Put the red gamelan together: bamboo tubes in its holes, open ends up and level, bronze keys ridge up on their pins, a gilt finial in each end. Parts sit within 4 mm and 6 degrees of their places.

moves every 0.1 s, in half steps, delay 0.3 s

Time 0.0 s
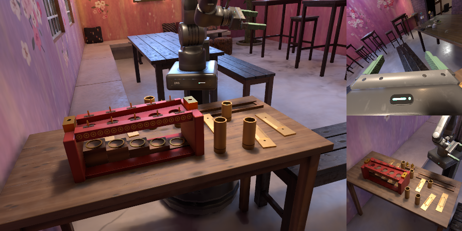C525 R586529524598516506500533406110e521438568

hold
R483506496
R460518487498504502500
R436528477497508506500
R419536471497512510500
R410542466496516513500
R408544464494518513500
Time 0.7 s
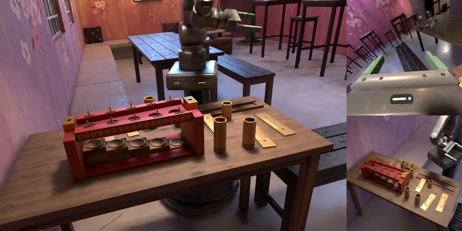C525 R580532522598518504498532405110e520439566

R408544464494522515500
R408544462495524519460
R406544465497524521460
R406544463497524521460
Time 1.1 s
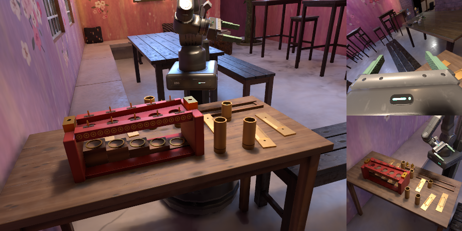C525 R561541514596526491484528405110e515440560

R406544463497524519500
R406546465497526521460
R404546465499526520474
R404544465499526520500
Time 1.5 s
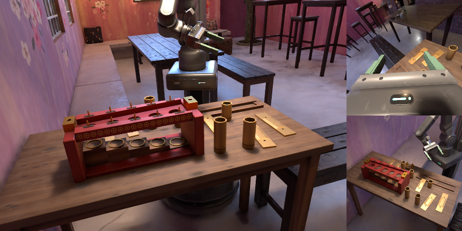C525 R540550506588539473463522410091e508441557

R404544463501524520500
R404542465503524520500
R404542465503524520500
R402542465503524520500
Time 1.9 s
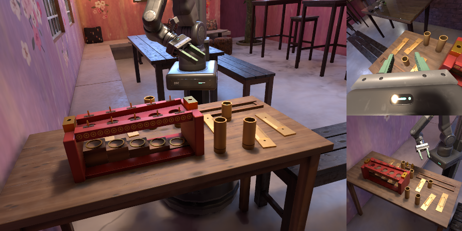C525 R519560499575550457444514418054e500444553

R403544467502524518500
R405542467502522516500
R407540468502518514500
R409540470502516512500
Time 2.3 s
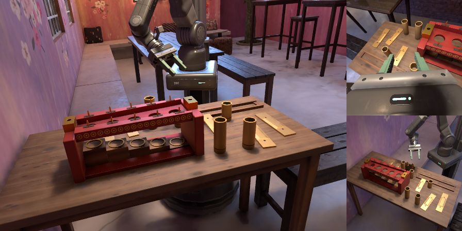C525 R497570491559560447429507430054e491447549

R424534474501512510500
R445524481501506506500
R470512490501504504500
R490504497
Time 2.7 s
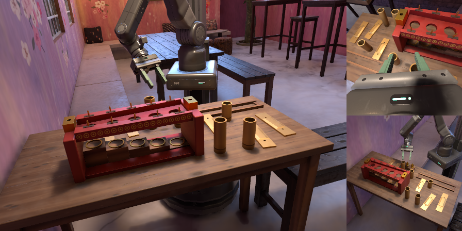C525 R477579484546566441420501439054e481453543

hold
hold
hold
hold
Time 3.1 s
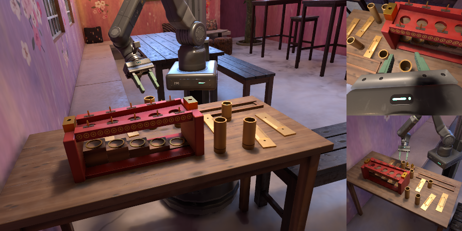C525 R471581482543567440419500441054e477456541

R504498501
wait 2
R502500502
R497510506
R493524511
R491536511
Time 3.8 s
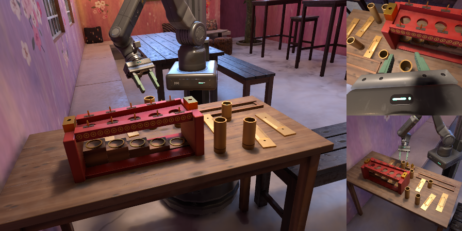C525 R471581482543567440419500441054e477456541

R495542509500500500460
R499536504500500500460
R501524504500498500460
R502510502500500500460
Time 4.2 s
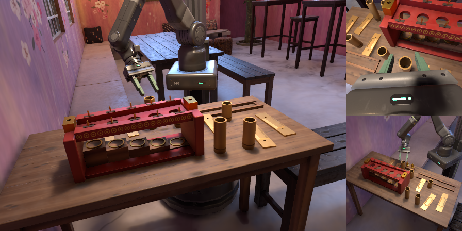C525 R470586484543567440419500441054e473459539

R502504502502500500490
R502504502502500500490
R502504502500500500490
hold
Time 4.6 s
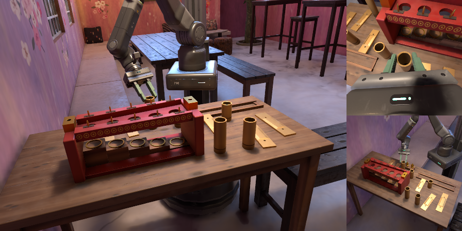C525 R469592484544567440419500441040e469462536

hold
R502504502502500502500
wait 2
R502488502
R504466499
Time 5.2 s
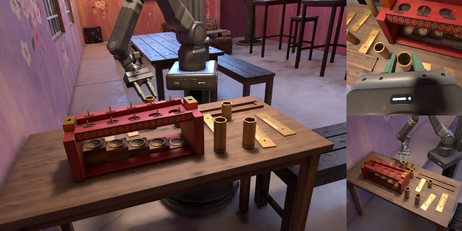C525 R469592484544567440419500441040e469463536

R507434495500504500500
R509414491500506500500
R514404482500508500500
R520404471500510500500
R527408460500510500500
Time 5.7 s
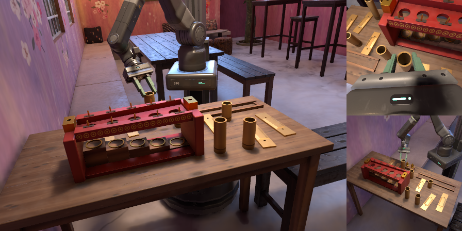C525 R470584484543568440419500442040e474457540

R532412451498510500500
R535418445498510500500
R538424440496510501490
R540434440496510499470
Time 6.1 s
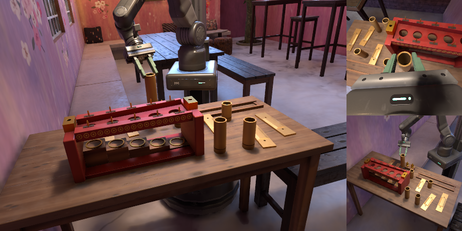C525 R473564477539568438415501448040e490446551

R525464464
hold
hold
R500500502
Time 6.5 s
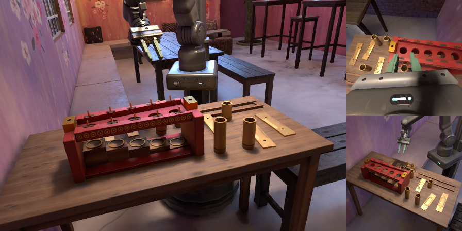C525 R482547464534567434411500454030e502442557

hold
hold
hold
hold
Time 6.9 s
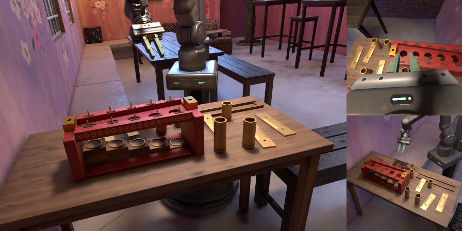C525 R482546463534566433411500455013e503442557

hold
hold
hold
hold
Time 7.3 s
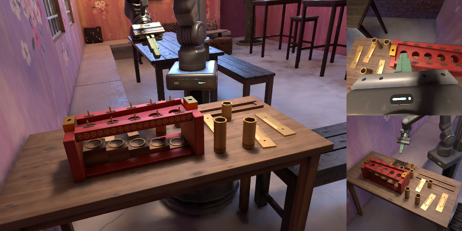C525 R482546463534566433411500455000e503442557

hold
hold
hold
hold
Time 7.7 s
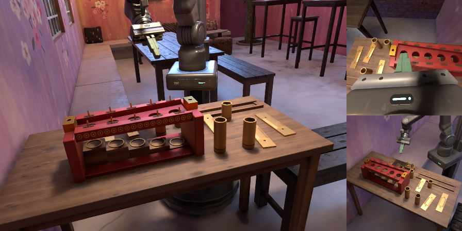C525 R482546463534566433411500455000e503442557

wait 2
R493514521500500500540
R486530544500500500540
R479542564500500500540
R474552574500500500540
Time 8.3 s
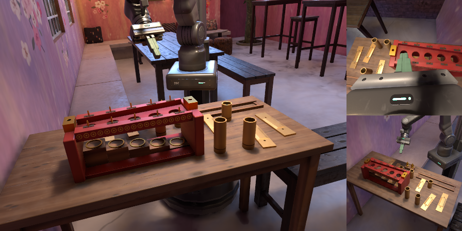C525 R482546463534566433411500455000e503442557

R473556579500500500540
R474556578502498500540
R474554576502498500526
R475552570
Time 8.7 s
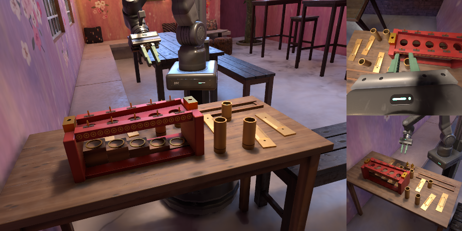C525 R477557477534566433411500455034e498442558

R482540557
R489528540
R497514521
R499504506500500502500
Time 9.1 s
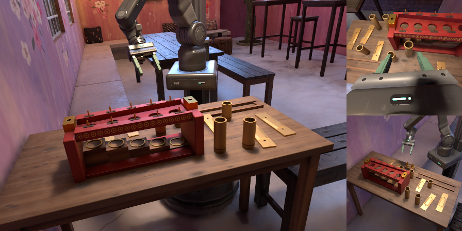C525 R471568493534566434411500454067e488445557

hold
hold
R509506479500502500500
R516516453500506500500
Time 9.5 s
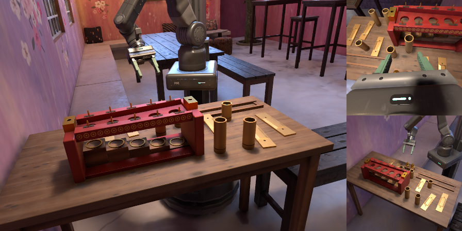C525 R470571497534567434411500454067e484446557

R519526435500512500500
R522530424500518500500
R524532422500518500500
R522528428500516500500
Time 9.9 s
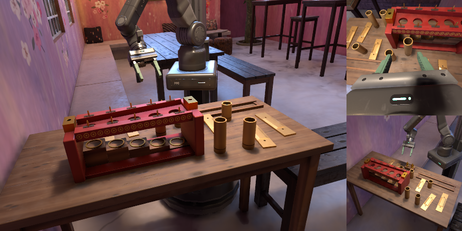C525 R472574490532567433410500457067e484447553

R518522443500512500500
R513514462
R505504481498502500500
hold
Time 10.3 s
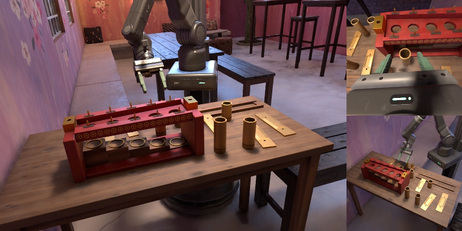C525 R477581474524567430405500469067e484452542

R502498502
hold
R502502502
R503512495
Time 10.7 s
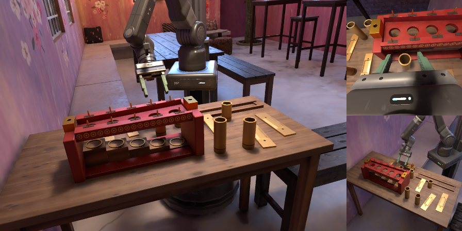C525 R478582470522567429405500470067e485454538

R505522489
R507534489
R505540493500502500460
R501534496500502500460
R500522500500500500460
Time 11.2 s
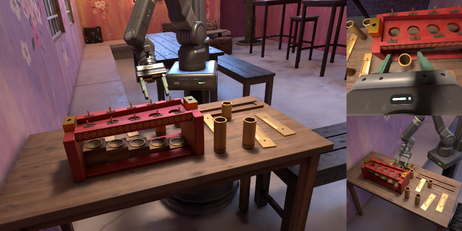C525 R478585469522567429405500470067e483456535

R502510502
R502502502500500500460
R502498502500500500490
R502498502500500500490
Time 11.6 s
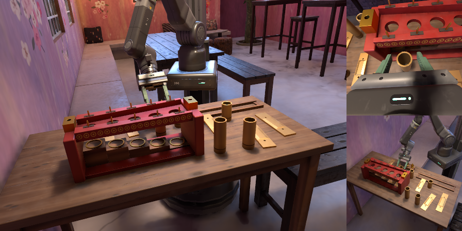C525 R478592467522567429404500471055e479461529

R502498502500500500490
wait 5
R501482504
R501462504
R501434508500498500500
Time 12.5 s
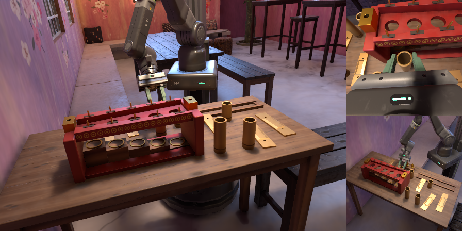C525 R479592467522567429404500471041e479462529

R501412510498496500500
R501400508498496500500
R503398504498496500500
R508396499496496503500
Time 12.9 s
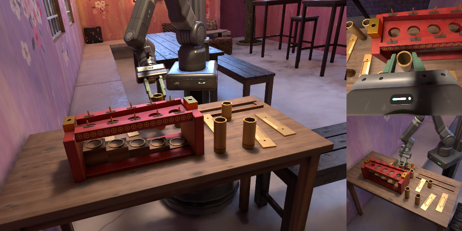C525 R478582468523567429405501470041e484456535

R511396492496494503500
R517402479496494501500
R525412464496494499500
R537436444498494498500
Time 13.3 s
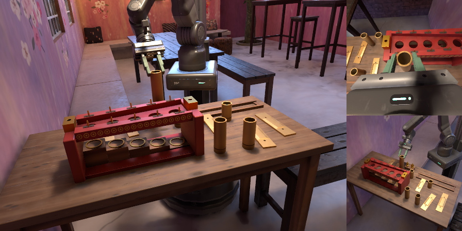C525 R479559469525565428406499467041e497445552

R546464427500494500500
R550498420502494500500
R546524425502496500500
R533546447502498500500
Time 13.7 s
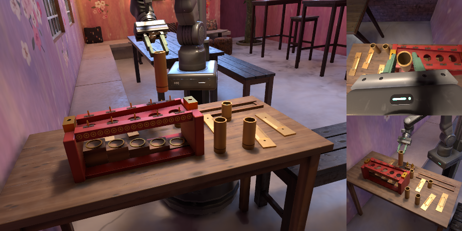C525 R486543459528564429407499462041e505441560

R518558471504500501500
R505550491
R502534500
R501516504
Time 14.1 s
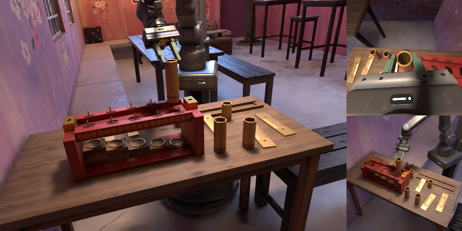C525 R494550445530566431408500460041e506444548

hold
hold
hold
hold
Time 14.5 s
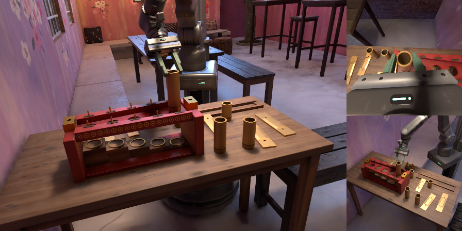C525 R495556444530567432408500460041e504447542

hold
R498498502
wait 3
R501504504
R501508504
R500510502500500498500
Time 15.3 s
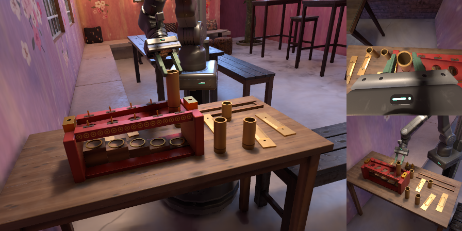C525 R494556444530567432408500460041e504447542

R500512502
R500516502
R501522504
R503538504
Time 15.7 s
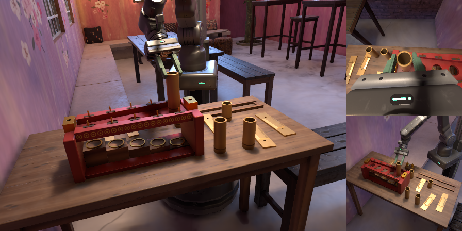C525 R494558444530567432408500460041e503448540

R502554502
R500566502
R500568502
R500568502
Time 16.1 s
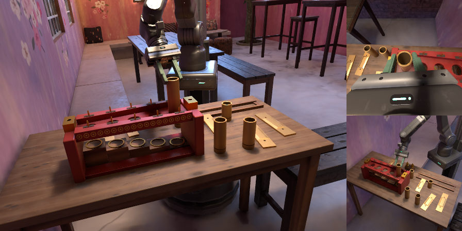C525 R494564444530567432408500460041e501450537

R500564502
R501550504
R501534504
R502516502
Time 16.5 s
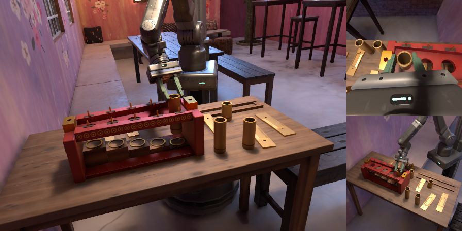C525 R494579444530567432408500460041e496457526

R502504502
hold
hold
R500500500500498500510
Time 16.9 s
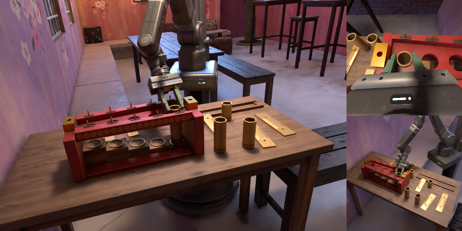C525 R494588444530567432408501460041e493462521

R500500500500500500506
hold
hold
hold
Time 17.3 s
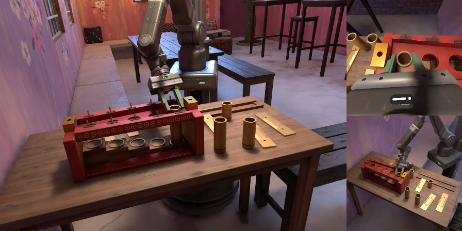C525 R494588444531566432409500459041e493462520

hold
hold
hold
R502472502
R506444501500502500521
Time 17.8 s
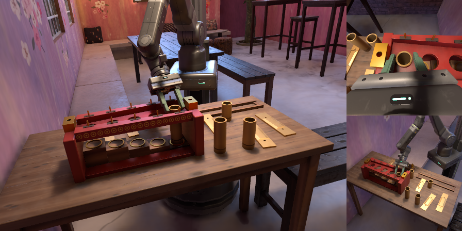C525 R494588444530566432408500460047e493463520

R524432497500512502500
R543438492500522502500
R561456488500530500500
R569476484502534500500
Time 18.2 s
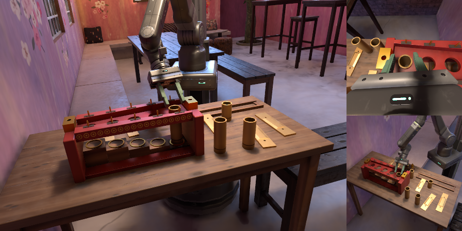C525 R495580444529567431408500462047e495459524

R572492484502534500500
R573500488500534500500
R567508489498532500500
R559510488496528501500
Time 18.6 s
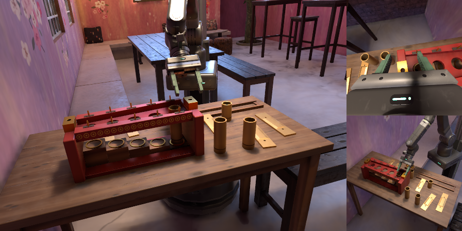C525 R509572440512567427401500484068e509452531

R555522488496528501500
R555540490494530501500
R544550494496524501500
R524546497498514500500
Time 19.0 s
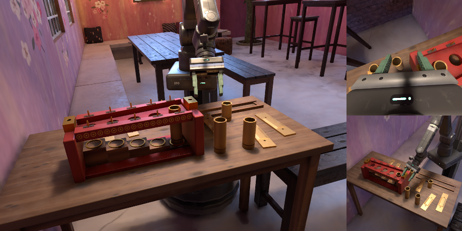C525 R523574437494566425400500508068e522453529

R506530501500506500500
R500512502
hold
hold
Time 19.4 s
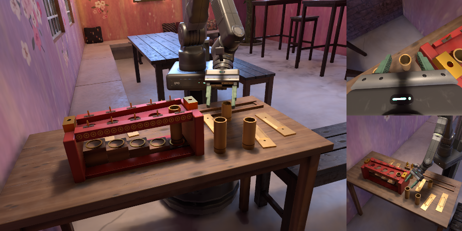C525 R531585436483565426403500523068e534460520

hold
hold
R498500502
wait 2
R498498502
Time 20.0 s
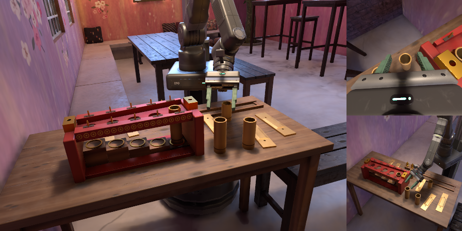C525 R531585436483565426403500523068e535461519

hold
R498500500
R497512494
R494524487
R496534486
R497538492500500500460
R498532498500500500460
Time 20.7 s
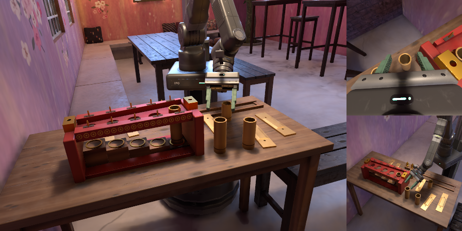C525 R530587435483565426403500522068e535463518

R498520502498500500460
R500508502
R500500502
R498498502500502500460
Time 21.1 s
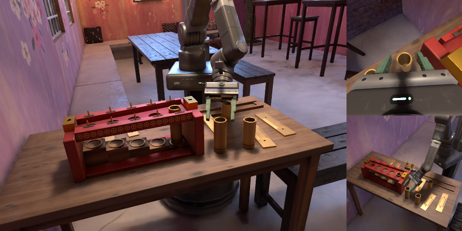C525 R530595433483565426403500523068e537469511

R498498502500500500490
R498498502500500500490
R498498502500500500490
hold
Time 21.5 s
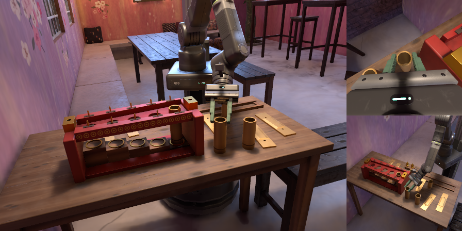C525 R530596433482564426403500523041e538470510

hold
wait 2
R498482502
R498458502498498498500
R498428502495494497500
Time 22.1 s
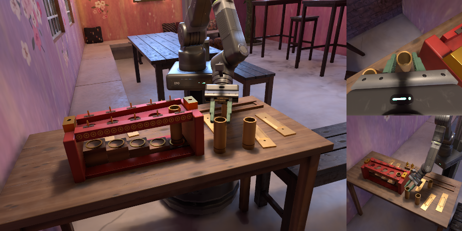C525 R530596433483565426403500523041e538470510

R496404501494488497500
R494390501492482497500
R490388501492478497500
R480390503490476497500
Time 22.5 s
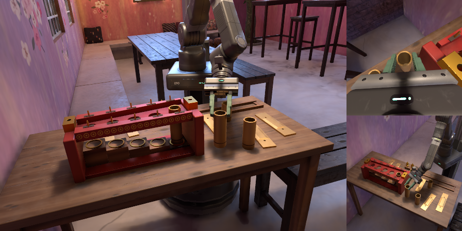C525 R530587433485563424402501521041e535464516

R470392504490476497500
R456400506492478499500
R438412507494480503500
R418438509499482504500
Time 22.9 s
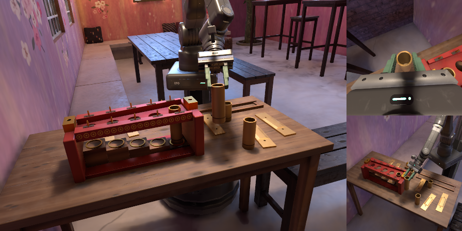C525 R527563433498558419400504505041e526451533

R403466513503484506500
R397492514507486505500
R395512515509486505500
R395524515509486505500
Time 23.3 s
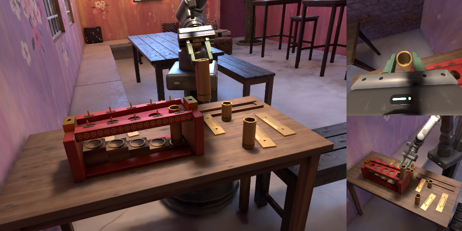C525 R514545434511556418401503489041e517444547

R399532514509488505500
R417544511506492503500
R441554508506496501500
R469548506
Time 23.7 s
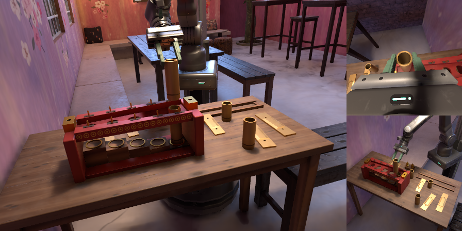C525 R491547437518561423403500478041e507445545

R492534503500498500500
R501518504
R500504502500500500500
R502498502
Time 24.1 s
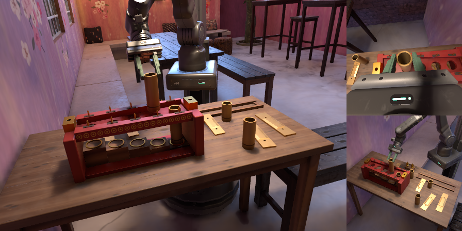C525 R477557439520565426404500473041e498450538

hold
hold
hold
R502498502
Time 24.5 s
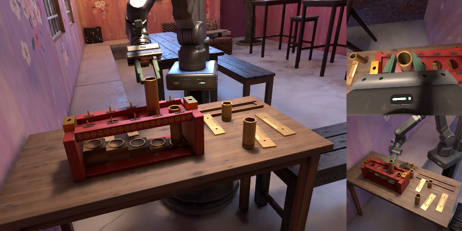C525 R477560439521564426404500473041e496451537

hold
R502498502
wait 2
R503502504
R503508504
R502512502
R502512502
R503510504
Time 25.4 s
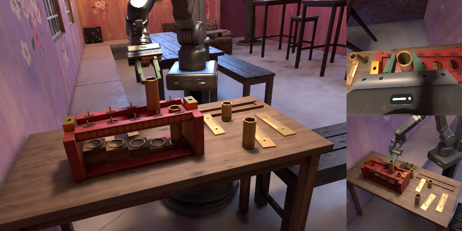C525 R477560439521564426404500473041e497451536

R501512504
R500526502
R502542500
R502554502
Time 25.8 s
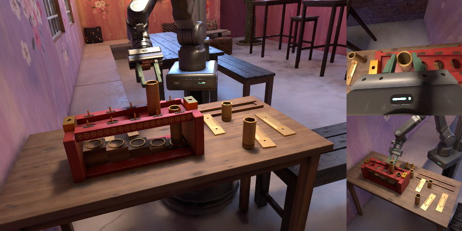C525 R478563439521565426404500473041e496452535

R500562502
R500566502
R500562502
R501548504
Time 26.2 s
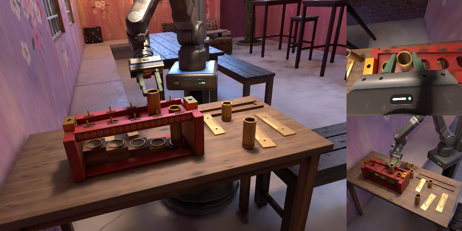C525 R478572439521564426404500473041e492456529

R503532504
R503516504
hold
hold
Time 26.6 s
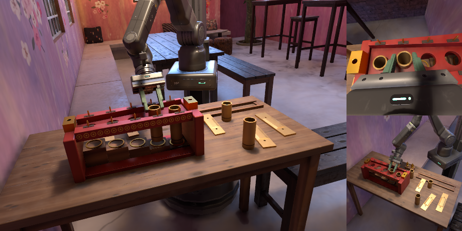C525 R477585439521564426404500473041e487464522

R502498500500500500511
hold
hold
R500498502
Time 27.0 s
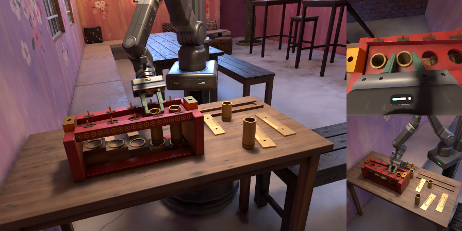C525 R477587439521564426404500473041e486465520

hold
hold
R502470502
R508442501498500500516
R533434502496498501500
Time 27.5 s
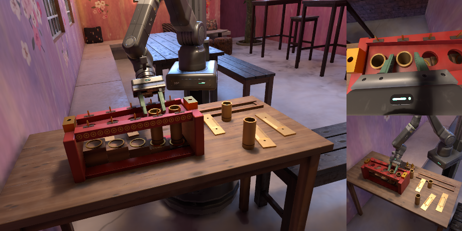C525 R477587439521565427404500473052e486465520

R559442502496494501500
R583462501496492501500
R599486500498490500500
R607502501502488500500
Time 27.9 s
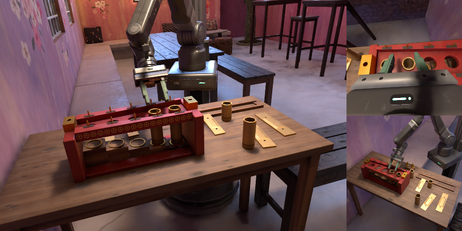C525 R482576439522563426404500472052e491459526

R607510503502486500500
R605514504500486500500
R605514502500488500500
R605512502500488500500
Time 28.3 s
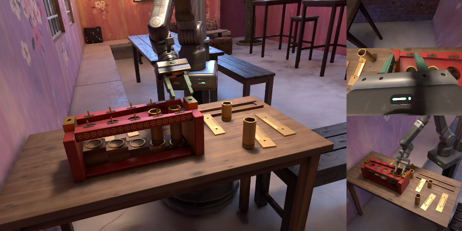C525 R504574439528563428407499464055e501455528

R605512504500488500500
R604514504500488498500
R601516502500488498500
R597524501500488500500
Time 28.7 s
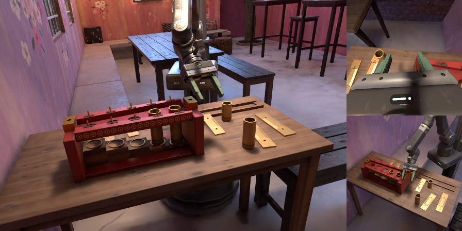C525 R527577439534563431410499455068e510456524

R589534502500490500500
R559540504502494500500
R529536504
R510520503502498500500
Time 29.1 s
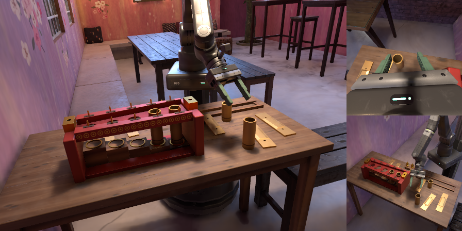C525 R549582439540564434415499448068e520459520

hold
hold
R498498502
R498502500
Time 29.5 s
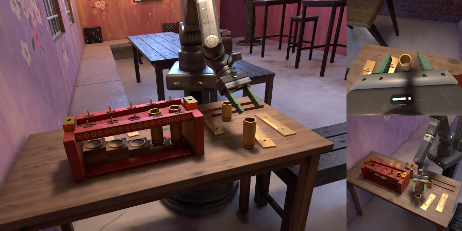C525 R556589439541565436416500446068e524464514

R501512496
R505522489
R505534489
R503540495500500500460
R502532498500500500460
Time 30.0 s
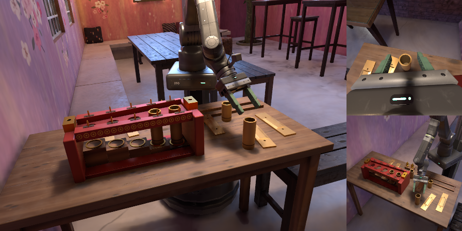C525 R556590439541565436416500446068e524465513

R500520500500500500460
R498510502
R498502502498500500460
R500498502500500500490
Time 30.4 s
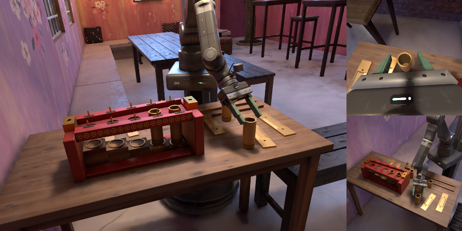C525 R557598437541565436416500446068e524471507

R500498502500500500490
R500498502500500500490
hold
hold
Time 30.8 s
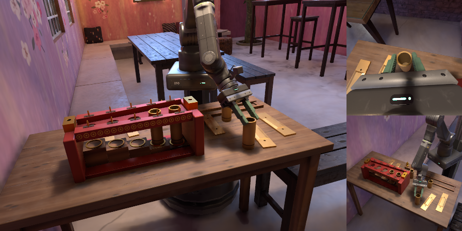C525 R557599437541565436416500446040e524472506

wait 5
R498500502
hold
hold
R498482502
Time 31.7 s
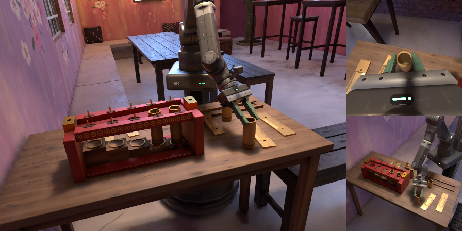C525 R557599437541565436416500446040e524472506

R498458502498502498500
R494428503495502497500
R490408501494502497500
R480396501492502497500
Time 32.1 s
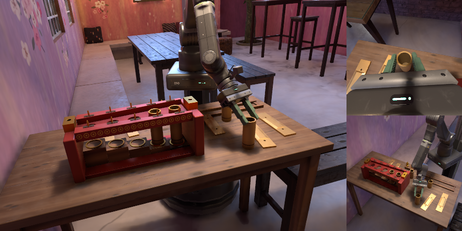C525 R557598437541565436416500446040e524471507

R470394500492504497500
R455398498491506495500
R445406497491506495500
R429418498494508497500
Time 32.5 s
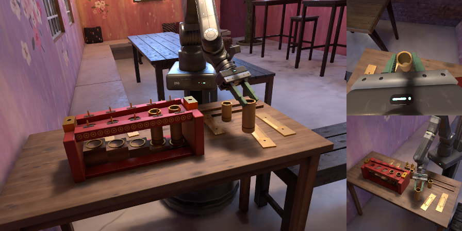C525 R554580437542561432415500447040e523460519

R417428497496508499500
R407442499498508500500
R399458498500510502500
R395472498500510502500
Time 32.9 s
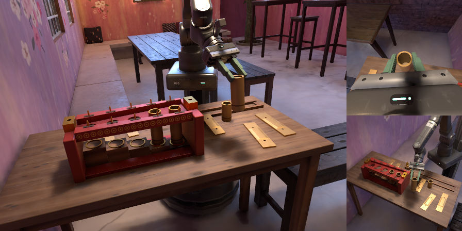C525 R542559436540556427413499452040e519450534

R393482499502510502500
R391490499504510501500
R391494499504510501500
R391496501504510501500
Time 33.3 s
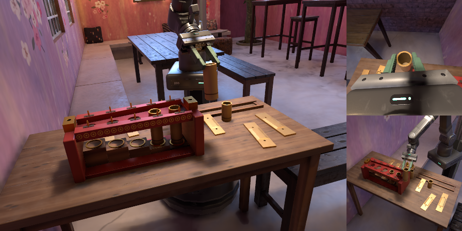C525 R520550435535556425410499457040e512446542

R391496499505510503500
R393498499505510503500
R393502499502510502500
R393514501502510502500
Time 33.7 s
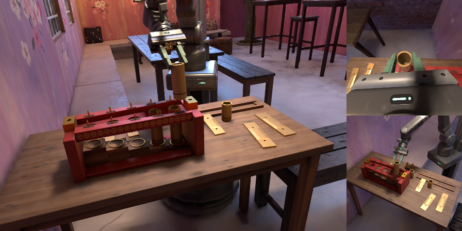C525 R496548435529558424407500464040e505447542

R401528500505508503500
R427546500506506501500
R456558502506502499500
R482552502504500499500
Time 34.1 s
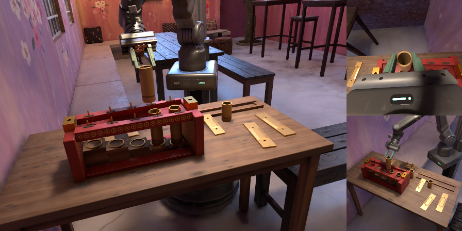C525 R472549434523561424404499471040e496450539

R496536503
R503516504
hold
R502498502
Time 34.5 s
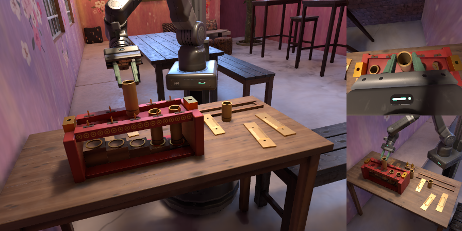C525 R460561434521564426404500472040e487456532

hold
hold
hold
R502498502
R504498501
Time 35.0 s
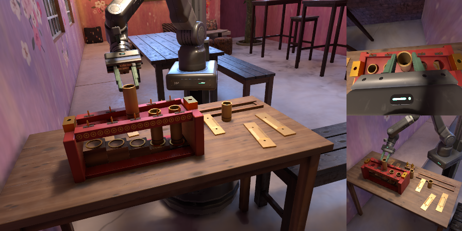C525 R460563434521564426404500473040e487457531

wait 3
R502502502
R502508500502502502500
R502510500
R502510502500500500500
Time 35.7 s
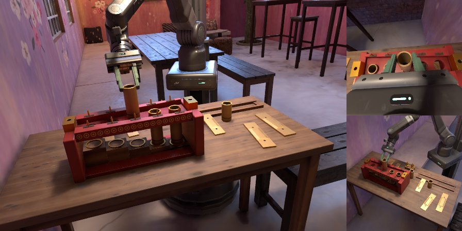C525 R460563434521564426404500473040e487457531

R503510504
R502512502
R502518502
R500528502
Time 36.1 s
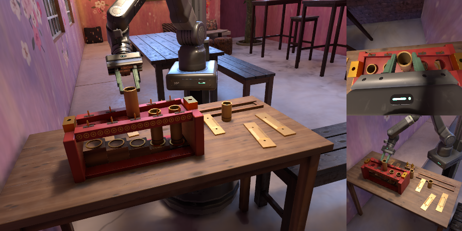C525 R461566434520565427404500473040e487458529

R500544502
R502556502
R502560502
R500556502
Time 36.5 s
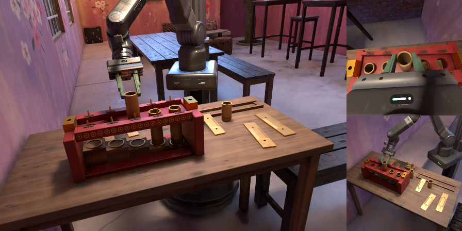C525 R461570434521565427404500473040e485460527

R500544502
R503530504
R503514504
hold
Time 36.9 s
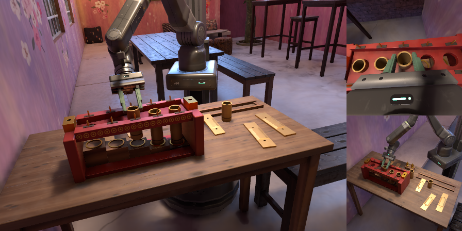C525 R461583434521565427404500473040e480467521

hold
R500498502500500500512
hold
hold
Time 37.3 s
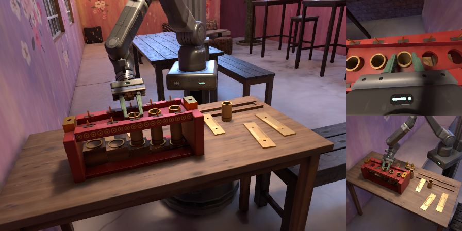C525 R461587434521565427404500473040e479469519

R502498500
hold
hold
hold
hold
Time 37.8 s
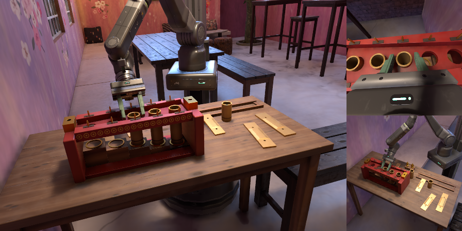C525 R461587434521565427404500473052e479469519

R503468504498500500500
R507440509498500500516
R522432531496500503500
R537442551
R550466572
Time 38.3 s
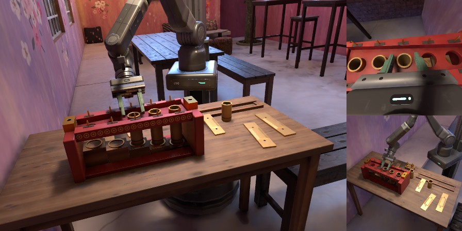C525 R461583434521564426404500473052e479468520

R558490585500502500500
R561506591502502500500
R561514591502502500500
R561516591502502500500
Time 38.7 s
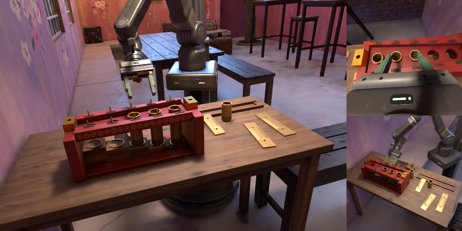C525 R469573447519564425404499474068e486457531

R561516591
R561524589502500500500
R558532585504500501500
R551548574506500499500
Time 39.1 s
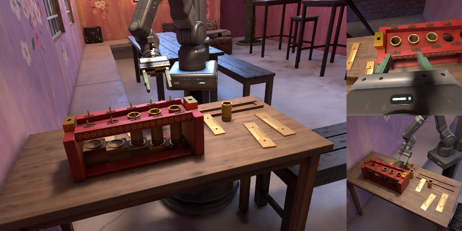C525 R483576467518564426403499476068e490451540

R540560557508500499500
R523556533
R510542515
R503522506
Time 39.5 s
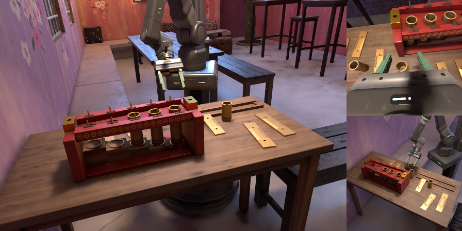C525 R494585484517567428403499476068e488451541

hold
hold
R503510494502500500500
R504524487
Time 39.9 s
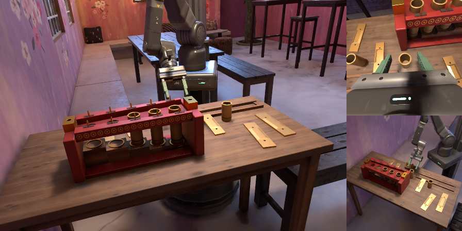C525 R496593487517568429403500476068e481458533

R504536485
R503540490500500500460
R501534496500500500460
R500522500498500500460
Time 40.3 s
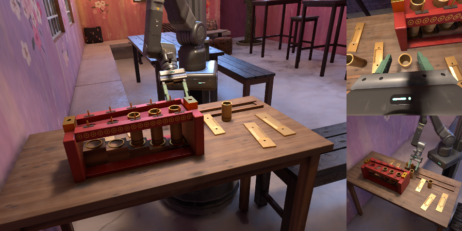C525 R497596485517569429403500476068e480461530

R500510502
hold
R502498502500500500460
R502498502500500500490
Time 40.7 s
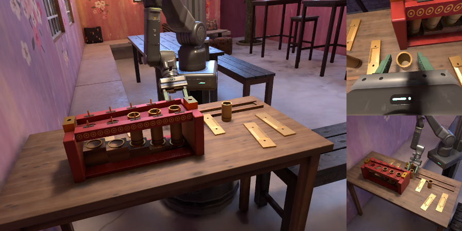C525 R497603484517568429403500476062e474469523

R502498502500500500490
R502498502500500500490
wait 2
R500482502
R500462500
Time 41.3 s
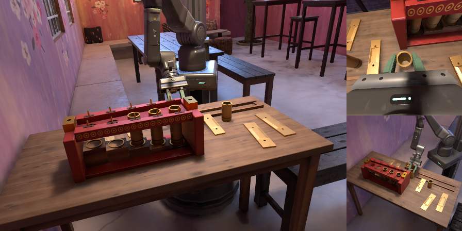C525 R497603484517568429403500476040e474469522

R500436500
R497418496498500498500
R493408493494500499500
R488406486492502499500
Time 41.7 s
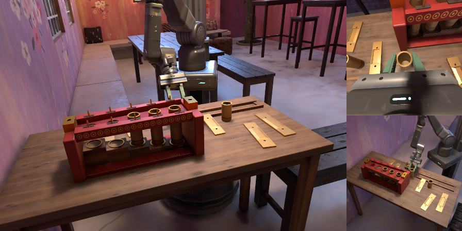C525 R497597484518568429403500476040e477465526

R481406478492502501500
R474408471492502501500
R464412461492502499500
R453420452492504499500
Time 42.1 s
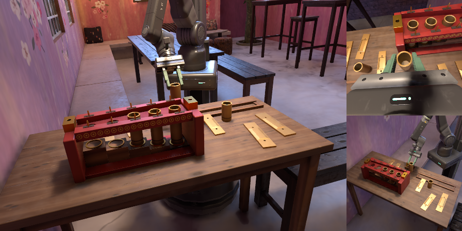C525 R495577481518565426403500477040e492449544

R443434441494504501500
R436448434498504500500
R432464429502504500500
R427478427504506499500
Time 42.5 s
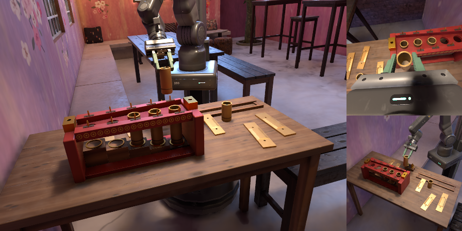C525 R486559472516561422402499478040e502442558

R427488425504506499500
R427494425504504499500
R427498425504504501500
R425502426502506502500
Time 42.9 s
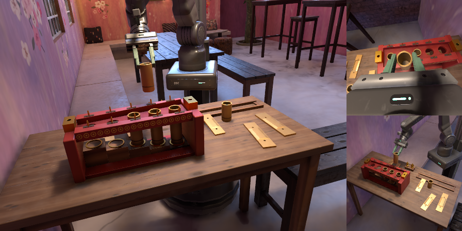C525 R470552456515562423402499481040e499444553

R427514427502506502500
R432528435504506501500
R451546452506504501500
R472560472506502501500
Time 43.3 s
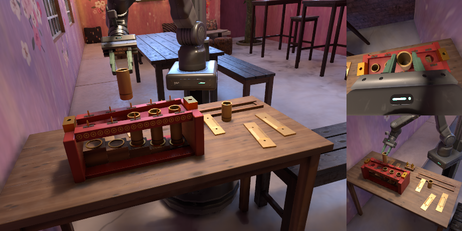C525 R453552439512565425401500484040e491450541

R488554489504502499500
R500536498
R503516504
hold
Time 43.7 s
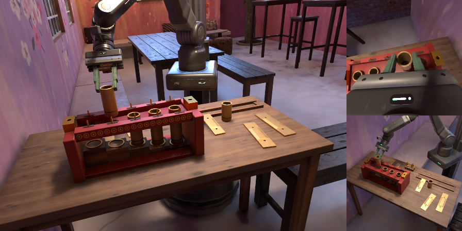C525 R443563429510568428401500486040e483460528

hold
hold
R504504499
R504508499
R502510502500500502500
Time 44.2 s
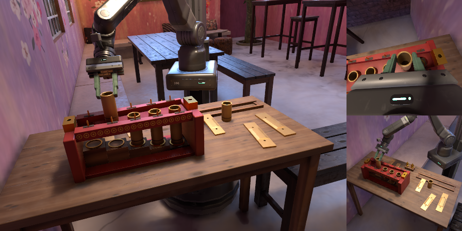C525 R443567430510568428401500487040e482463526

R502510502
R502512502
R502516502
R500530502
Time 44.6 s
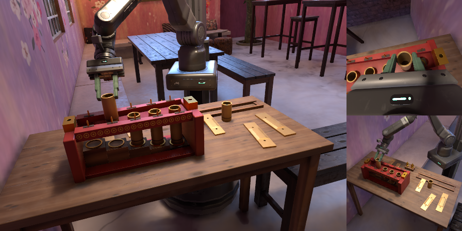C525 R444568429510569428401500487040e481463525

R502546502
R502558502
R502560502
R500548502
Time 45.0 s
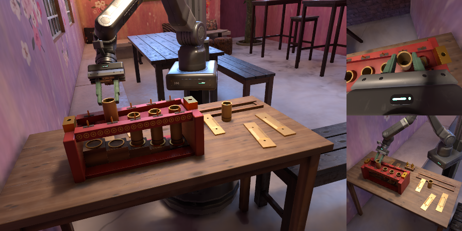C525 R444573429509569428401500487040e480465523

R500530502
R503512504
hold
R502498502
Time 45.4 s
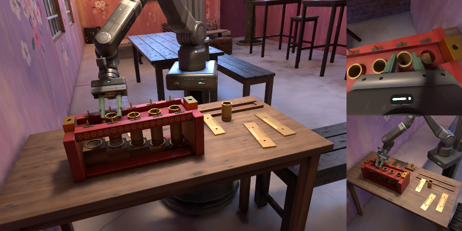C525 R444586429510569428401500487040e476472518

hold
R502498502500500500512
R502498502
hold
hold
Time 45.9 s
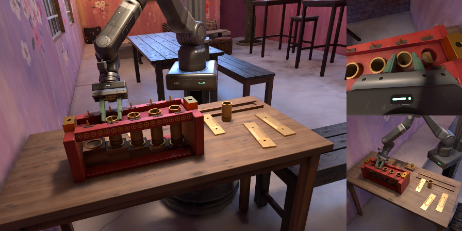C525 R444588429510569428401500487040e475473517

hold
hold
hold
hold
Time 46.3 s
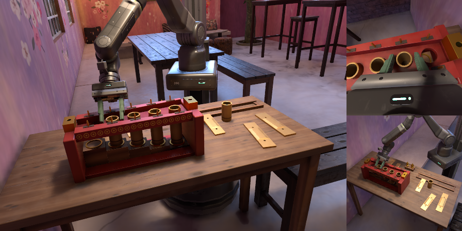C525 R444588429510569428401500487052e475473517

R502470502498500500500
R507440505496500501516
R529428518494500501500
R555434533492498501500
R575456544
R586478553498496498500
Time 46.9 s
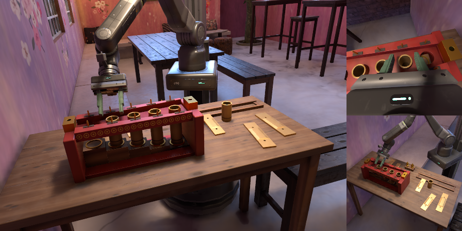C525 R445579430509567427401499487052e477469520

R591494558500494498500
R593502558502492498500
R593506558502492500500
R593506558502490500500
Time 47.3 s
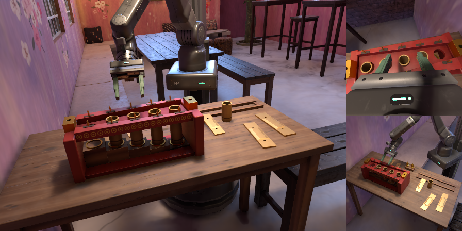C525 R461571440511565425401499485068e486458530

R593504558500488500500
R593504560500486500500
R593506560500486500500
R593506558500484502500
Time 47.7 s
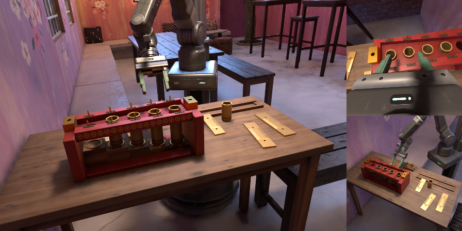C525 R482573453516566426402499478068e494452536

R593506558498484500500
R593504558498484500500
R591504558498484500500
R593506558498482498500
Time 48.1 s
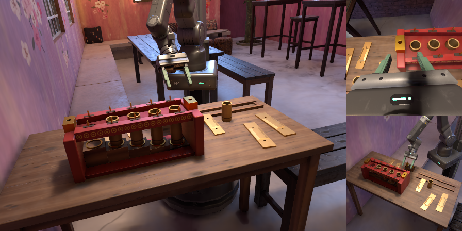C525 R502574465523566428405498468068e500448541

R593508558498482498500
R593512558498482498500
R591524556500480498500
R584540553504480497500
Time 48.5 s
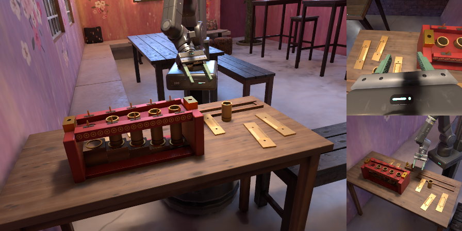C525 R522575478531564430410497457068e505446543

R569560545508484499500
R553574535508488501500
R531570522506492501500
R512552511506496501500
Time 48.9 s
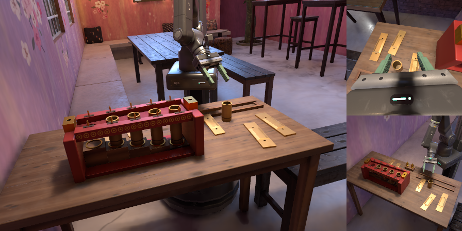C525 R541582490541565436416498445068e509449537

R503526506
R501508504
hold
hold
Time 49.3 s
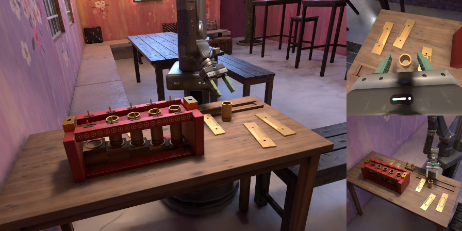C525 R547595494543569441419500441068e510462517

hold
hold
R498500500
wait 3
R503510495
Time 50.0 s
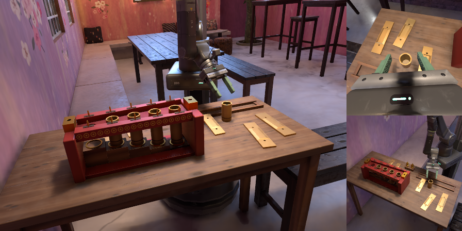C525 R547596494543569441419500441068e509463515

R507524491
R507536489
R505540491500500500460
R504534497500500500460
R502522502498500500460
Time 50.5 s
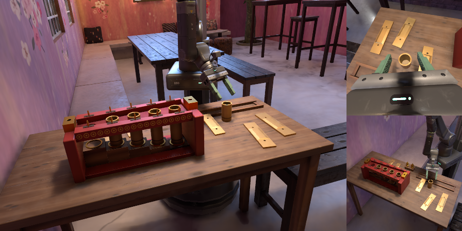C525 R547599493543569442419500441068e509466512

R500510502
hold
R498498502500500500460
R498498502500500500490
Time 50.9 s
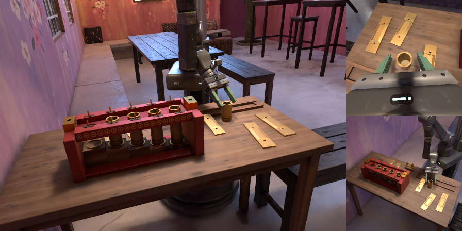C525 R548606491543569441419500441068e508476503

R500500502500500500490
R500500502500500500490
hold
hold
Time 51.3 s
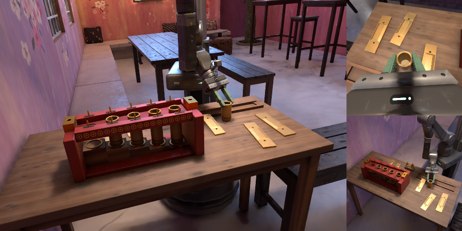C525 R548606491543569441419500441039e508476503

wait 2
R500480502
R500456500500500498500
R498426498497500494500
R491404495493500493500
R481394491491502493500
R472392484489506495500
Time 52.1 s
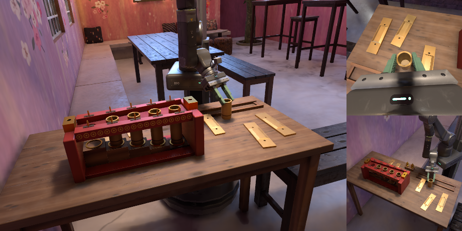C525 R548602491543568441419500441039e509471508

R458398474488508498500
R447406467486510498500
R432420459488512498500
R421434456492514499500
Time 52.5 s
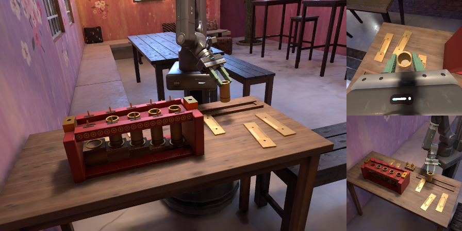C525 R544580489545562436418501443039e511449535

R413448452496514503500
R408462448500514502500
R404476447502514502500
R402486447504514501500
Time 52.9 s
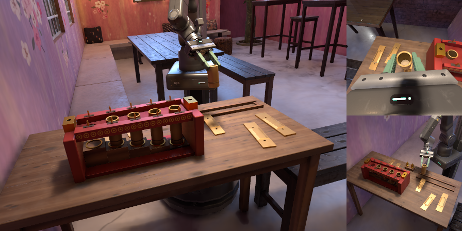C525 R530562480540556428414497450039e511441557

R402494447506514501500
R402498447506514501500
R402502445506512501500
R402502447506510501500
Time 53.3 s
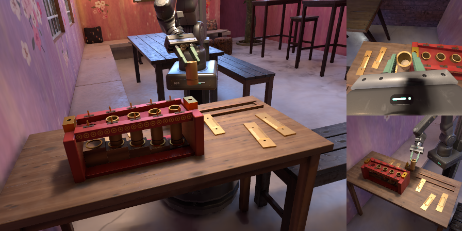C525 R509556469532558425409497458039e508441559

R402502447506510501500
R402500447506512499500
R404500447504512499500
R404500447502510502500
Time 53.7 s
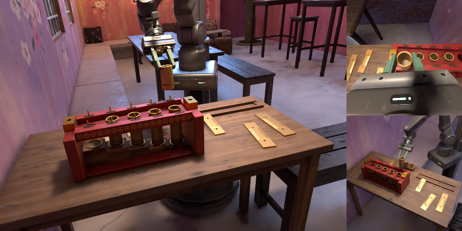C525 R487555457525562425406498466039e501444551

R404498449502510502500
R404498449502510500500
R402498447500512500500
R404502447500512502500
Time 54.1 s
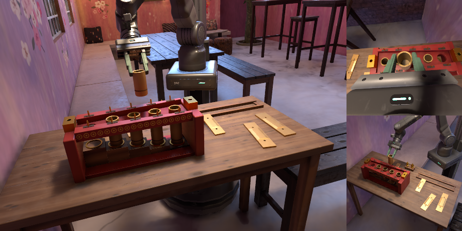C525 R464555445520564426403499474039e493450542

R406512450501510504500
R413526454501508504500
R433546465504506501500
R459562477508504499500
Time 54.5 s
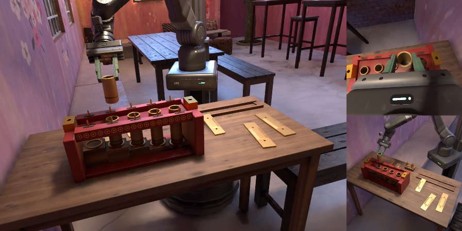C525 R442555433514565426402500482039e483458533

R483556490
R498538498
R502516502500500500500
hold
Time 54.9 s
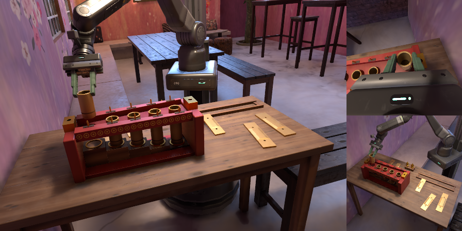C525 R427565425510568428401500486039e474469523

hold
hold
hold
R504498501
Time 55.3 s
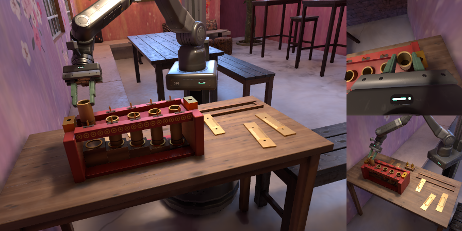C525 R426570425510569428401500486039e472472521

hold
R504496501
hold
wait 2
R504502501
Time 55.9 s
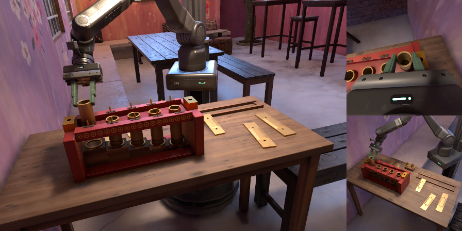C525 R426570424510569428401500486039e472472521

R504506501
R504510501
R502510502
R502510502
R502512502
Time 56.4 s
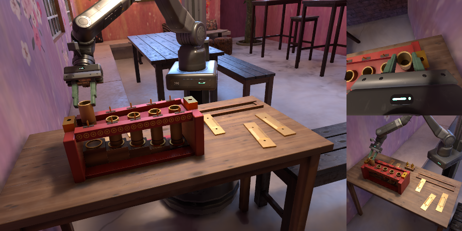C525 R427571424510569428401500486039e472472521

R502522502
R502534502
R502546502
R502550502
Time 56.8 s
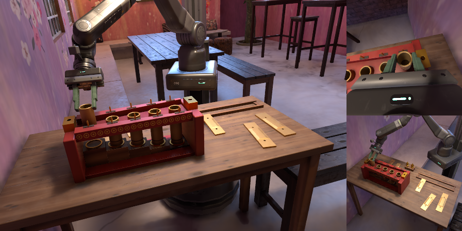C525 R427575424510569428401500486039e471473520

R500542502
R501526504500502500500
R503512504
hold
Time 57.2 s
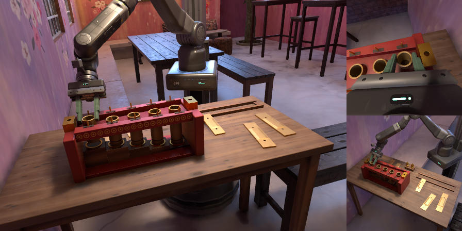C525 R427585424510569428401500486039e469478516

hold
R502498502500500500510
R502498502500500500507
hold
hold
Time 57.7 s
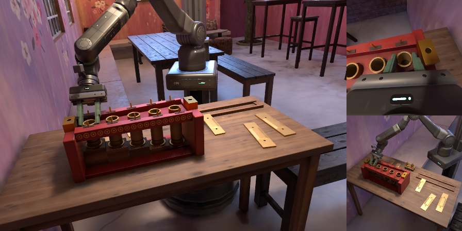C525 R427588425509569428401500487039e468480515

hold
hold
hold
hold
R502468502498498500500
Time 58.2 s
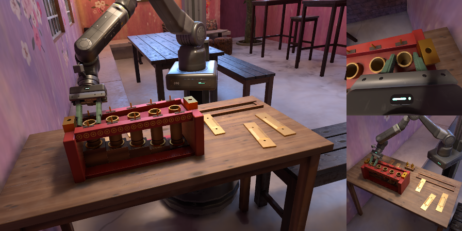C525 R427588425509569428401500487046e468480515

R503438506498498500517
R507426523496498501500
R512438543496496501500
R516470569498492500500
R520506588502490498500
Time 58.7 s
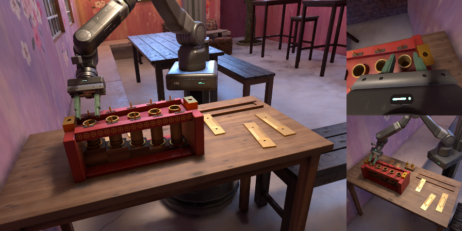C525 R427579426510568427401500486046e469476518

R523534594504490497500
R523550592504488499500
R523556592502488500500
R523556592500488498500
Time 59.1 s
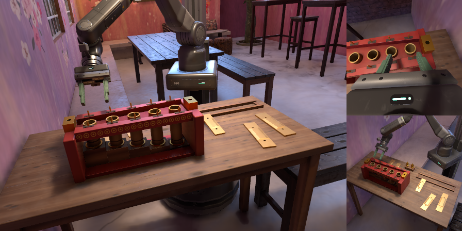C525 R430576442515567428402500481063e470468527

R523556590500488498500
R521556590500490500500
R521556590498490500500
R523554590498490500500
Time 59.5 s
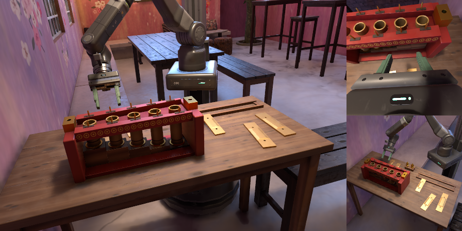C525 R435588462521568430404501472063e464468532

R522558588500492500500
R519558580500492500500
R514552559
R509540533500498500500
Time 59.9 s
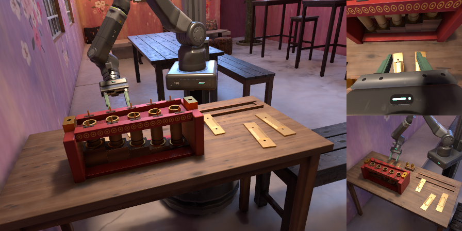C525 R439601481526567430406500465063e455472537

R506522515
hold
hold
hold
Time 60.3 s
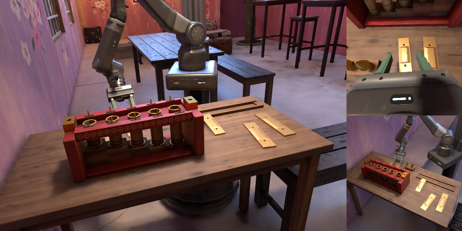C525 R442611492528567431407500462063e446479540

hold
hold
R500500500
hold
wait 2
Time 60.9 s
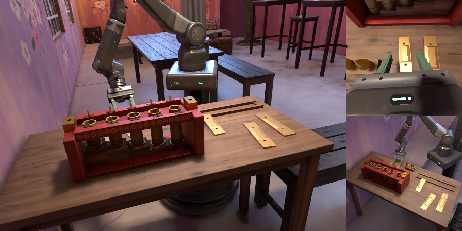C525 R442612492528567431407500462063e445480539

R510506484
R516518468
R517534461
R514544468
R508540483
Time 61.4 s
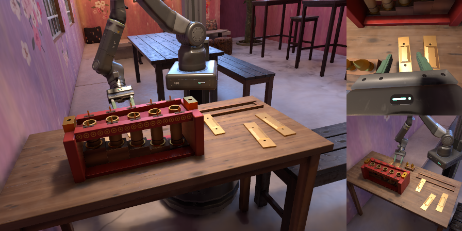C525 R442612491528567431407500462063e445481538

R504530497
R502514502
hold
R502498502500500500460
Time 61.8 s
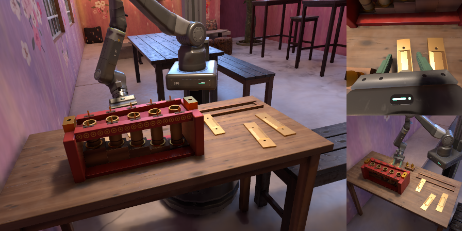C525 R445621484528567431407501462063e444488531

R500498502500500500460
R500498502498500500460
R502498502498500500460
R502498502500500500490
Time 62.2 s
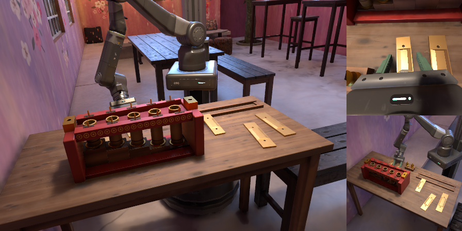C525 R445623484528567431407500462063e443490531

R502498502500500500490
R502498502500500502490
hold
hold
hold
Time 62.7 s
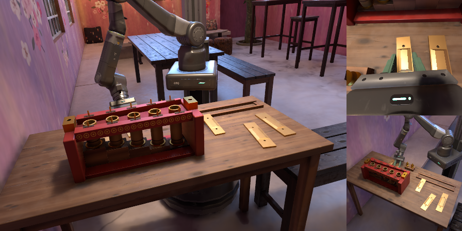C525 R445623484528567431407500462041e442490531

hold
R502480500
R502456500
R500426498500500500500
R499402496500500498500
R498390488500502498500
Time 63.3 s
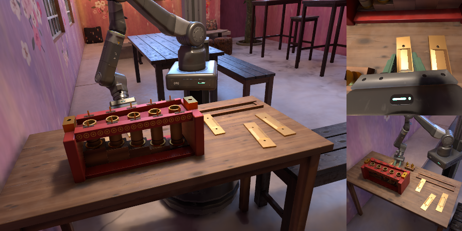C525 R445622484528567431407500462041e443489531

R495390480
R492394469498504500500
R488398457
R484408442498504500500
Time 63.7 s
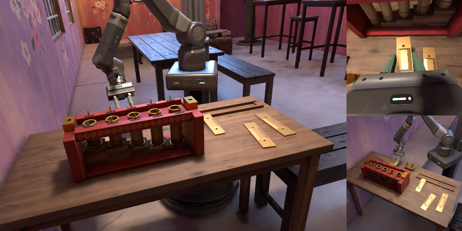C525 R444602482528567431407501463041e454473537

R478420430498504500500
R476438416498504500500
R473456405498506500500
R472474399500506500500
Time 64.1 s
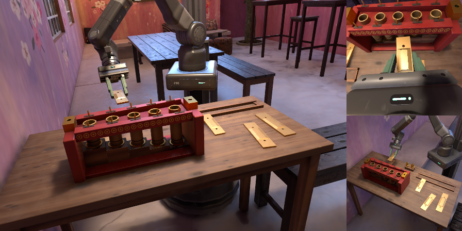C525 R441581473526567430406501466041e467461541

R470484397500506500500
R470490397498506502500
R470492401
R474502413498504500500
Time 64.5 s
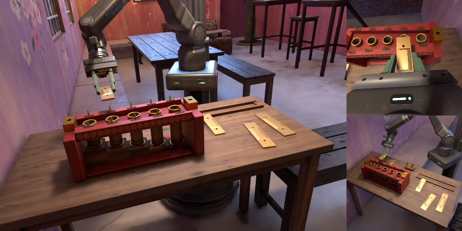C525 R435571452524567430405501469041e471462535

R480514430498504500500
R489524461
R496526488
R500516502
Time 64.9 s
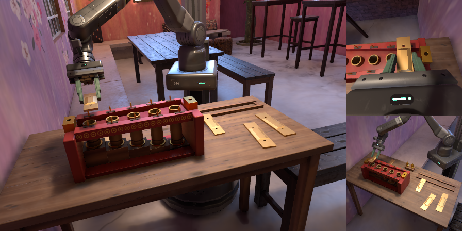C525 R428571430521567429404501472041e469472523

hold
hold
hold
hold
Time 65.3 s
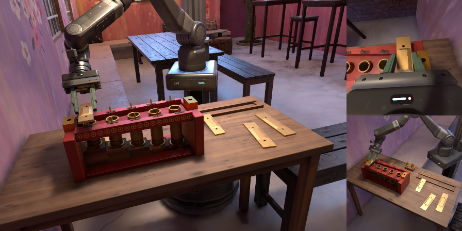C525 R427576425520567428404500473041e467477519

R502500502
R502504502
R502506502500500502500
R502508502
R504510501500500500500
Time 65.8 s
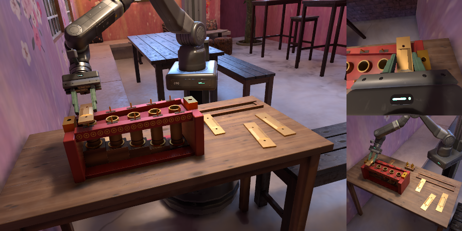C525 R427577425520567428404500473041e467477519

R502512502
R502514502
R503512504
R503504504
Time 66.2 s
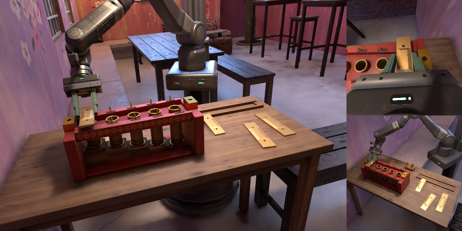C525 R427579425520567428404500473041e466478518

hold
R502496502
hold
hold
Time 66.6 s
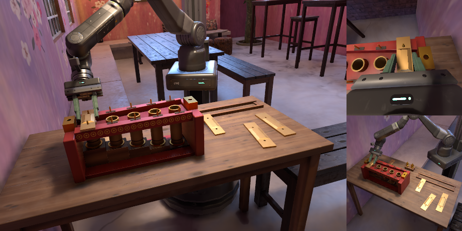C525 R427582425520567428404500473041e465480517

hold
hold
hold
hold
R502498502500500500510
R502498502500500500506
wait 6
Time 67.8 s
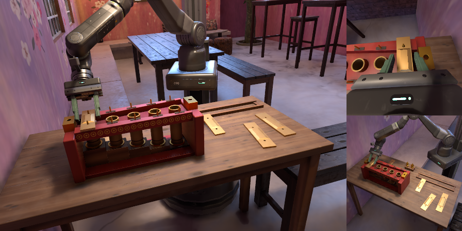C525 R427582425520567428404500473051e465480517

R503474506
R502452512498500500500
R499456538
R493476568500500500520
R490494588
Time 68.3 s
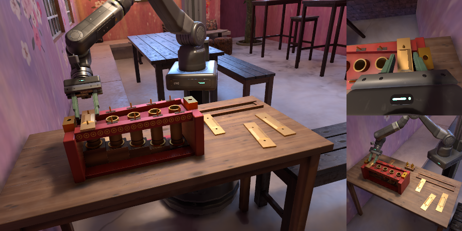C525 R427579425520567428404500473047e466479518

R491510598
R492520602502498498500
R492524600
R489526598500500500500
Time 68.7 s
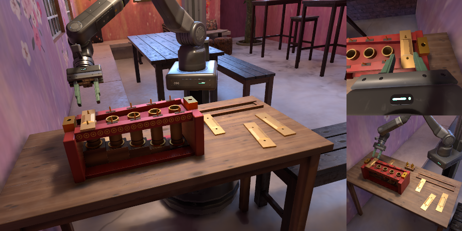C525 R425575441520566428404500473047e466471526

R491528598498500500500
R491536596
R493548592
R493562582500500500500
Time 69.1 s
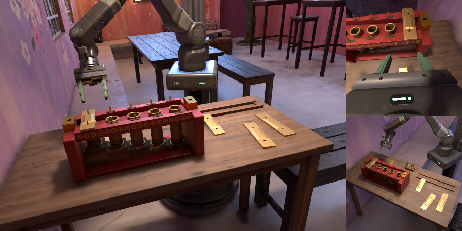C525 R423581463521566428404500473067e461468536

R493572570
R497582551500502500500
R499584535
R501572520500500500500
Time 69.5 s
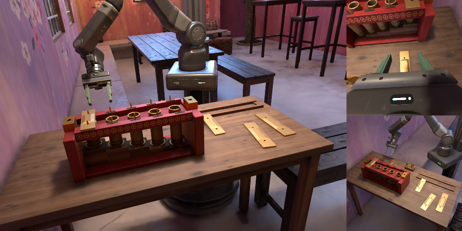C525 R420593482521566427404500473067e452471543

R501550508
R500524502
R500506502
hold
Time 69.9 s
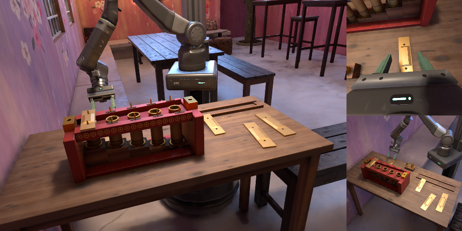C525 R420610488521565427404501473067e441482543

hold
R508506483
R513518464
R513534462500498500500
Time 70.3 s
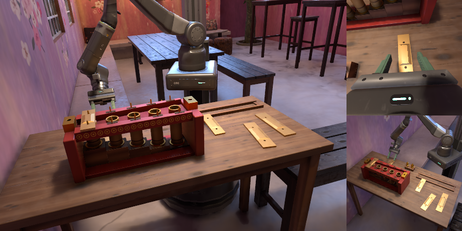C525 R420612488520565427404500473067e439485542

R510544470
R506540483
R503528495
R502512502
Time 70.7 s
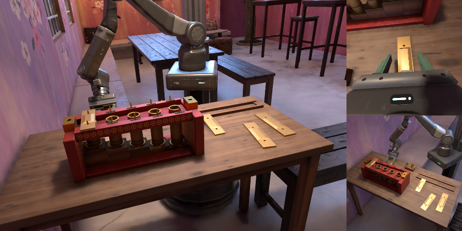C525 R422617481521565427404501473067e439489537

hold
hold
R502498502500500502460
R502500502500500502460
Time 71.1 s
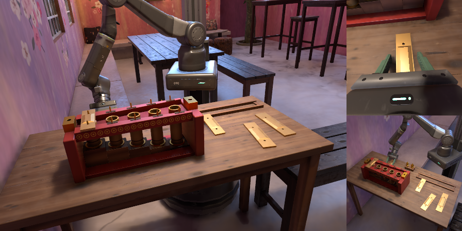C525 R422623480521565427404501473067e437494535

R502498502500500500460
R500498502500500500460
R500498502498500500490
R500498502498500500490
R500498502500500500490
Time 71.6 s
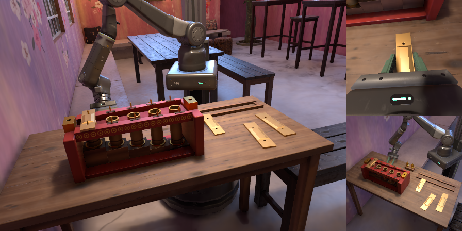C525 R422623480521566428404500473045e437494535

hold
R502498500
hold
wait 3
R502480502
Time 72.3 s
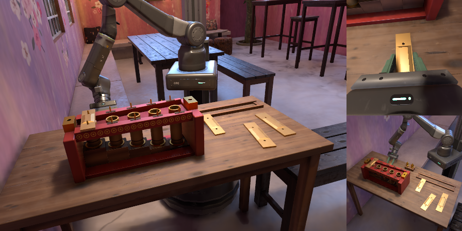C525 R422623480521565427404500473045e437494535

R502456502
R504424499
R506402497
R509390493
R514390486
R521392477498502500500
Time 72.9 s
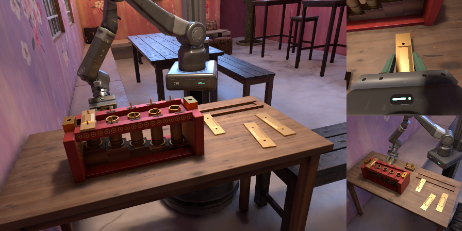C525 R422614480521566427404500473045e441487536

R528398468498502502500
R538406456
R547418447498500500500
R558436435
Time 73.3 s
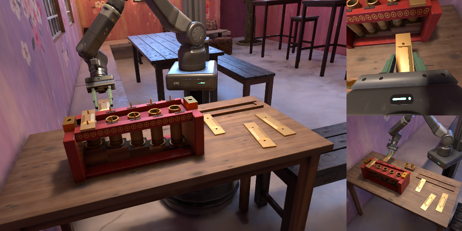C525 R425591476520566427404500473045e454470541

R565454428498498498500
R570472422
R570484422
R572488421
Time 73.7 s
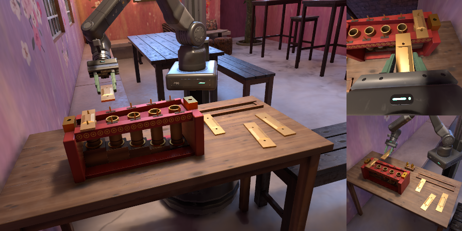C525 R435574465519566427404499474045e469460540

R570490424
R561502431
R549514447500500500500
R528522472
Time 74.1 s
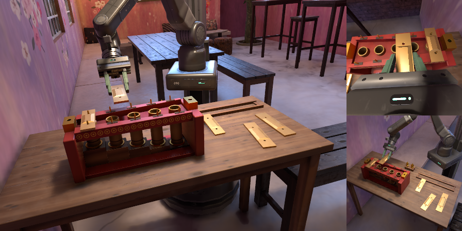C525 R450571447520565427404500473045e479459533

R509522493
R501514504
hold
hold
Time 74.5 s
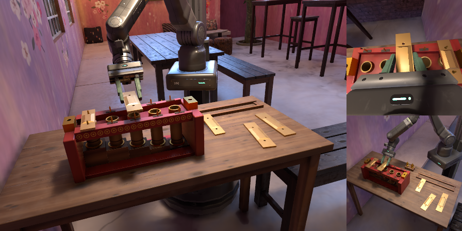C525 R461574434520566427404500473045e484462526

hold
R500500502
R500504502
R502506502
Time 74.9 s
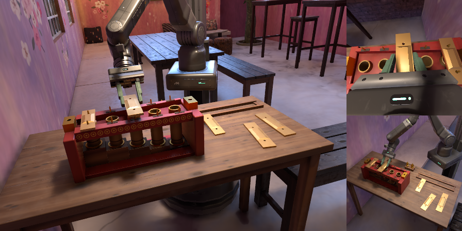C525 R461576434520565427404500473045e483463525

R502506502
R503510504
R501512504
R500512502
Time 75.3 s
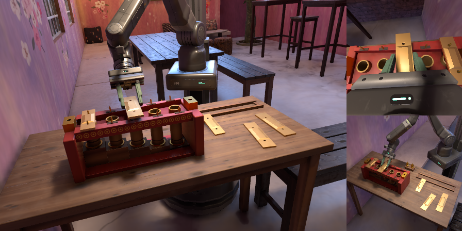C525 R461578434520565427404500473045e483464524

R500510502
R502506502
hold
hold
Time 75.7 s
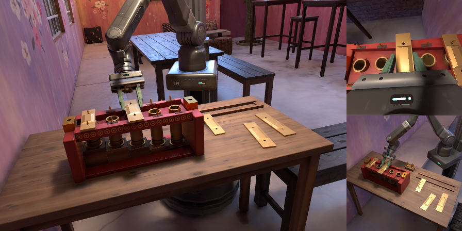C525 R461581434520565427404500473045e481465522

hold
R500498502500500500510
R500498502500500500506
hold
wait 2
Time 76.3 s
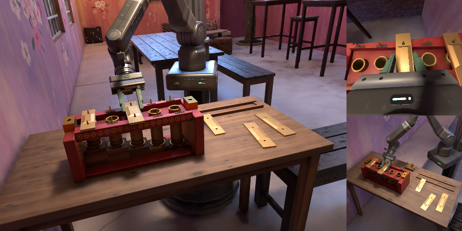C525 R461582434520566427404500473045e481466521

hold
hold
R502498502
hold
hold
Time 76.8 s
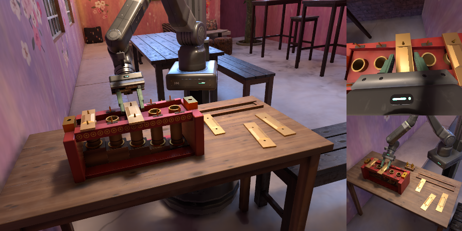C525 R461582434520565427404500473051e481466522

R505478505498500500500
R514460510
R536460527496500501500
R561472546496500499514
R577482560496500499500
R584490565496502501500
R586494567496502501500
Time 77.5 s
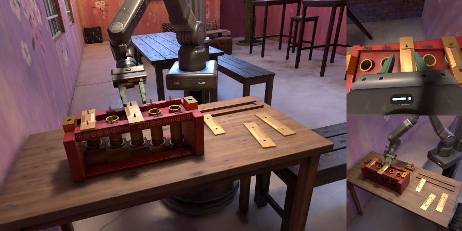C525 R464576437520564426404499473051e484461526

R588494567496500501500
R586494567496500501500
R586494567
R586498567498500498500
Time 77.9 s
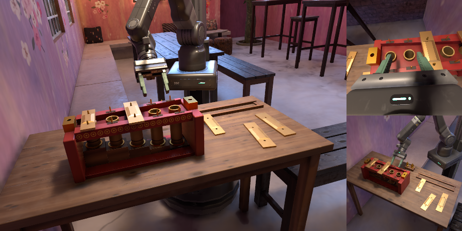C525 R482573451519562424403499474065e492453535

R586504567497500496500
R586516567499500496500
R584528565503498495500
R579546560505498495500
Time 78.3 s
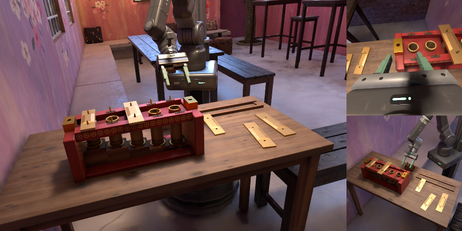C525 R501573465518560422403498475065e498448542

R570562555509498495500
R557578547512500496500
R543592536510500501500
R530600524508502503500
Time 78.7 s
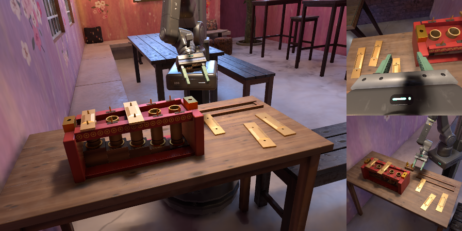C525 R519579479520561424403501475065e501450537

R518598516505504503500
R510578511501502506500
R503556506501502504500
R501528504
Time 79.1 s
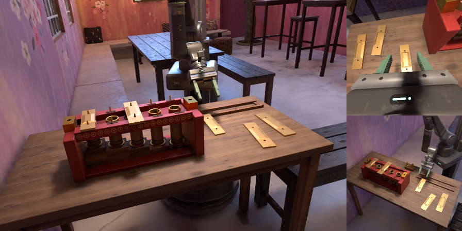C525 R529598487519567429403503476065e498469511

hold
hold
hold
hold
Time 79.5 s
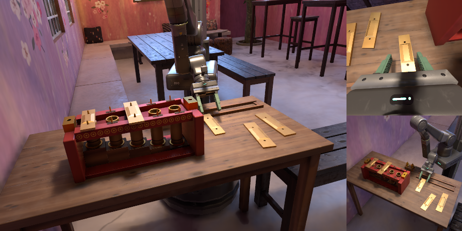C525 R530612489516569429402500478065e497488496

hold
hold
R500500500
hold
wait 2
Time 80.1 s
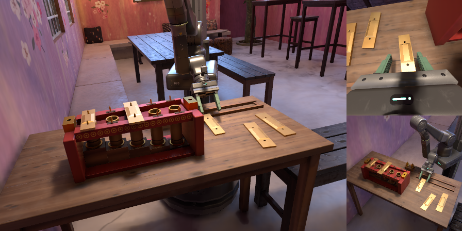C525 R530611489516568429402501478065e497488496

R502506484498498500500
R503516465500496500500
R505534461500494502500
R506544467500494502500
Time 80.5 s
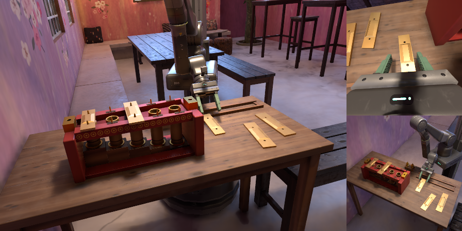C525 R530612488516568429402501478065e497488496

R503542481
R499530496
R498514502
hold
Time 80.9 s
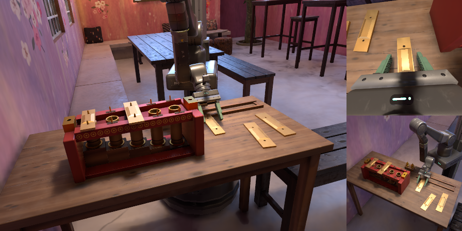C525 R531620480519568430403500474065e499492493

hold
R500498502500500500460
R500500502500500500460
R500500502500500500460
R500498502500500500460
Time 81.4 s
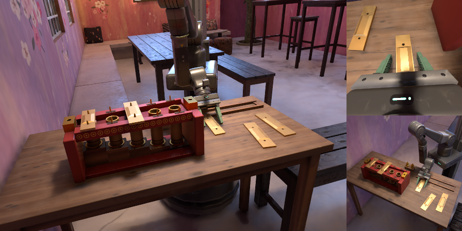C525 R531623480519569430403500474065e498497491

R500498502500500500490
R500498502500500500490
R500498502500500500490
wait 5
R500480502500500498500
R500460500500498498500
R498432500499496496500
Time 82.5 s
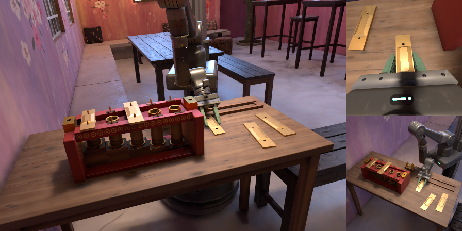C525 R531623480519569430403500474044e498497491

R496408501499496494500
R490396497499496494500
R484396490495498495500
R473398483492498497500
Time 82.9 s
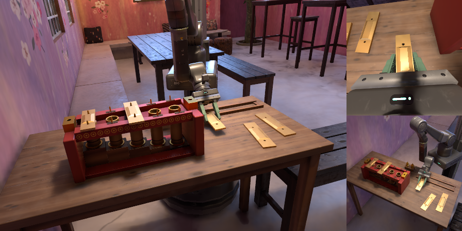C525 R531615479521569430404502472044e498487497

R465402479490498499500
R454408472490500501500
R443416466490504503500
R432428461490504503500
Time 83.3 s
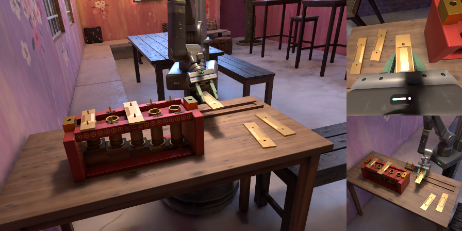C525 R527593477525566429405504470044e500461520

R425440456490504503500
R419454453494504503500
R415466451497504505500
R412478450
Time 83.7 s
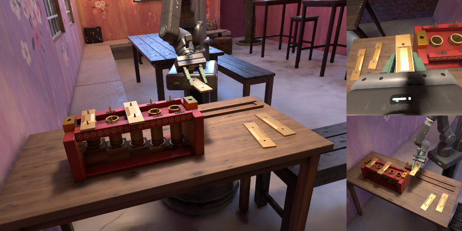C525 R515575470524561424404501471044e502448540

R412488450502502502500
R412494450
R413498452504500499500
R411502452504500499500
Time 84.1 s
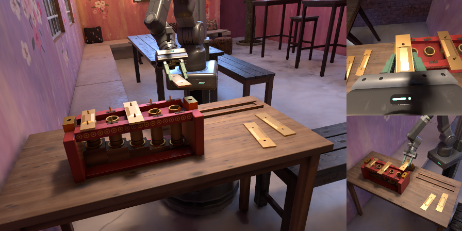C525 R496567459520559422404498473044e499447543

R413502452504500501500
R413502452504500501500
R413500452504500501500
R413502452504500501500
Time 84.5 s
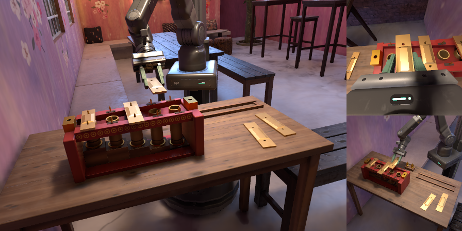C525 R476567448521562425404499473044e492452537

R415506453504502501500
R428514461504502501500
R448522471504500499500
R472526484502500500500
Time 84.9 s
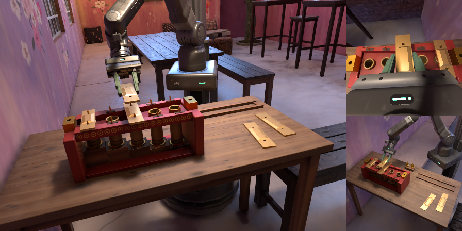C525 R456569437521566427404499472044e483460529

R491524495
R502512502
hold
R505496503500500500500
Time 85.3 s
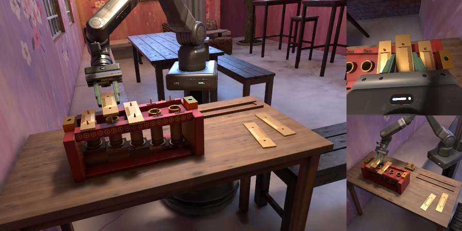C525 R443574429520568430404500472044e476468522

hold
hold
R502494502498500500500
hold
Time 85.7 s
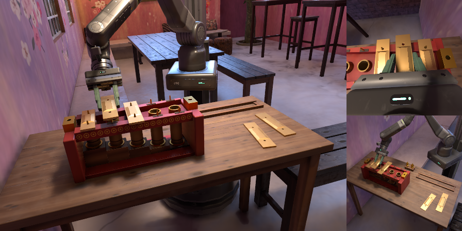C525 R443576429520568430404500473044e476469521

R502496502496500499500
hold
R503498504496502499500
hold
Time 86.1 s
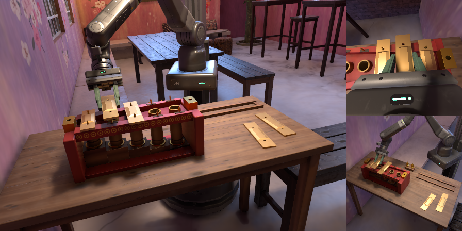C525 R444576429520568429404500473044e476469521

R500496502496500499500
hold
R502496502496500499500
hold
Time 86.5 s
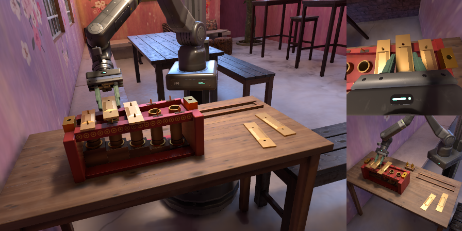C525 R444576430520566427404500474044e475469522

R503498504496502501500
hold
R503502504498500498500
R502508502
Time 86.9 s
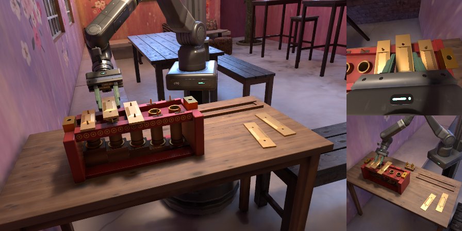C525 R444576429521564426404501473044e474470522

R502514502
R502518502
R503520504
R502516502
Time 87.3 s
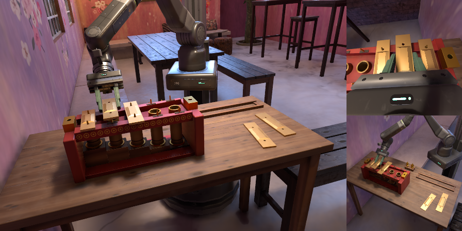C525 R444578429521563425403501474044e473470521

R502508502
hold
hold
hold
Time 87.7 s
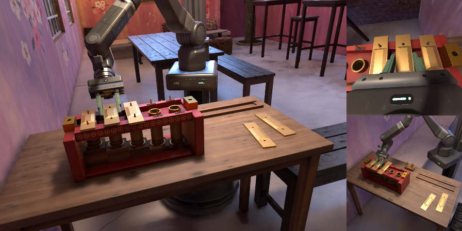C525 R444583429521563425403501474044e472473520

hold
hold
R503494504
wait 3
R502498502500500500510
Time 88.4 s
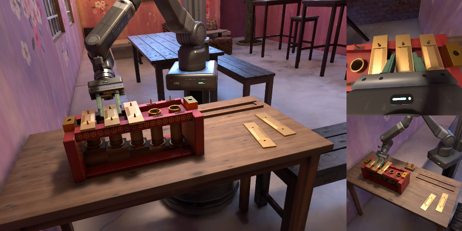C525 R444583430521563425403501474044e471473519

R502498502500500500506
hold
hold
hold
hold
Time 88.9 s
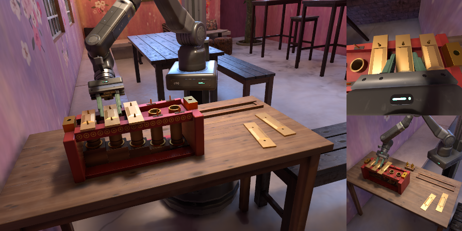C525 R444583429521563425403501474049e471473519

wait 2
R506480503500500502500
R515462504
R542462512502502502500
R569472521506502501520
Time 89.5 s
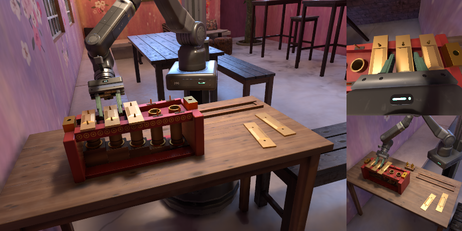C525 R444583430521563425403501474050e471473519

R590482526508502501500
R599490529508504501500
R603496530510504501500
R603496532510504501500
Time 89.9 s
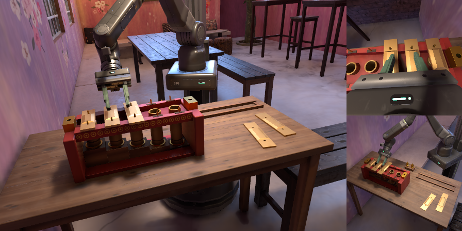C525 R452576432520565426403500475050e479466523

R601496530508504503500
R601496530506504503500
R601496530506504503500
R601494530505504503500
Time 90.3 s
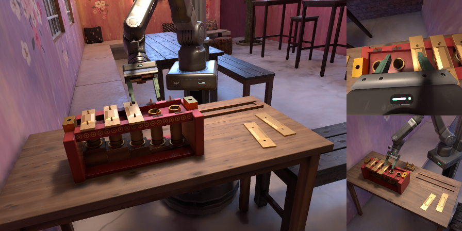C525 R474575438517570430402501478070e493457527

R601494530502504502500
R601496530
R601496528498502500500
R603494528
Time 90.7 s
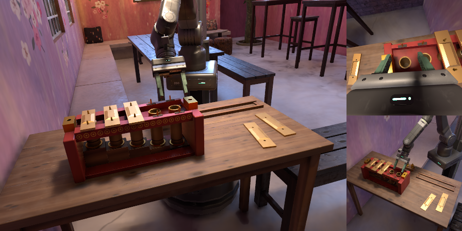C525 R497574445512573433402500481070e507452532

R603494530496502501500
R603494530496502499500
R601500528495500497500e557498514
R601504526495498497500e558502508
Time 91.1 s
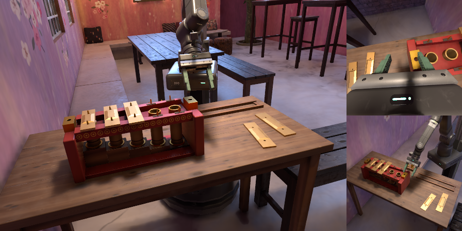C525 R519573451511573432401499483070e519448537

R603514526495498495500
R597528527
R588546524499500496500
R578560524
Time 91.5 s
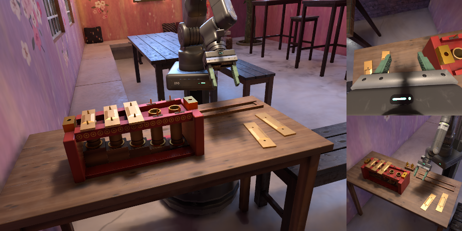C525 R542574457511570430401500484070e532448540

R566576521502500500500
R551588517502502502500
R532594510502504502500
R517592508502504502500
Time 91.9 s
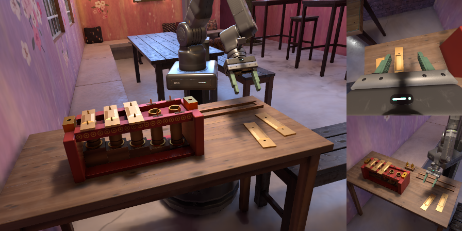C525 R562584462513569429401502484070e547454535

R507574505500504502500
R503552504
R500526502
R498506502
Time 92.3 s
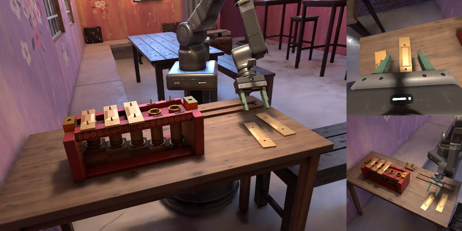C525 R570604465510571430401501487070e564470523

hold
hold
hold
hold
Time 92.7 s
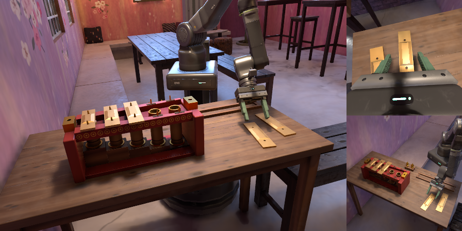C525 R571612465509571430401500488070e569477519

R496498501
R494498501
hold
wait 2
R502508484
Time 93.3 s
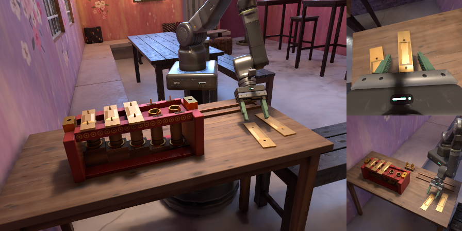C525 R570611465509571430401500488070e569477519

R503518465
R502534459
R502546467
R500542482
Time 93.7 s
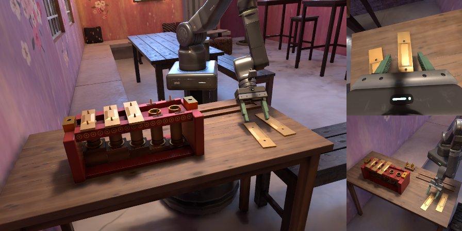C525 R570613462509571430401500488070e569478518

R499528496
R500512502
hold
hold
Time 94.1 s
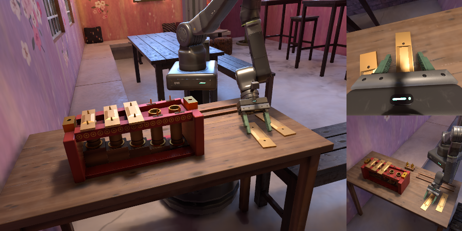C525 R571622456509571430401500488070e570486511

R498498502500500500460
R498500502500500500460
R498498502500500500460
hold
R498498502500500500460
R498498502500500500460
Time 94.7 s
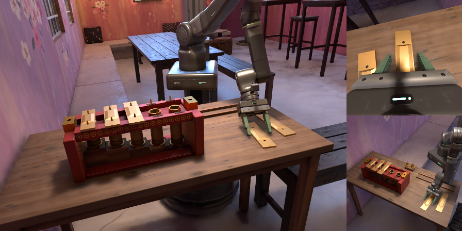C525 R571623456509571430401500488070e571488510

R498498502500500500490
R498498502500500500490
R498498502500500500490
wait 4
R500482502
R498460500
R494430499
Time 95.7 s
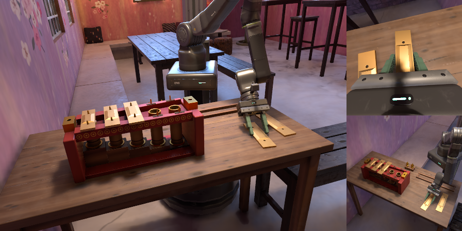C525 R571623456509571430401500488047e571488510

R488406502500496498500
R480396499
R467398496498496498500
R456406492498494498500
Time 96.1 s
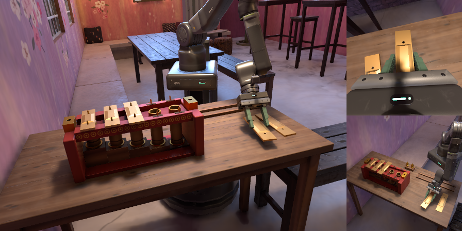C525 R570613456509571430401500487047e567481514

R444412490
R430422488500498500500
R418434489500498502500
R409448486500498502500
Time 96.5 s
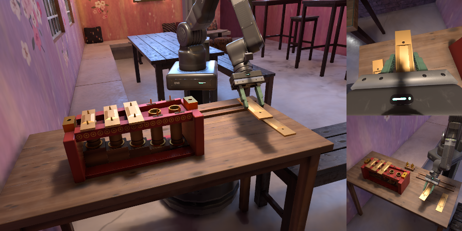C525 R562592455513571431401501483047e552463524

R407458485502498502500
R403468485503498504500
R399476486503498504500
R399480484502498502500
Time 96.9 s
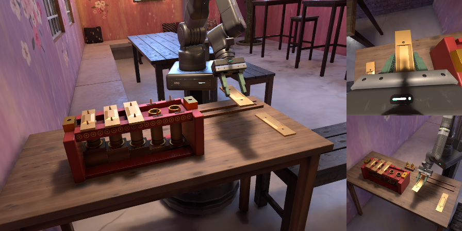C525 R544579451514572432402501481047e536453532

R399482484500498500500
R399484486500496500500
R399484484498496500500
R399484484496496499500
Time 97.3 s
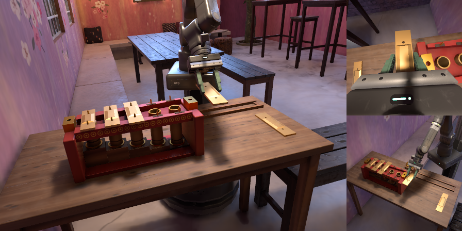C525 R522575447514574434402500479047e523450534

R401482483496496499500
R401482483496498501500
R403488483494498501500
R417500487494498499500
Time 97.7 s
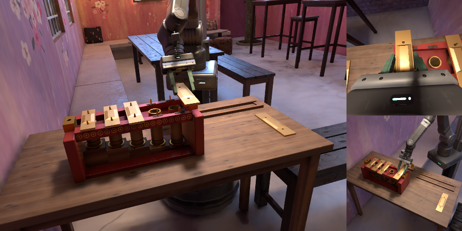C525 R500572443517573434403500476047e509451533

R436510491496498499500
R465518495
R490522499
R503512504
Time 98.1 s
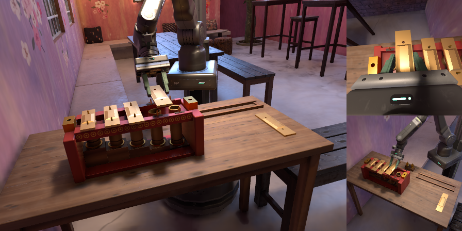C525 R480572440519571432404500473047e498454530

R503502504
hold
hold
hold
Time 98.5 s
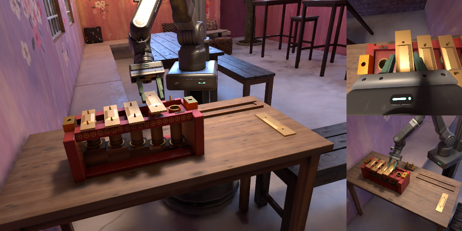C525 R477576439519571432404500473047e494457527

hold
R503494504
R505494503
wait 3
R500500502
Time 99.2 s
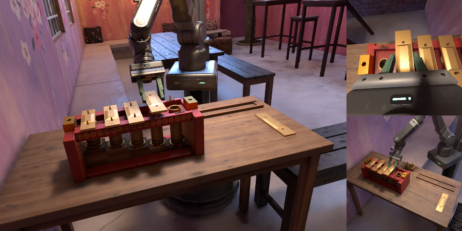C525 R478576439519571432404500473047e494457527

R500504502500498498500
R500506502
R500506502500500500500
R503508504
R503512504
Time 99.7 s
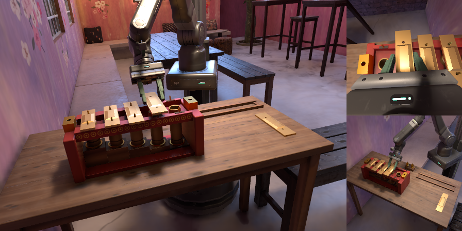C525 R477577439520571432404500472047e493458526

R501514504
R500510502
R500504502
hold
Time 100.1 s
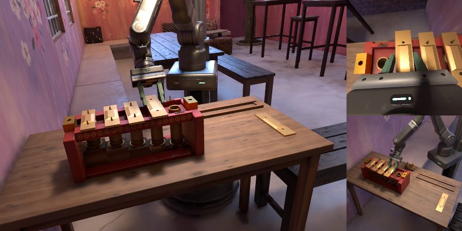C525 R478580439520571432404500473047e492459525

hold
hold
R502498502500500500510
R502498502500500500506
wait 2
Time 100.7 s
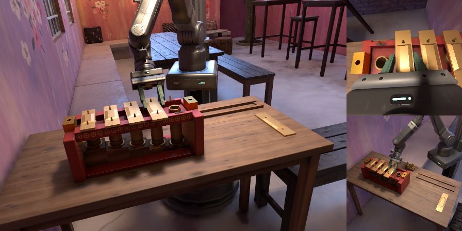C525 R477582439520571432404500473047e492461523

hold
hold
hold
hold
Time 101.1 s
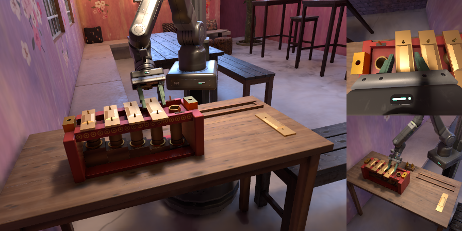C525 R478582439520571432404500473053e492461523

R500468502498502500500
R505434503496502503518
R522414511494502503500
R543414516494502503500
R568440527500502502500
R590476536504502501500
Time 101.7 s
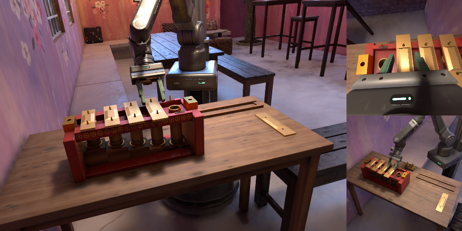C525 R478575439519570431404499473053e494457528

R599508541508500501500
R599530543510500501500
R597540541510502501500
R595544541508502503500
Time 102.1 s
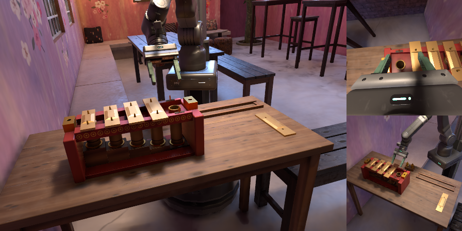C525 R492563445516570430403498475071e506448540

R593546542506502503500
R592546540506502503500
R592544540
R594544539502500502500
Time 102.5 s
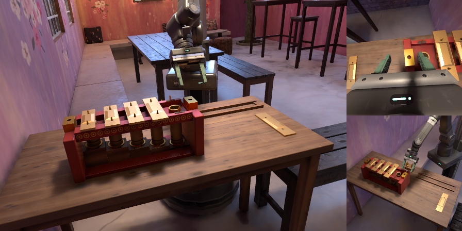C525 R513571453515575435403498476071e516447540

R592544540502500502500e568518481
R594542539500500502500
R596542539
R592542540498498500500
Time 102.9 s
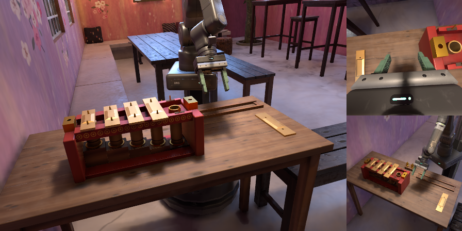C525 R534581462512577438403497477071e528449536

R592542538496498499500
R594542537495498497500
R594542537493496495500
R594542537493496495500
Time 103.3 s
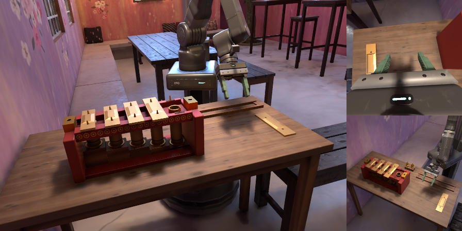C525 R555591471511577438403495477071e545455533

R592544538495496493500
R586546535495496493500
R562544526495498495500
R537536517
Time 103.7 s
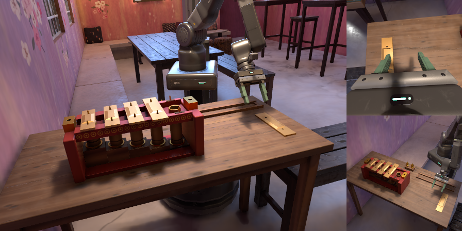C525 R576601479514574434403497475071e567464532

R515520508
hold
R498500500
hold
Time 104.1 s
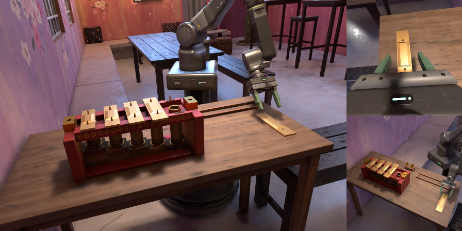C525 R590611484518571432403500474071e582475534

R498500498
R503506481
R508518467
R507534463
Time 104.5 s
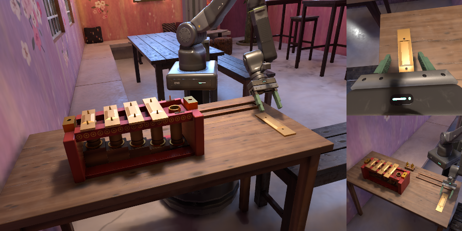C525 R591611484518572433403500474071e583476534

R506544467
R503540481
R501530496
R498514502
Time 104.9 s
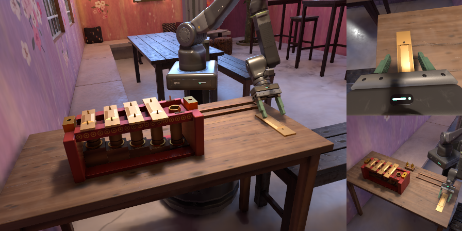C525 R592617477518572433403500474071e584480529

hold
R498498502
R500498502500498500460
R500498502500498500460
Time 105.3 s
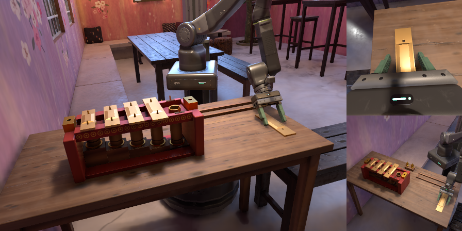C525 R593623476518572433403500474071e587487526

R498498500498500500460
hold
R498500500500500498460
R498498502500500498490
R498498502500500500490
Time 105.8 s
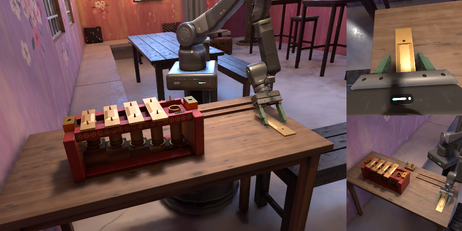C525 R593623476519571432404500473063e587487526

R498498502500500500490
hold
hold
hold
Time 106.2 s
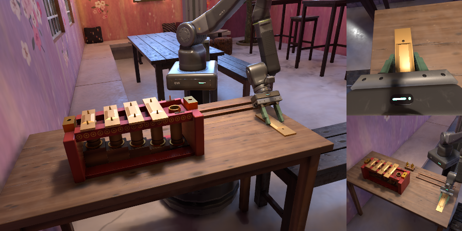C525 R593623476518571432404500473049e587487526

hold
R500498500
R500496500
R498480500
R492462497
R469440492500500500500
R445426485502502502500
R427428480505502505500
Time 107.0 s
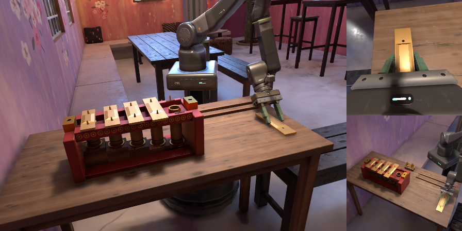C525 R593621476519571433404500473049e587486526

R416438475505504505500
R410444474505504505500
R410446474505502505500
R410448474503502504500
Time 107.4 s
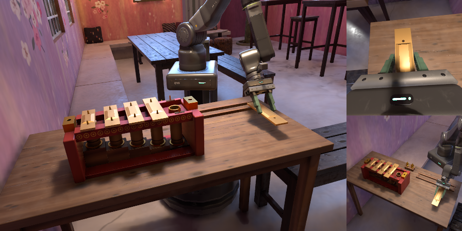C525 R580607472516574435403498474049e572472527

R410450474502502502500
R409448472502502500500
R409446472
R410448474
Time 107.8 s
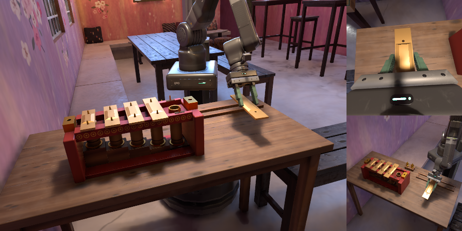C525 R560596466512577437403496476049e553461527

R410448474500500498500
R409446472497500496500
R409446472495498497500
R411448472493498495500
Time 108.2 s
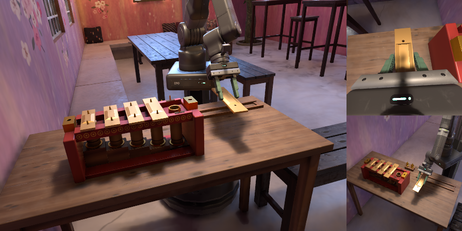C525 R540585459513578438403497476049e535453531

R411448472493498495500
R411446472492498497500
R411452472490498497500
R413468472490500499500
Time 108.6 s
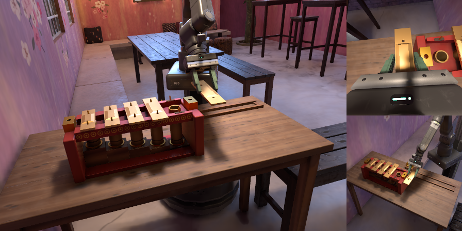C525 R520575452516576437403500475049e520449536

R418486475492502501500
R441516484498500500500
R469540492502498498500
R488540498
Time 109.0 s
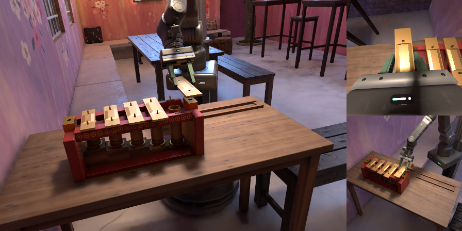C525 R501567446518571432404499473049e510448538

R496526503
R501510506
R503500506
hold
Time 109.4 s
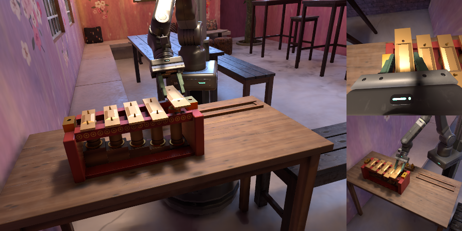C525 R494575443519571433404500473049e503453531

hold
R500498502
R500500502
R500502502
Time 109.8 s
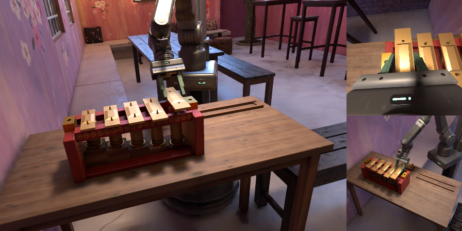C525 R494576444519571433404500473049e502454530

R500502502
R501504504498500500500
R501504504
R499508504
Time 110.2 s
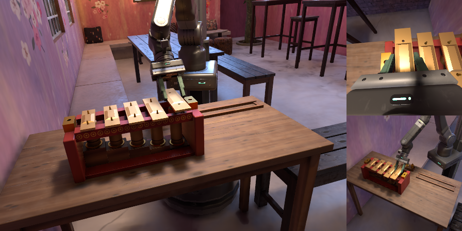C525 R494577444519571433404500473049e502454529

R498512502
R500512502
R502508502
R501502504
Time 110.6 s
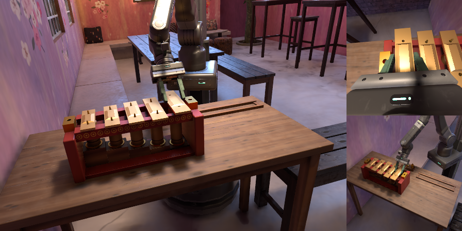C525 R494580444519571432404500473049e501455528

hold
hold
hold
R502498502500500500510
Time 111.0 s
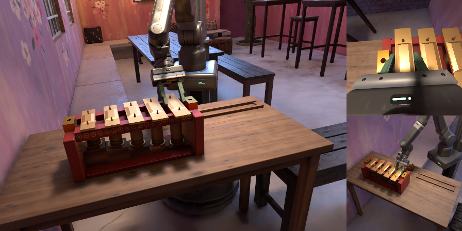C525 R494582444519571432404500473049e500457526

R502498502500500500506
hold
hold
R500498502
hold
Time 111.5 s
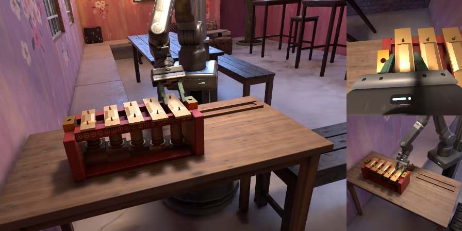C525 R494582444519571432404500473049e500457526

hold
hold
R501478504498500500500
R499458508
R494456533496500501500
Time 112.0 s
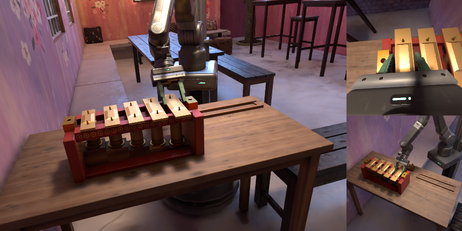C525 R494582444519571432404500473055e500457526

R488470558496502499500
R481488581500504498500
R479506594502504500487
R477518598502504500500
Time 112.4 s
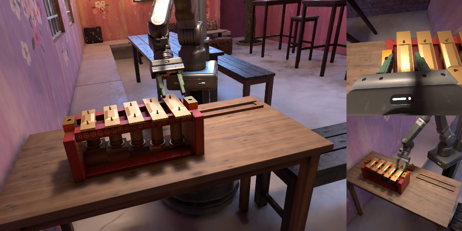C525 R493575449519570431404499473055e501453532

R477522600
R477522600500504498500
R477522600500506498500
R477522598498506500500
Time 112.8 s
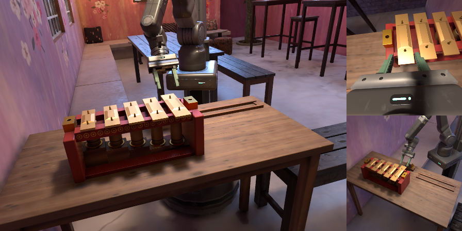C525 R488576469517570431403500476045e497448541

R479524596498506502500
R479530594498506502500
R480540588500506502500
R484552573502506500500
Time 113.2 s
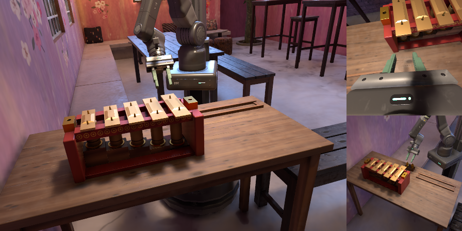C525 R483581491514569429402500480042e488448548

R490558556502504500500
R494554533502502500500
R498542514
R501522504
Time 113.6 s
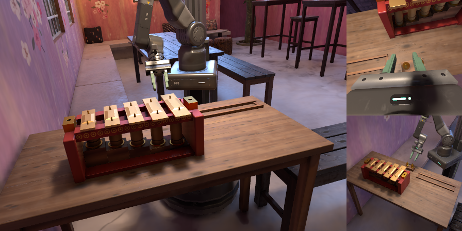C525 R479591508511569429401500485042e470454551

hold
hold
R503514492
R503532481
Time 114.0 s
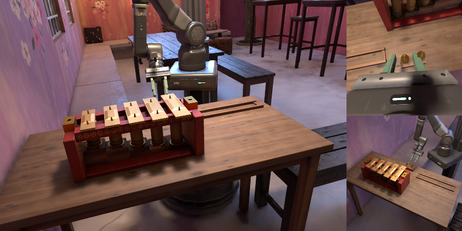C525 R478599511510569429401500486042e456465548

R505548479
R504556485
R503548494
R502532500
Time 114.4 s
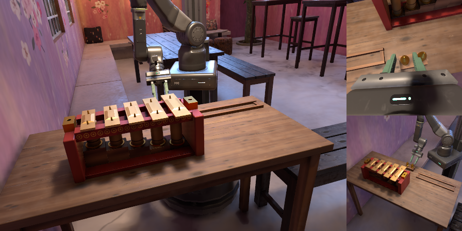C525 R478603509510570429401500485042e453469545

R502514502
hold
hold
R502500502500500500460
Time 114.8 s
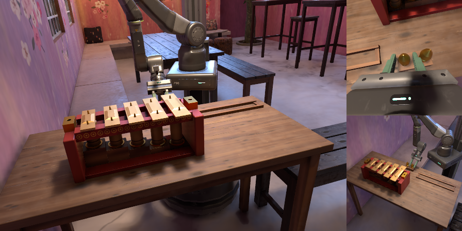C525 R479613507510570429401500485042e443482539

R502500502500500500460
R502498502500500500460
hold
R502500500500500500463
hold
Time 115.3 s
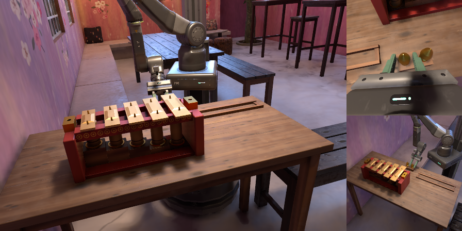C525 R479613507510570429401500486042e443483539

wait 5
R502484500
R502468500
R502454500
R502444500
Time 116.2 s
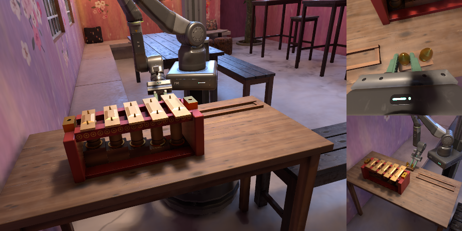C525 R479613507511570429401500486029e443483539

R505430493
R510420483500498502500
R516418472498496502500
R521422461498496500500
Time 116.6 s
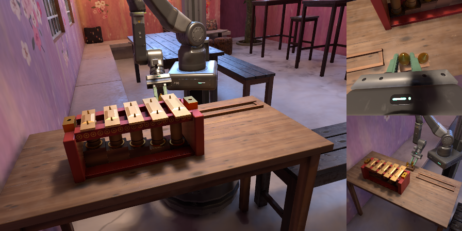C525 R479604507511570429401500486029e452471542

R525430450498494500500
R530438441496494501500
R533448435498494498500
R536454426500494498500
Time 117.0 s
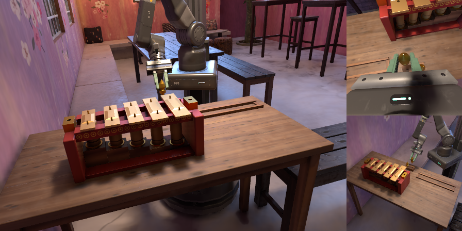C525 R482586501512569429401499483029e478451549

R541458420500494498500
R543462417500494498500
R543466415
R543466415500496500500
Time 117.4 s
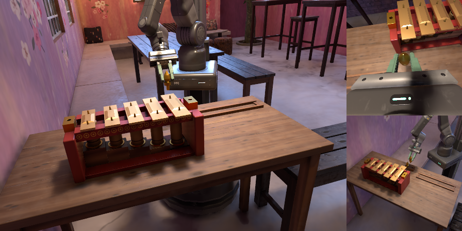C525 R489574487515568429402500478029e496444553

R543468415498496500500
R541472414
R539484418498498500500
R535500429
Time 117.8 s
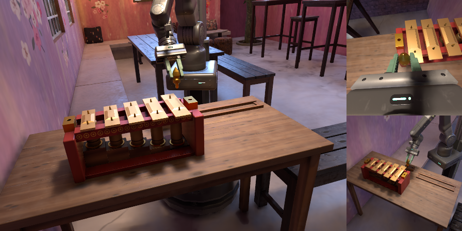C525 R498567468519569430403500475029e506443551

R522518457502500500500
R510528483504500501500
R504526497
R500518500
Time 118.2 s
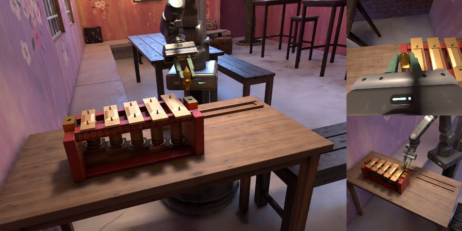C525 R507564450520568429404500473029e510446543

R498508502
hold
hold
hold
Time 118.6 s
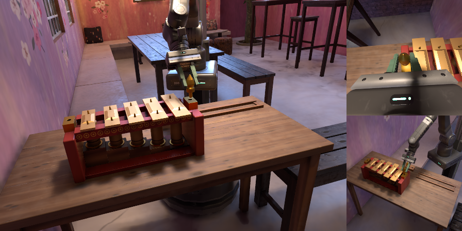C525 R508569447519570431404500473029e510449537

hold
R500500502
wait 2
R499498504
hold
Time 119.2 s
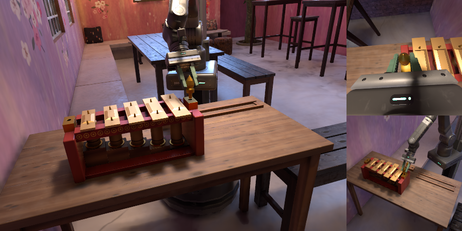C525 R508570447519570431404500473029e510449537

R500498502
hold
R500500502
R500502502
R500504502
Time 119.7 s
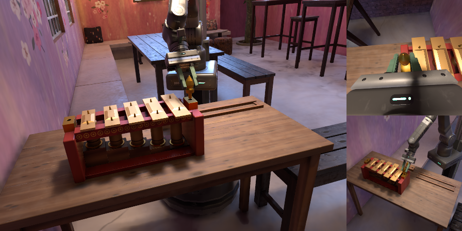C525 R508570447519570431404500473029e510449537

R500504502
R499504504
R501506504
R500506502
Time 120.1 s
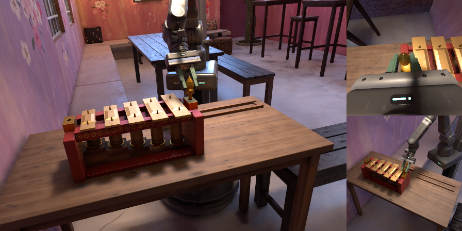C525 R508571447519570431404500473029e510449536

R500506502
R500508502
R500512502
R500512502
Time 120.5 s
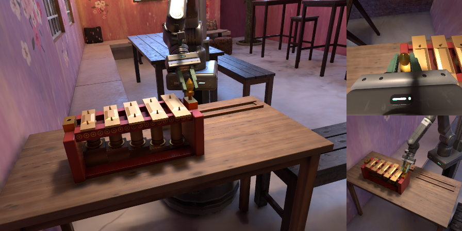C525 R508572447519570431404500473029e509450535

R500512502
R500510502
R500508502500500498500
hold
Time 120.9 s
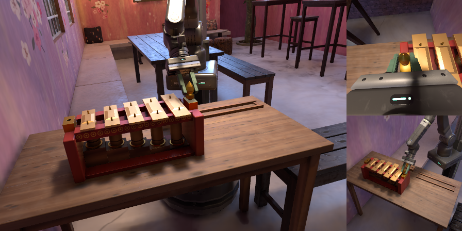C525 R508575447519570431404500473029e508451533

R500500502
hold
hold
R500500502500500500514
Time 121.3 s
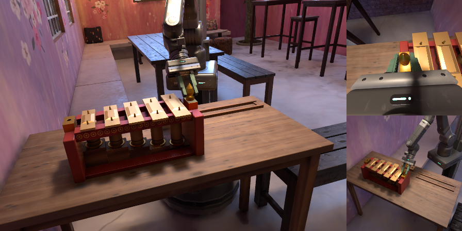C525 R508576447520569431404500473029e507452531

hold
hold
hold
hold
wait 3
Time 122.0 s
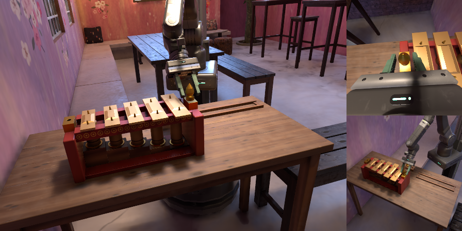C525 R508577447520569431404500473043e507452531

R500482502
R500464502
R501458504
R495464509
R482480529
R467496551498502500510
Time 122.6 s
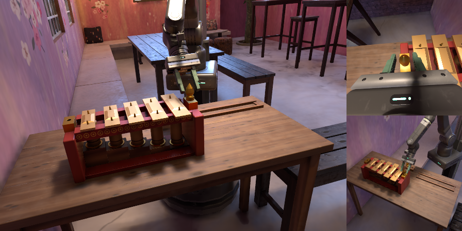C525 R508572447520569431404500473043e509450534

R453514567500506500500
R446526578502508500500
R443534583504508499500
R443534583502508498500
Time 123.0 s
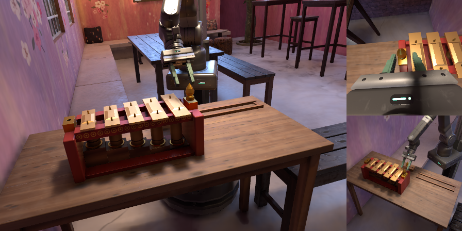C525 R502569455519569430403500474044e508447541

R444534580502508498500
R444534580500510500500
R444534580500510500500
R443534581500510500500
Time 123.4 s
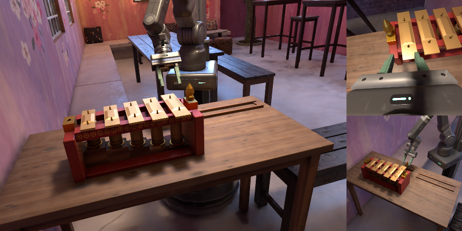C525 R490576473515570430402502480053e499447545

R443536581498512502500
R444538580498512502500
R450544574498510502500
R456552565498508502500
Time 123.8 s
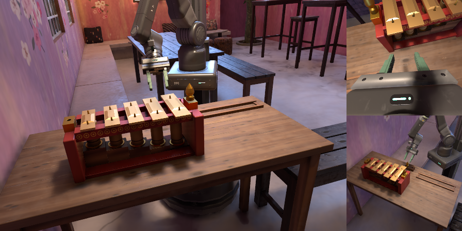C525 R477584490510570429401502488053e485449547

R470550543500506502500
R485542522
R497524508
hold
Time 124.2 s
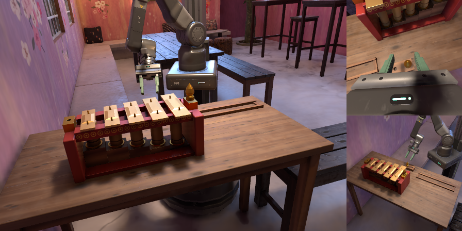C525 R466594505504569427400500495053e464458551

hold
hold
hold
hold
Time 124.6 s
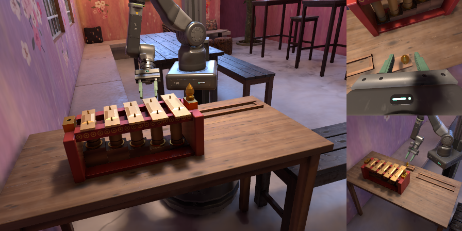C525 R465598507503569428400500496053e456464550

R504500497
hold
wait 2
R501514492
R500532484
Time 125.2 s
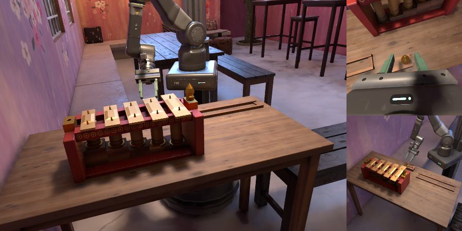C525 R465599507503569428400500496053e456464550

R500550482
R502556488
R503548494
R502532500
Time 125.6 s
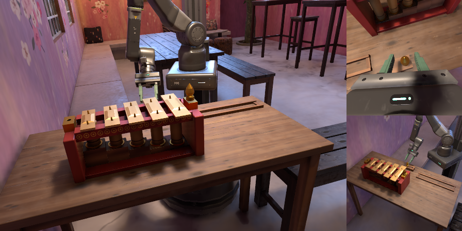C525 R465603504503569428400500496053e453468547

R503514504
hold
hold
R502500500500500500460
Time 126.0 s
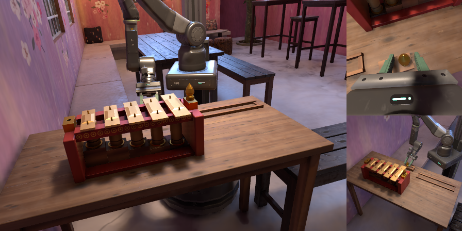C525 R465613503503569428400500496053e444480542

R502500500500500500460
R502498500500500500460
hold
R500498502500500500460
R500500502500500500470
hold
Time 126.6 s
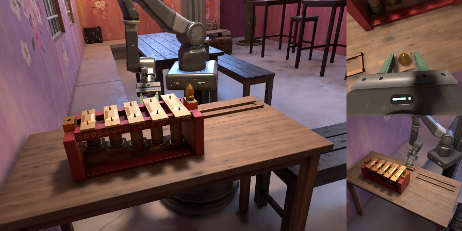C525 R465613503503569428400500496047e444480541

hold
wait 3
R502482500
R502464500
R502450498
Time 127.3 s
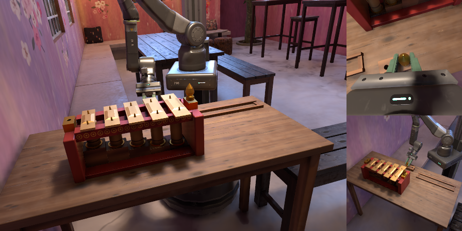C525 R465613503503569428400500496029e444480542

R497442492
R487430478496498501500
R476424459
R465430440496498501500
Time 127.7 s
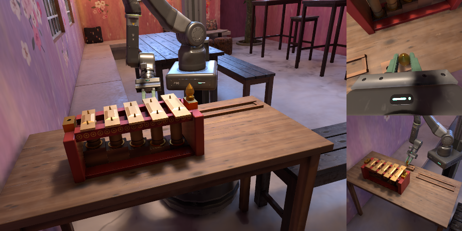C525 R465606503503569428400500496029e450472544

R458440427496498501500
R453450422496498501500
R450456418498498500500
R448458416498498500500
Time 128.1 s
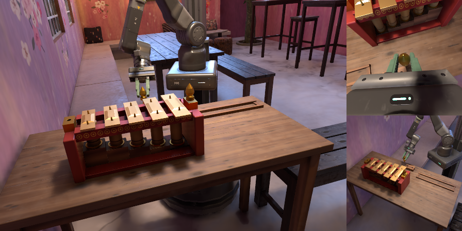C525 R460591494504567426400500495029e467458547

R448458416498498500500
R450458416500498500500
R450458416500498500500
R450458418500498500500
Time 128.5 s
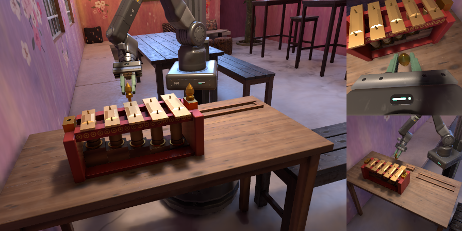C525 R448581476506566425400500492029e474455544

R450458418
R450458418500498500500
R450458418
R448458418
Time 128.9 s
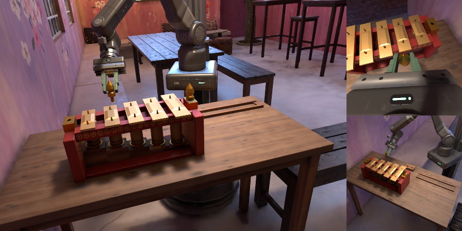C525 R437572457508566425401500490029e475458539

R448462418500502502500
R448472418
R453488422499502504500
R466520442500502502500
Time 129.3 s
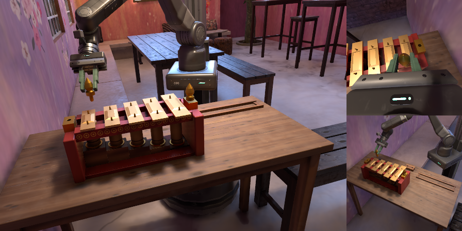C525 R425563439509567426401501489029e473463531

R479544467504502499500
R490544485
R499532496502500500500
R505516503
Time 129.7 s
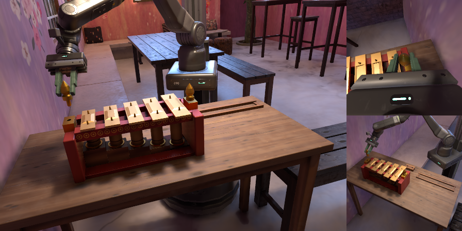C525 R415562422507568427401500490029e468473522

hold
hold
hold
hold
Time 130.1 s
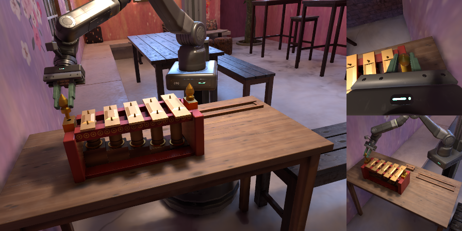C525 R413570420507569428400500490029e466478518

hold
hold
R503498504
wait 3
R502502500
R502506500
R502508500498500502500
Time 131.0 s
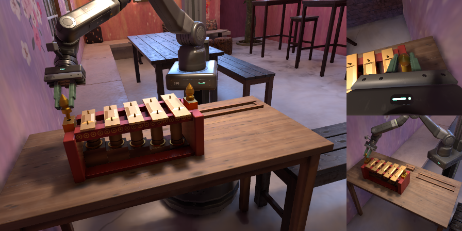C525 R413570420507569428400500490029e466478518

R502508502
R502512502
R502516502500500500500
R502518502
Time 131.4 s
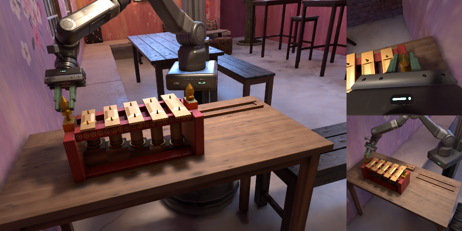C525 R413572420507569428400500490029e466479518

R502516502
R502508502
hold
hold
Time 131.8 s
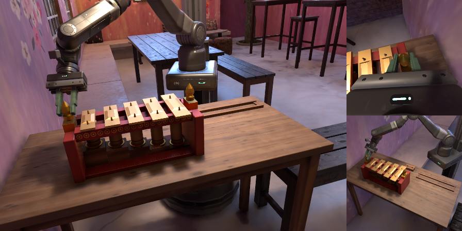C525 R413576420507569428400500490029e465481517

R502498502500500500514
hold
hold
hold
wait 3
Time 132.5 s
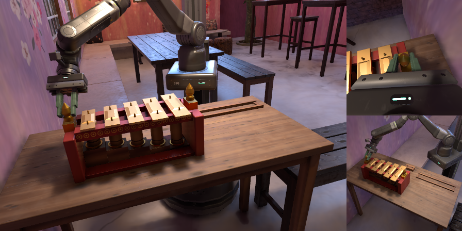C525 R413576420507569428400500490037e465481516

hold
R502470502
R501442506500500500540
R500426528500500500540
R497424551500500500540
R495428569500500500540
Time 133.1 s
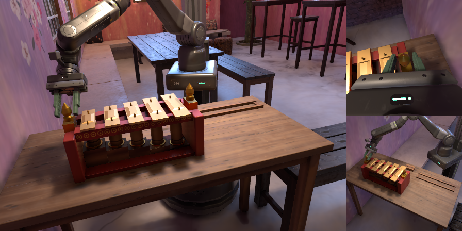C525 R413574420507569428400500490043e465480517

R494438575500500500531
R495454563
R498468545
R501484522
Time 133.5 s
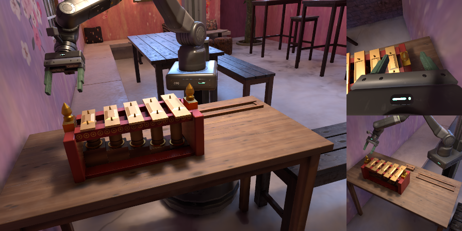C525 R412559430507569428400500490083e468469526

R503494508
hold
hold
hold
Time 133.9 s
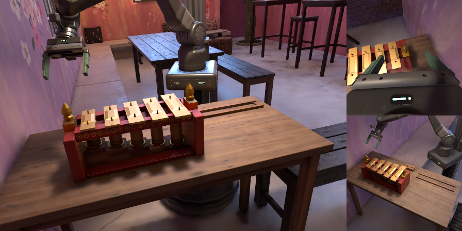C525 R411551440507569428400500490110e470463534

hold
hold
hold
hold
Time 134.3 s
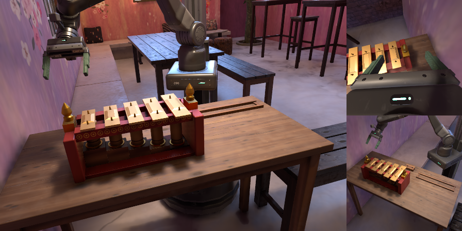C525 R411551440507569428400500490110e470463534

hold
hold
hold
hold
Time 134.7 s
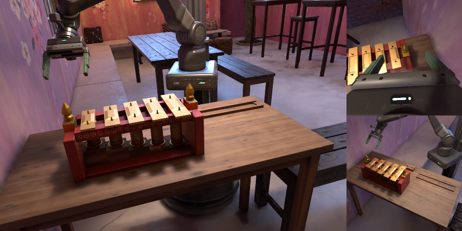C525 R411551440507569428400500490110e470463534

done
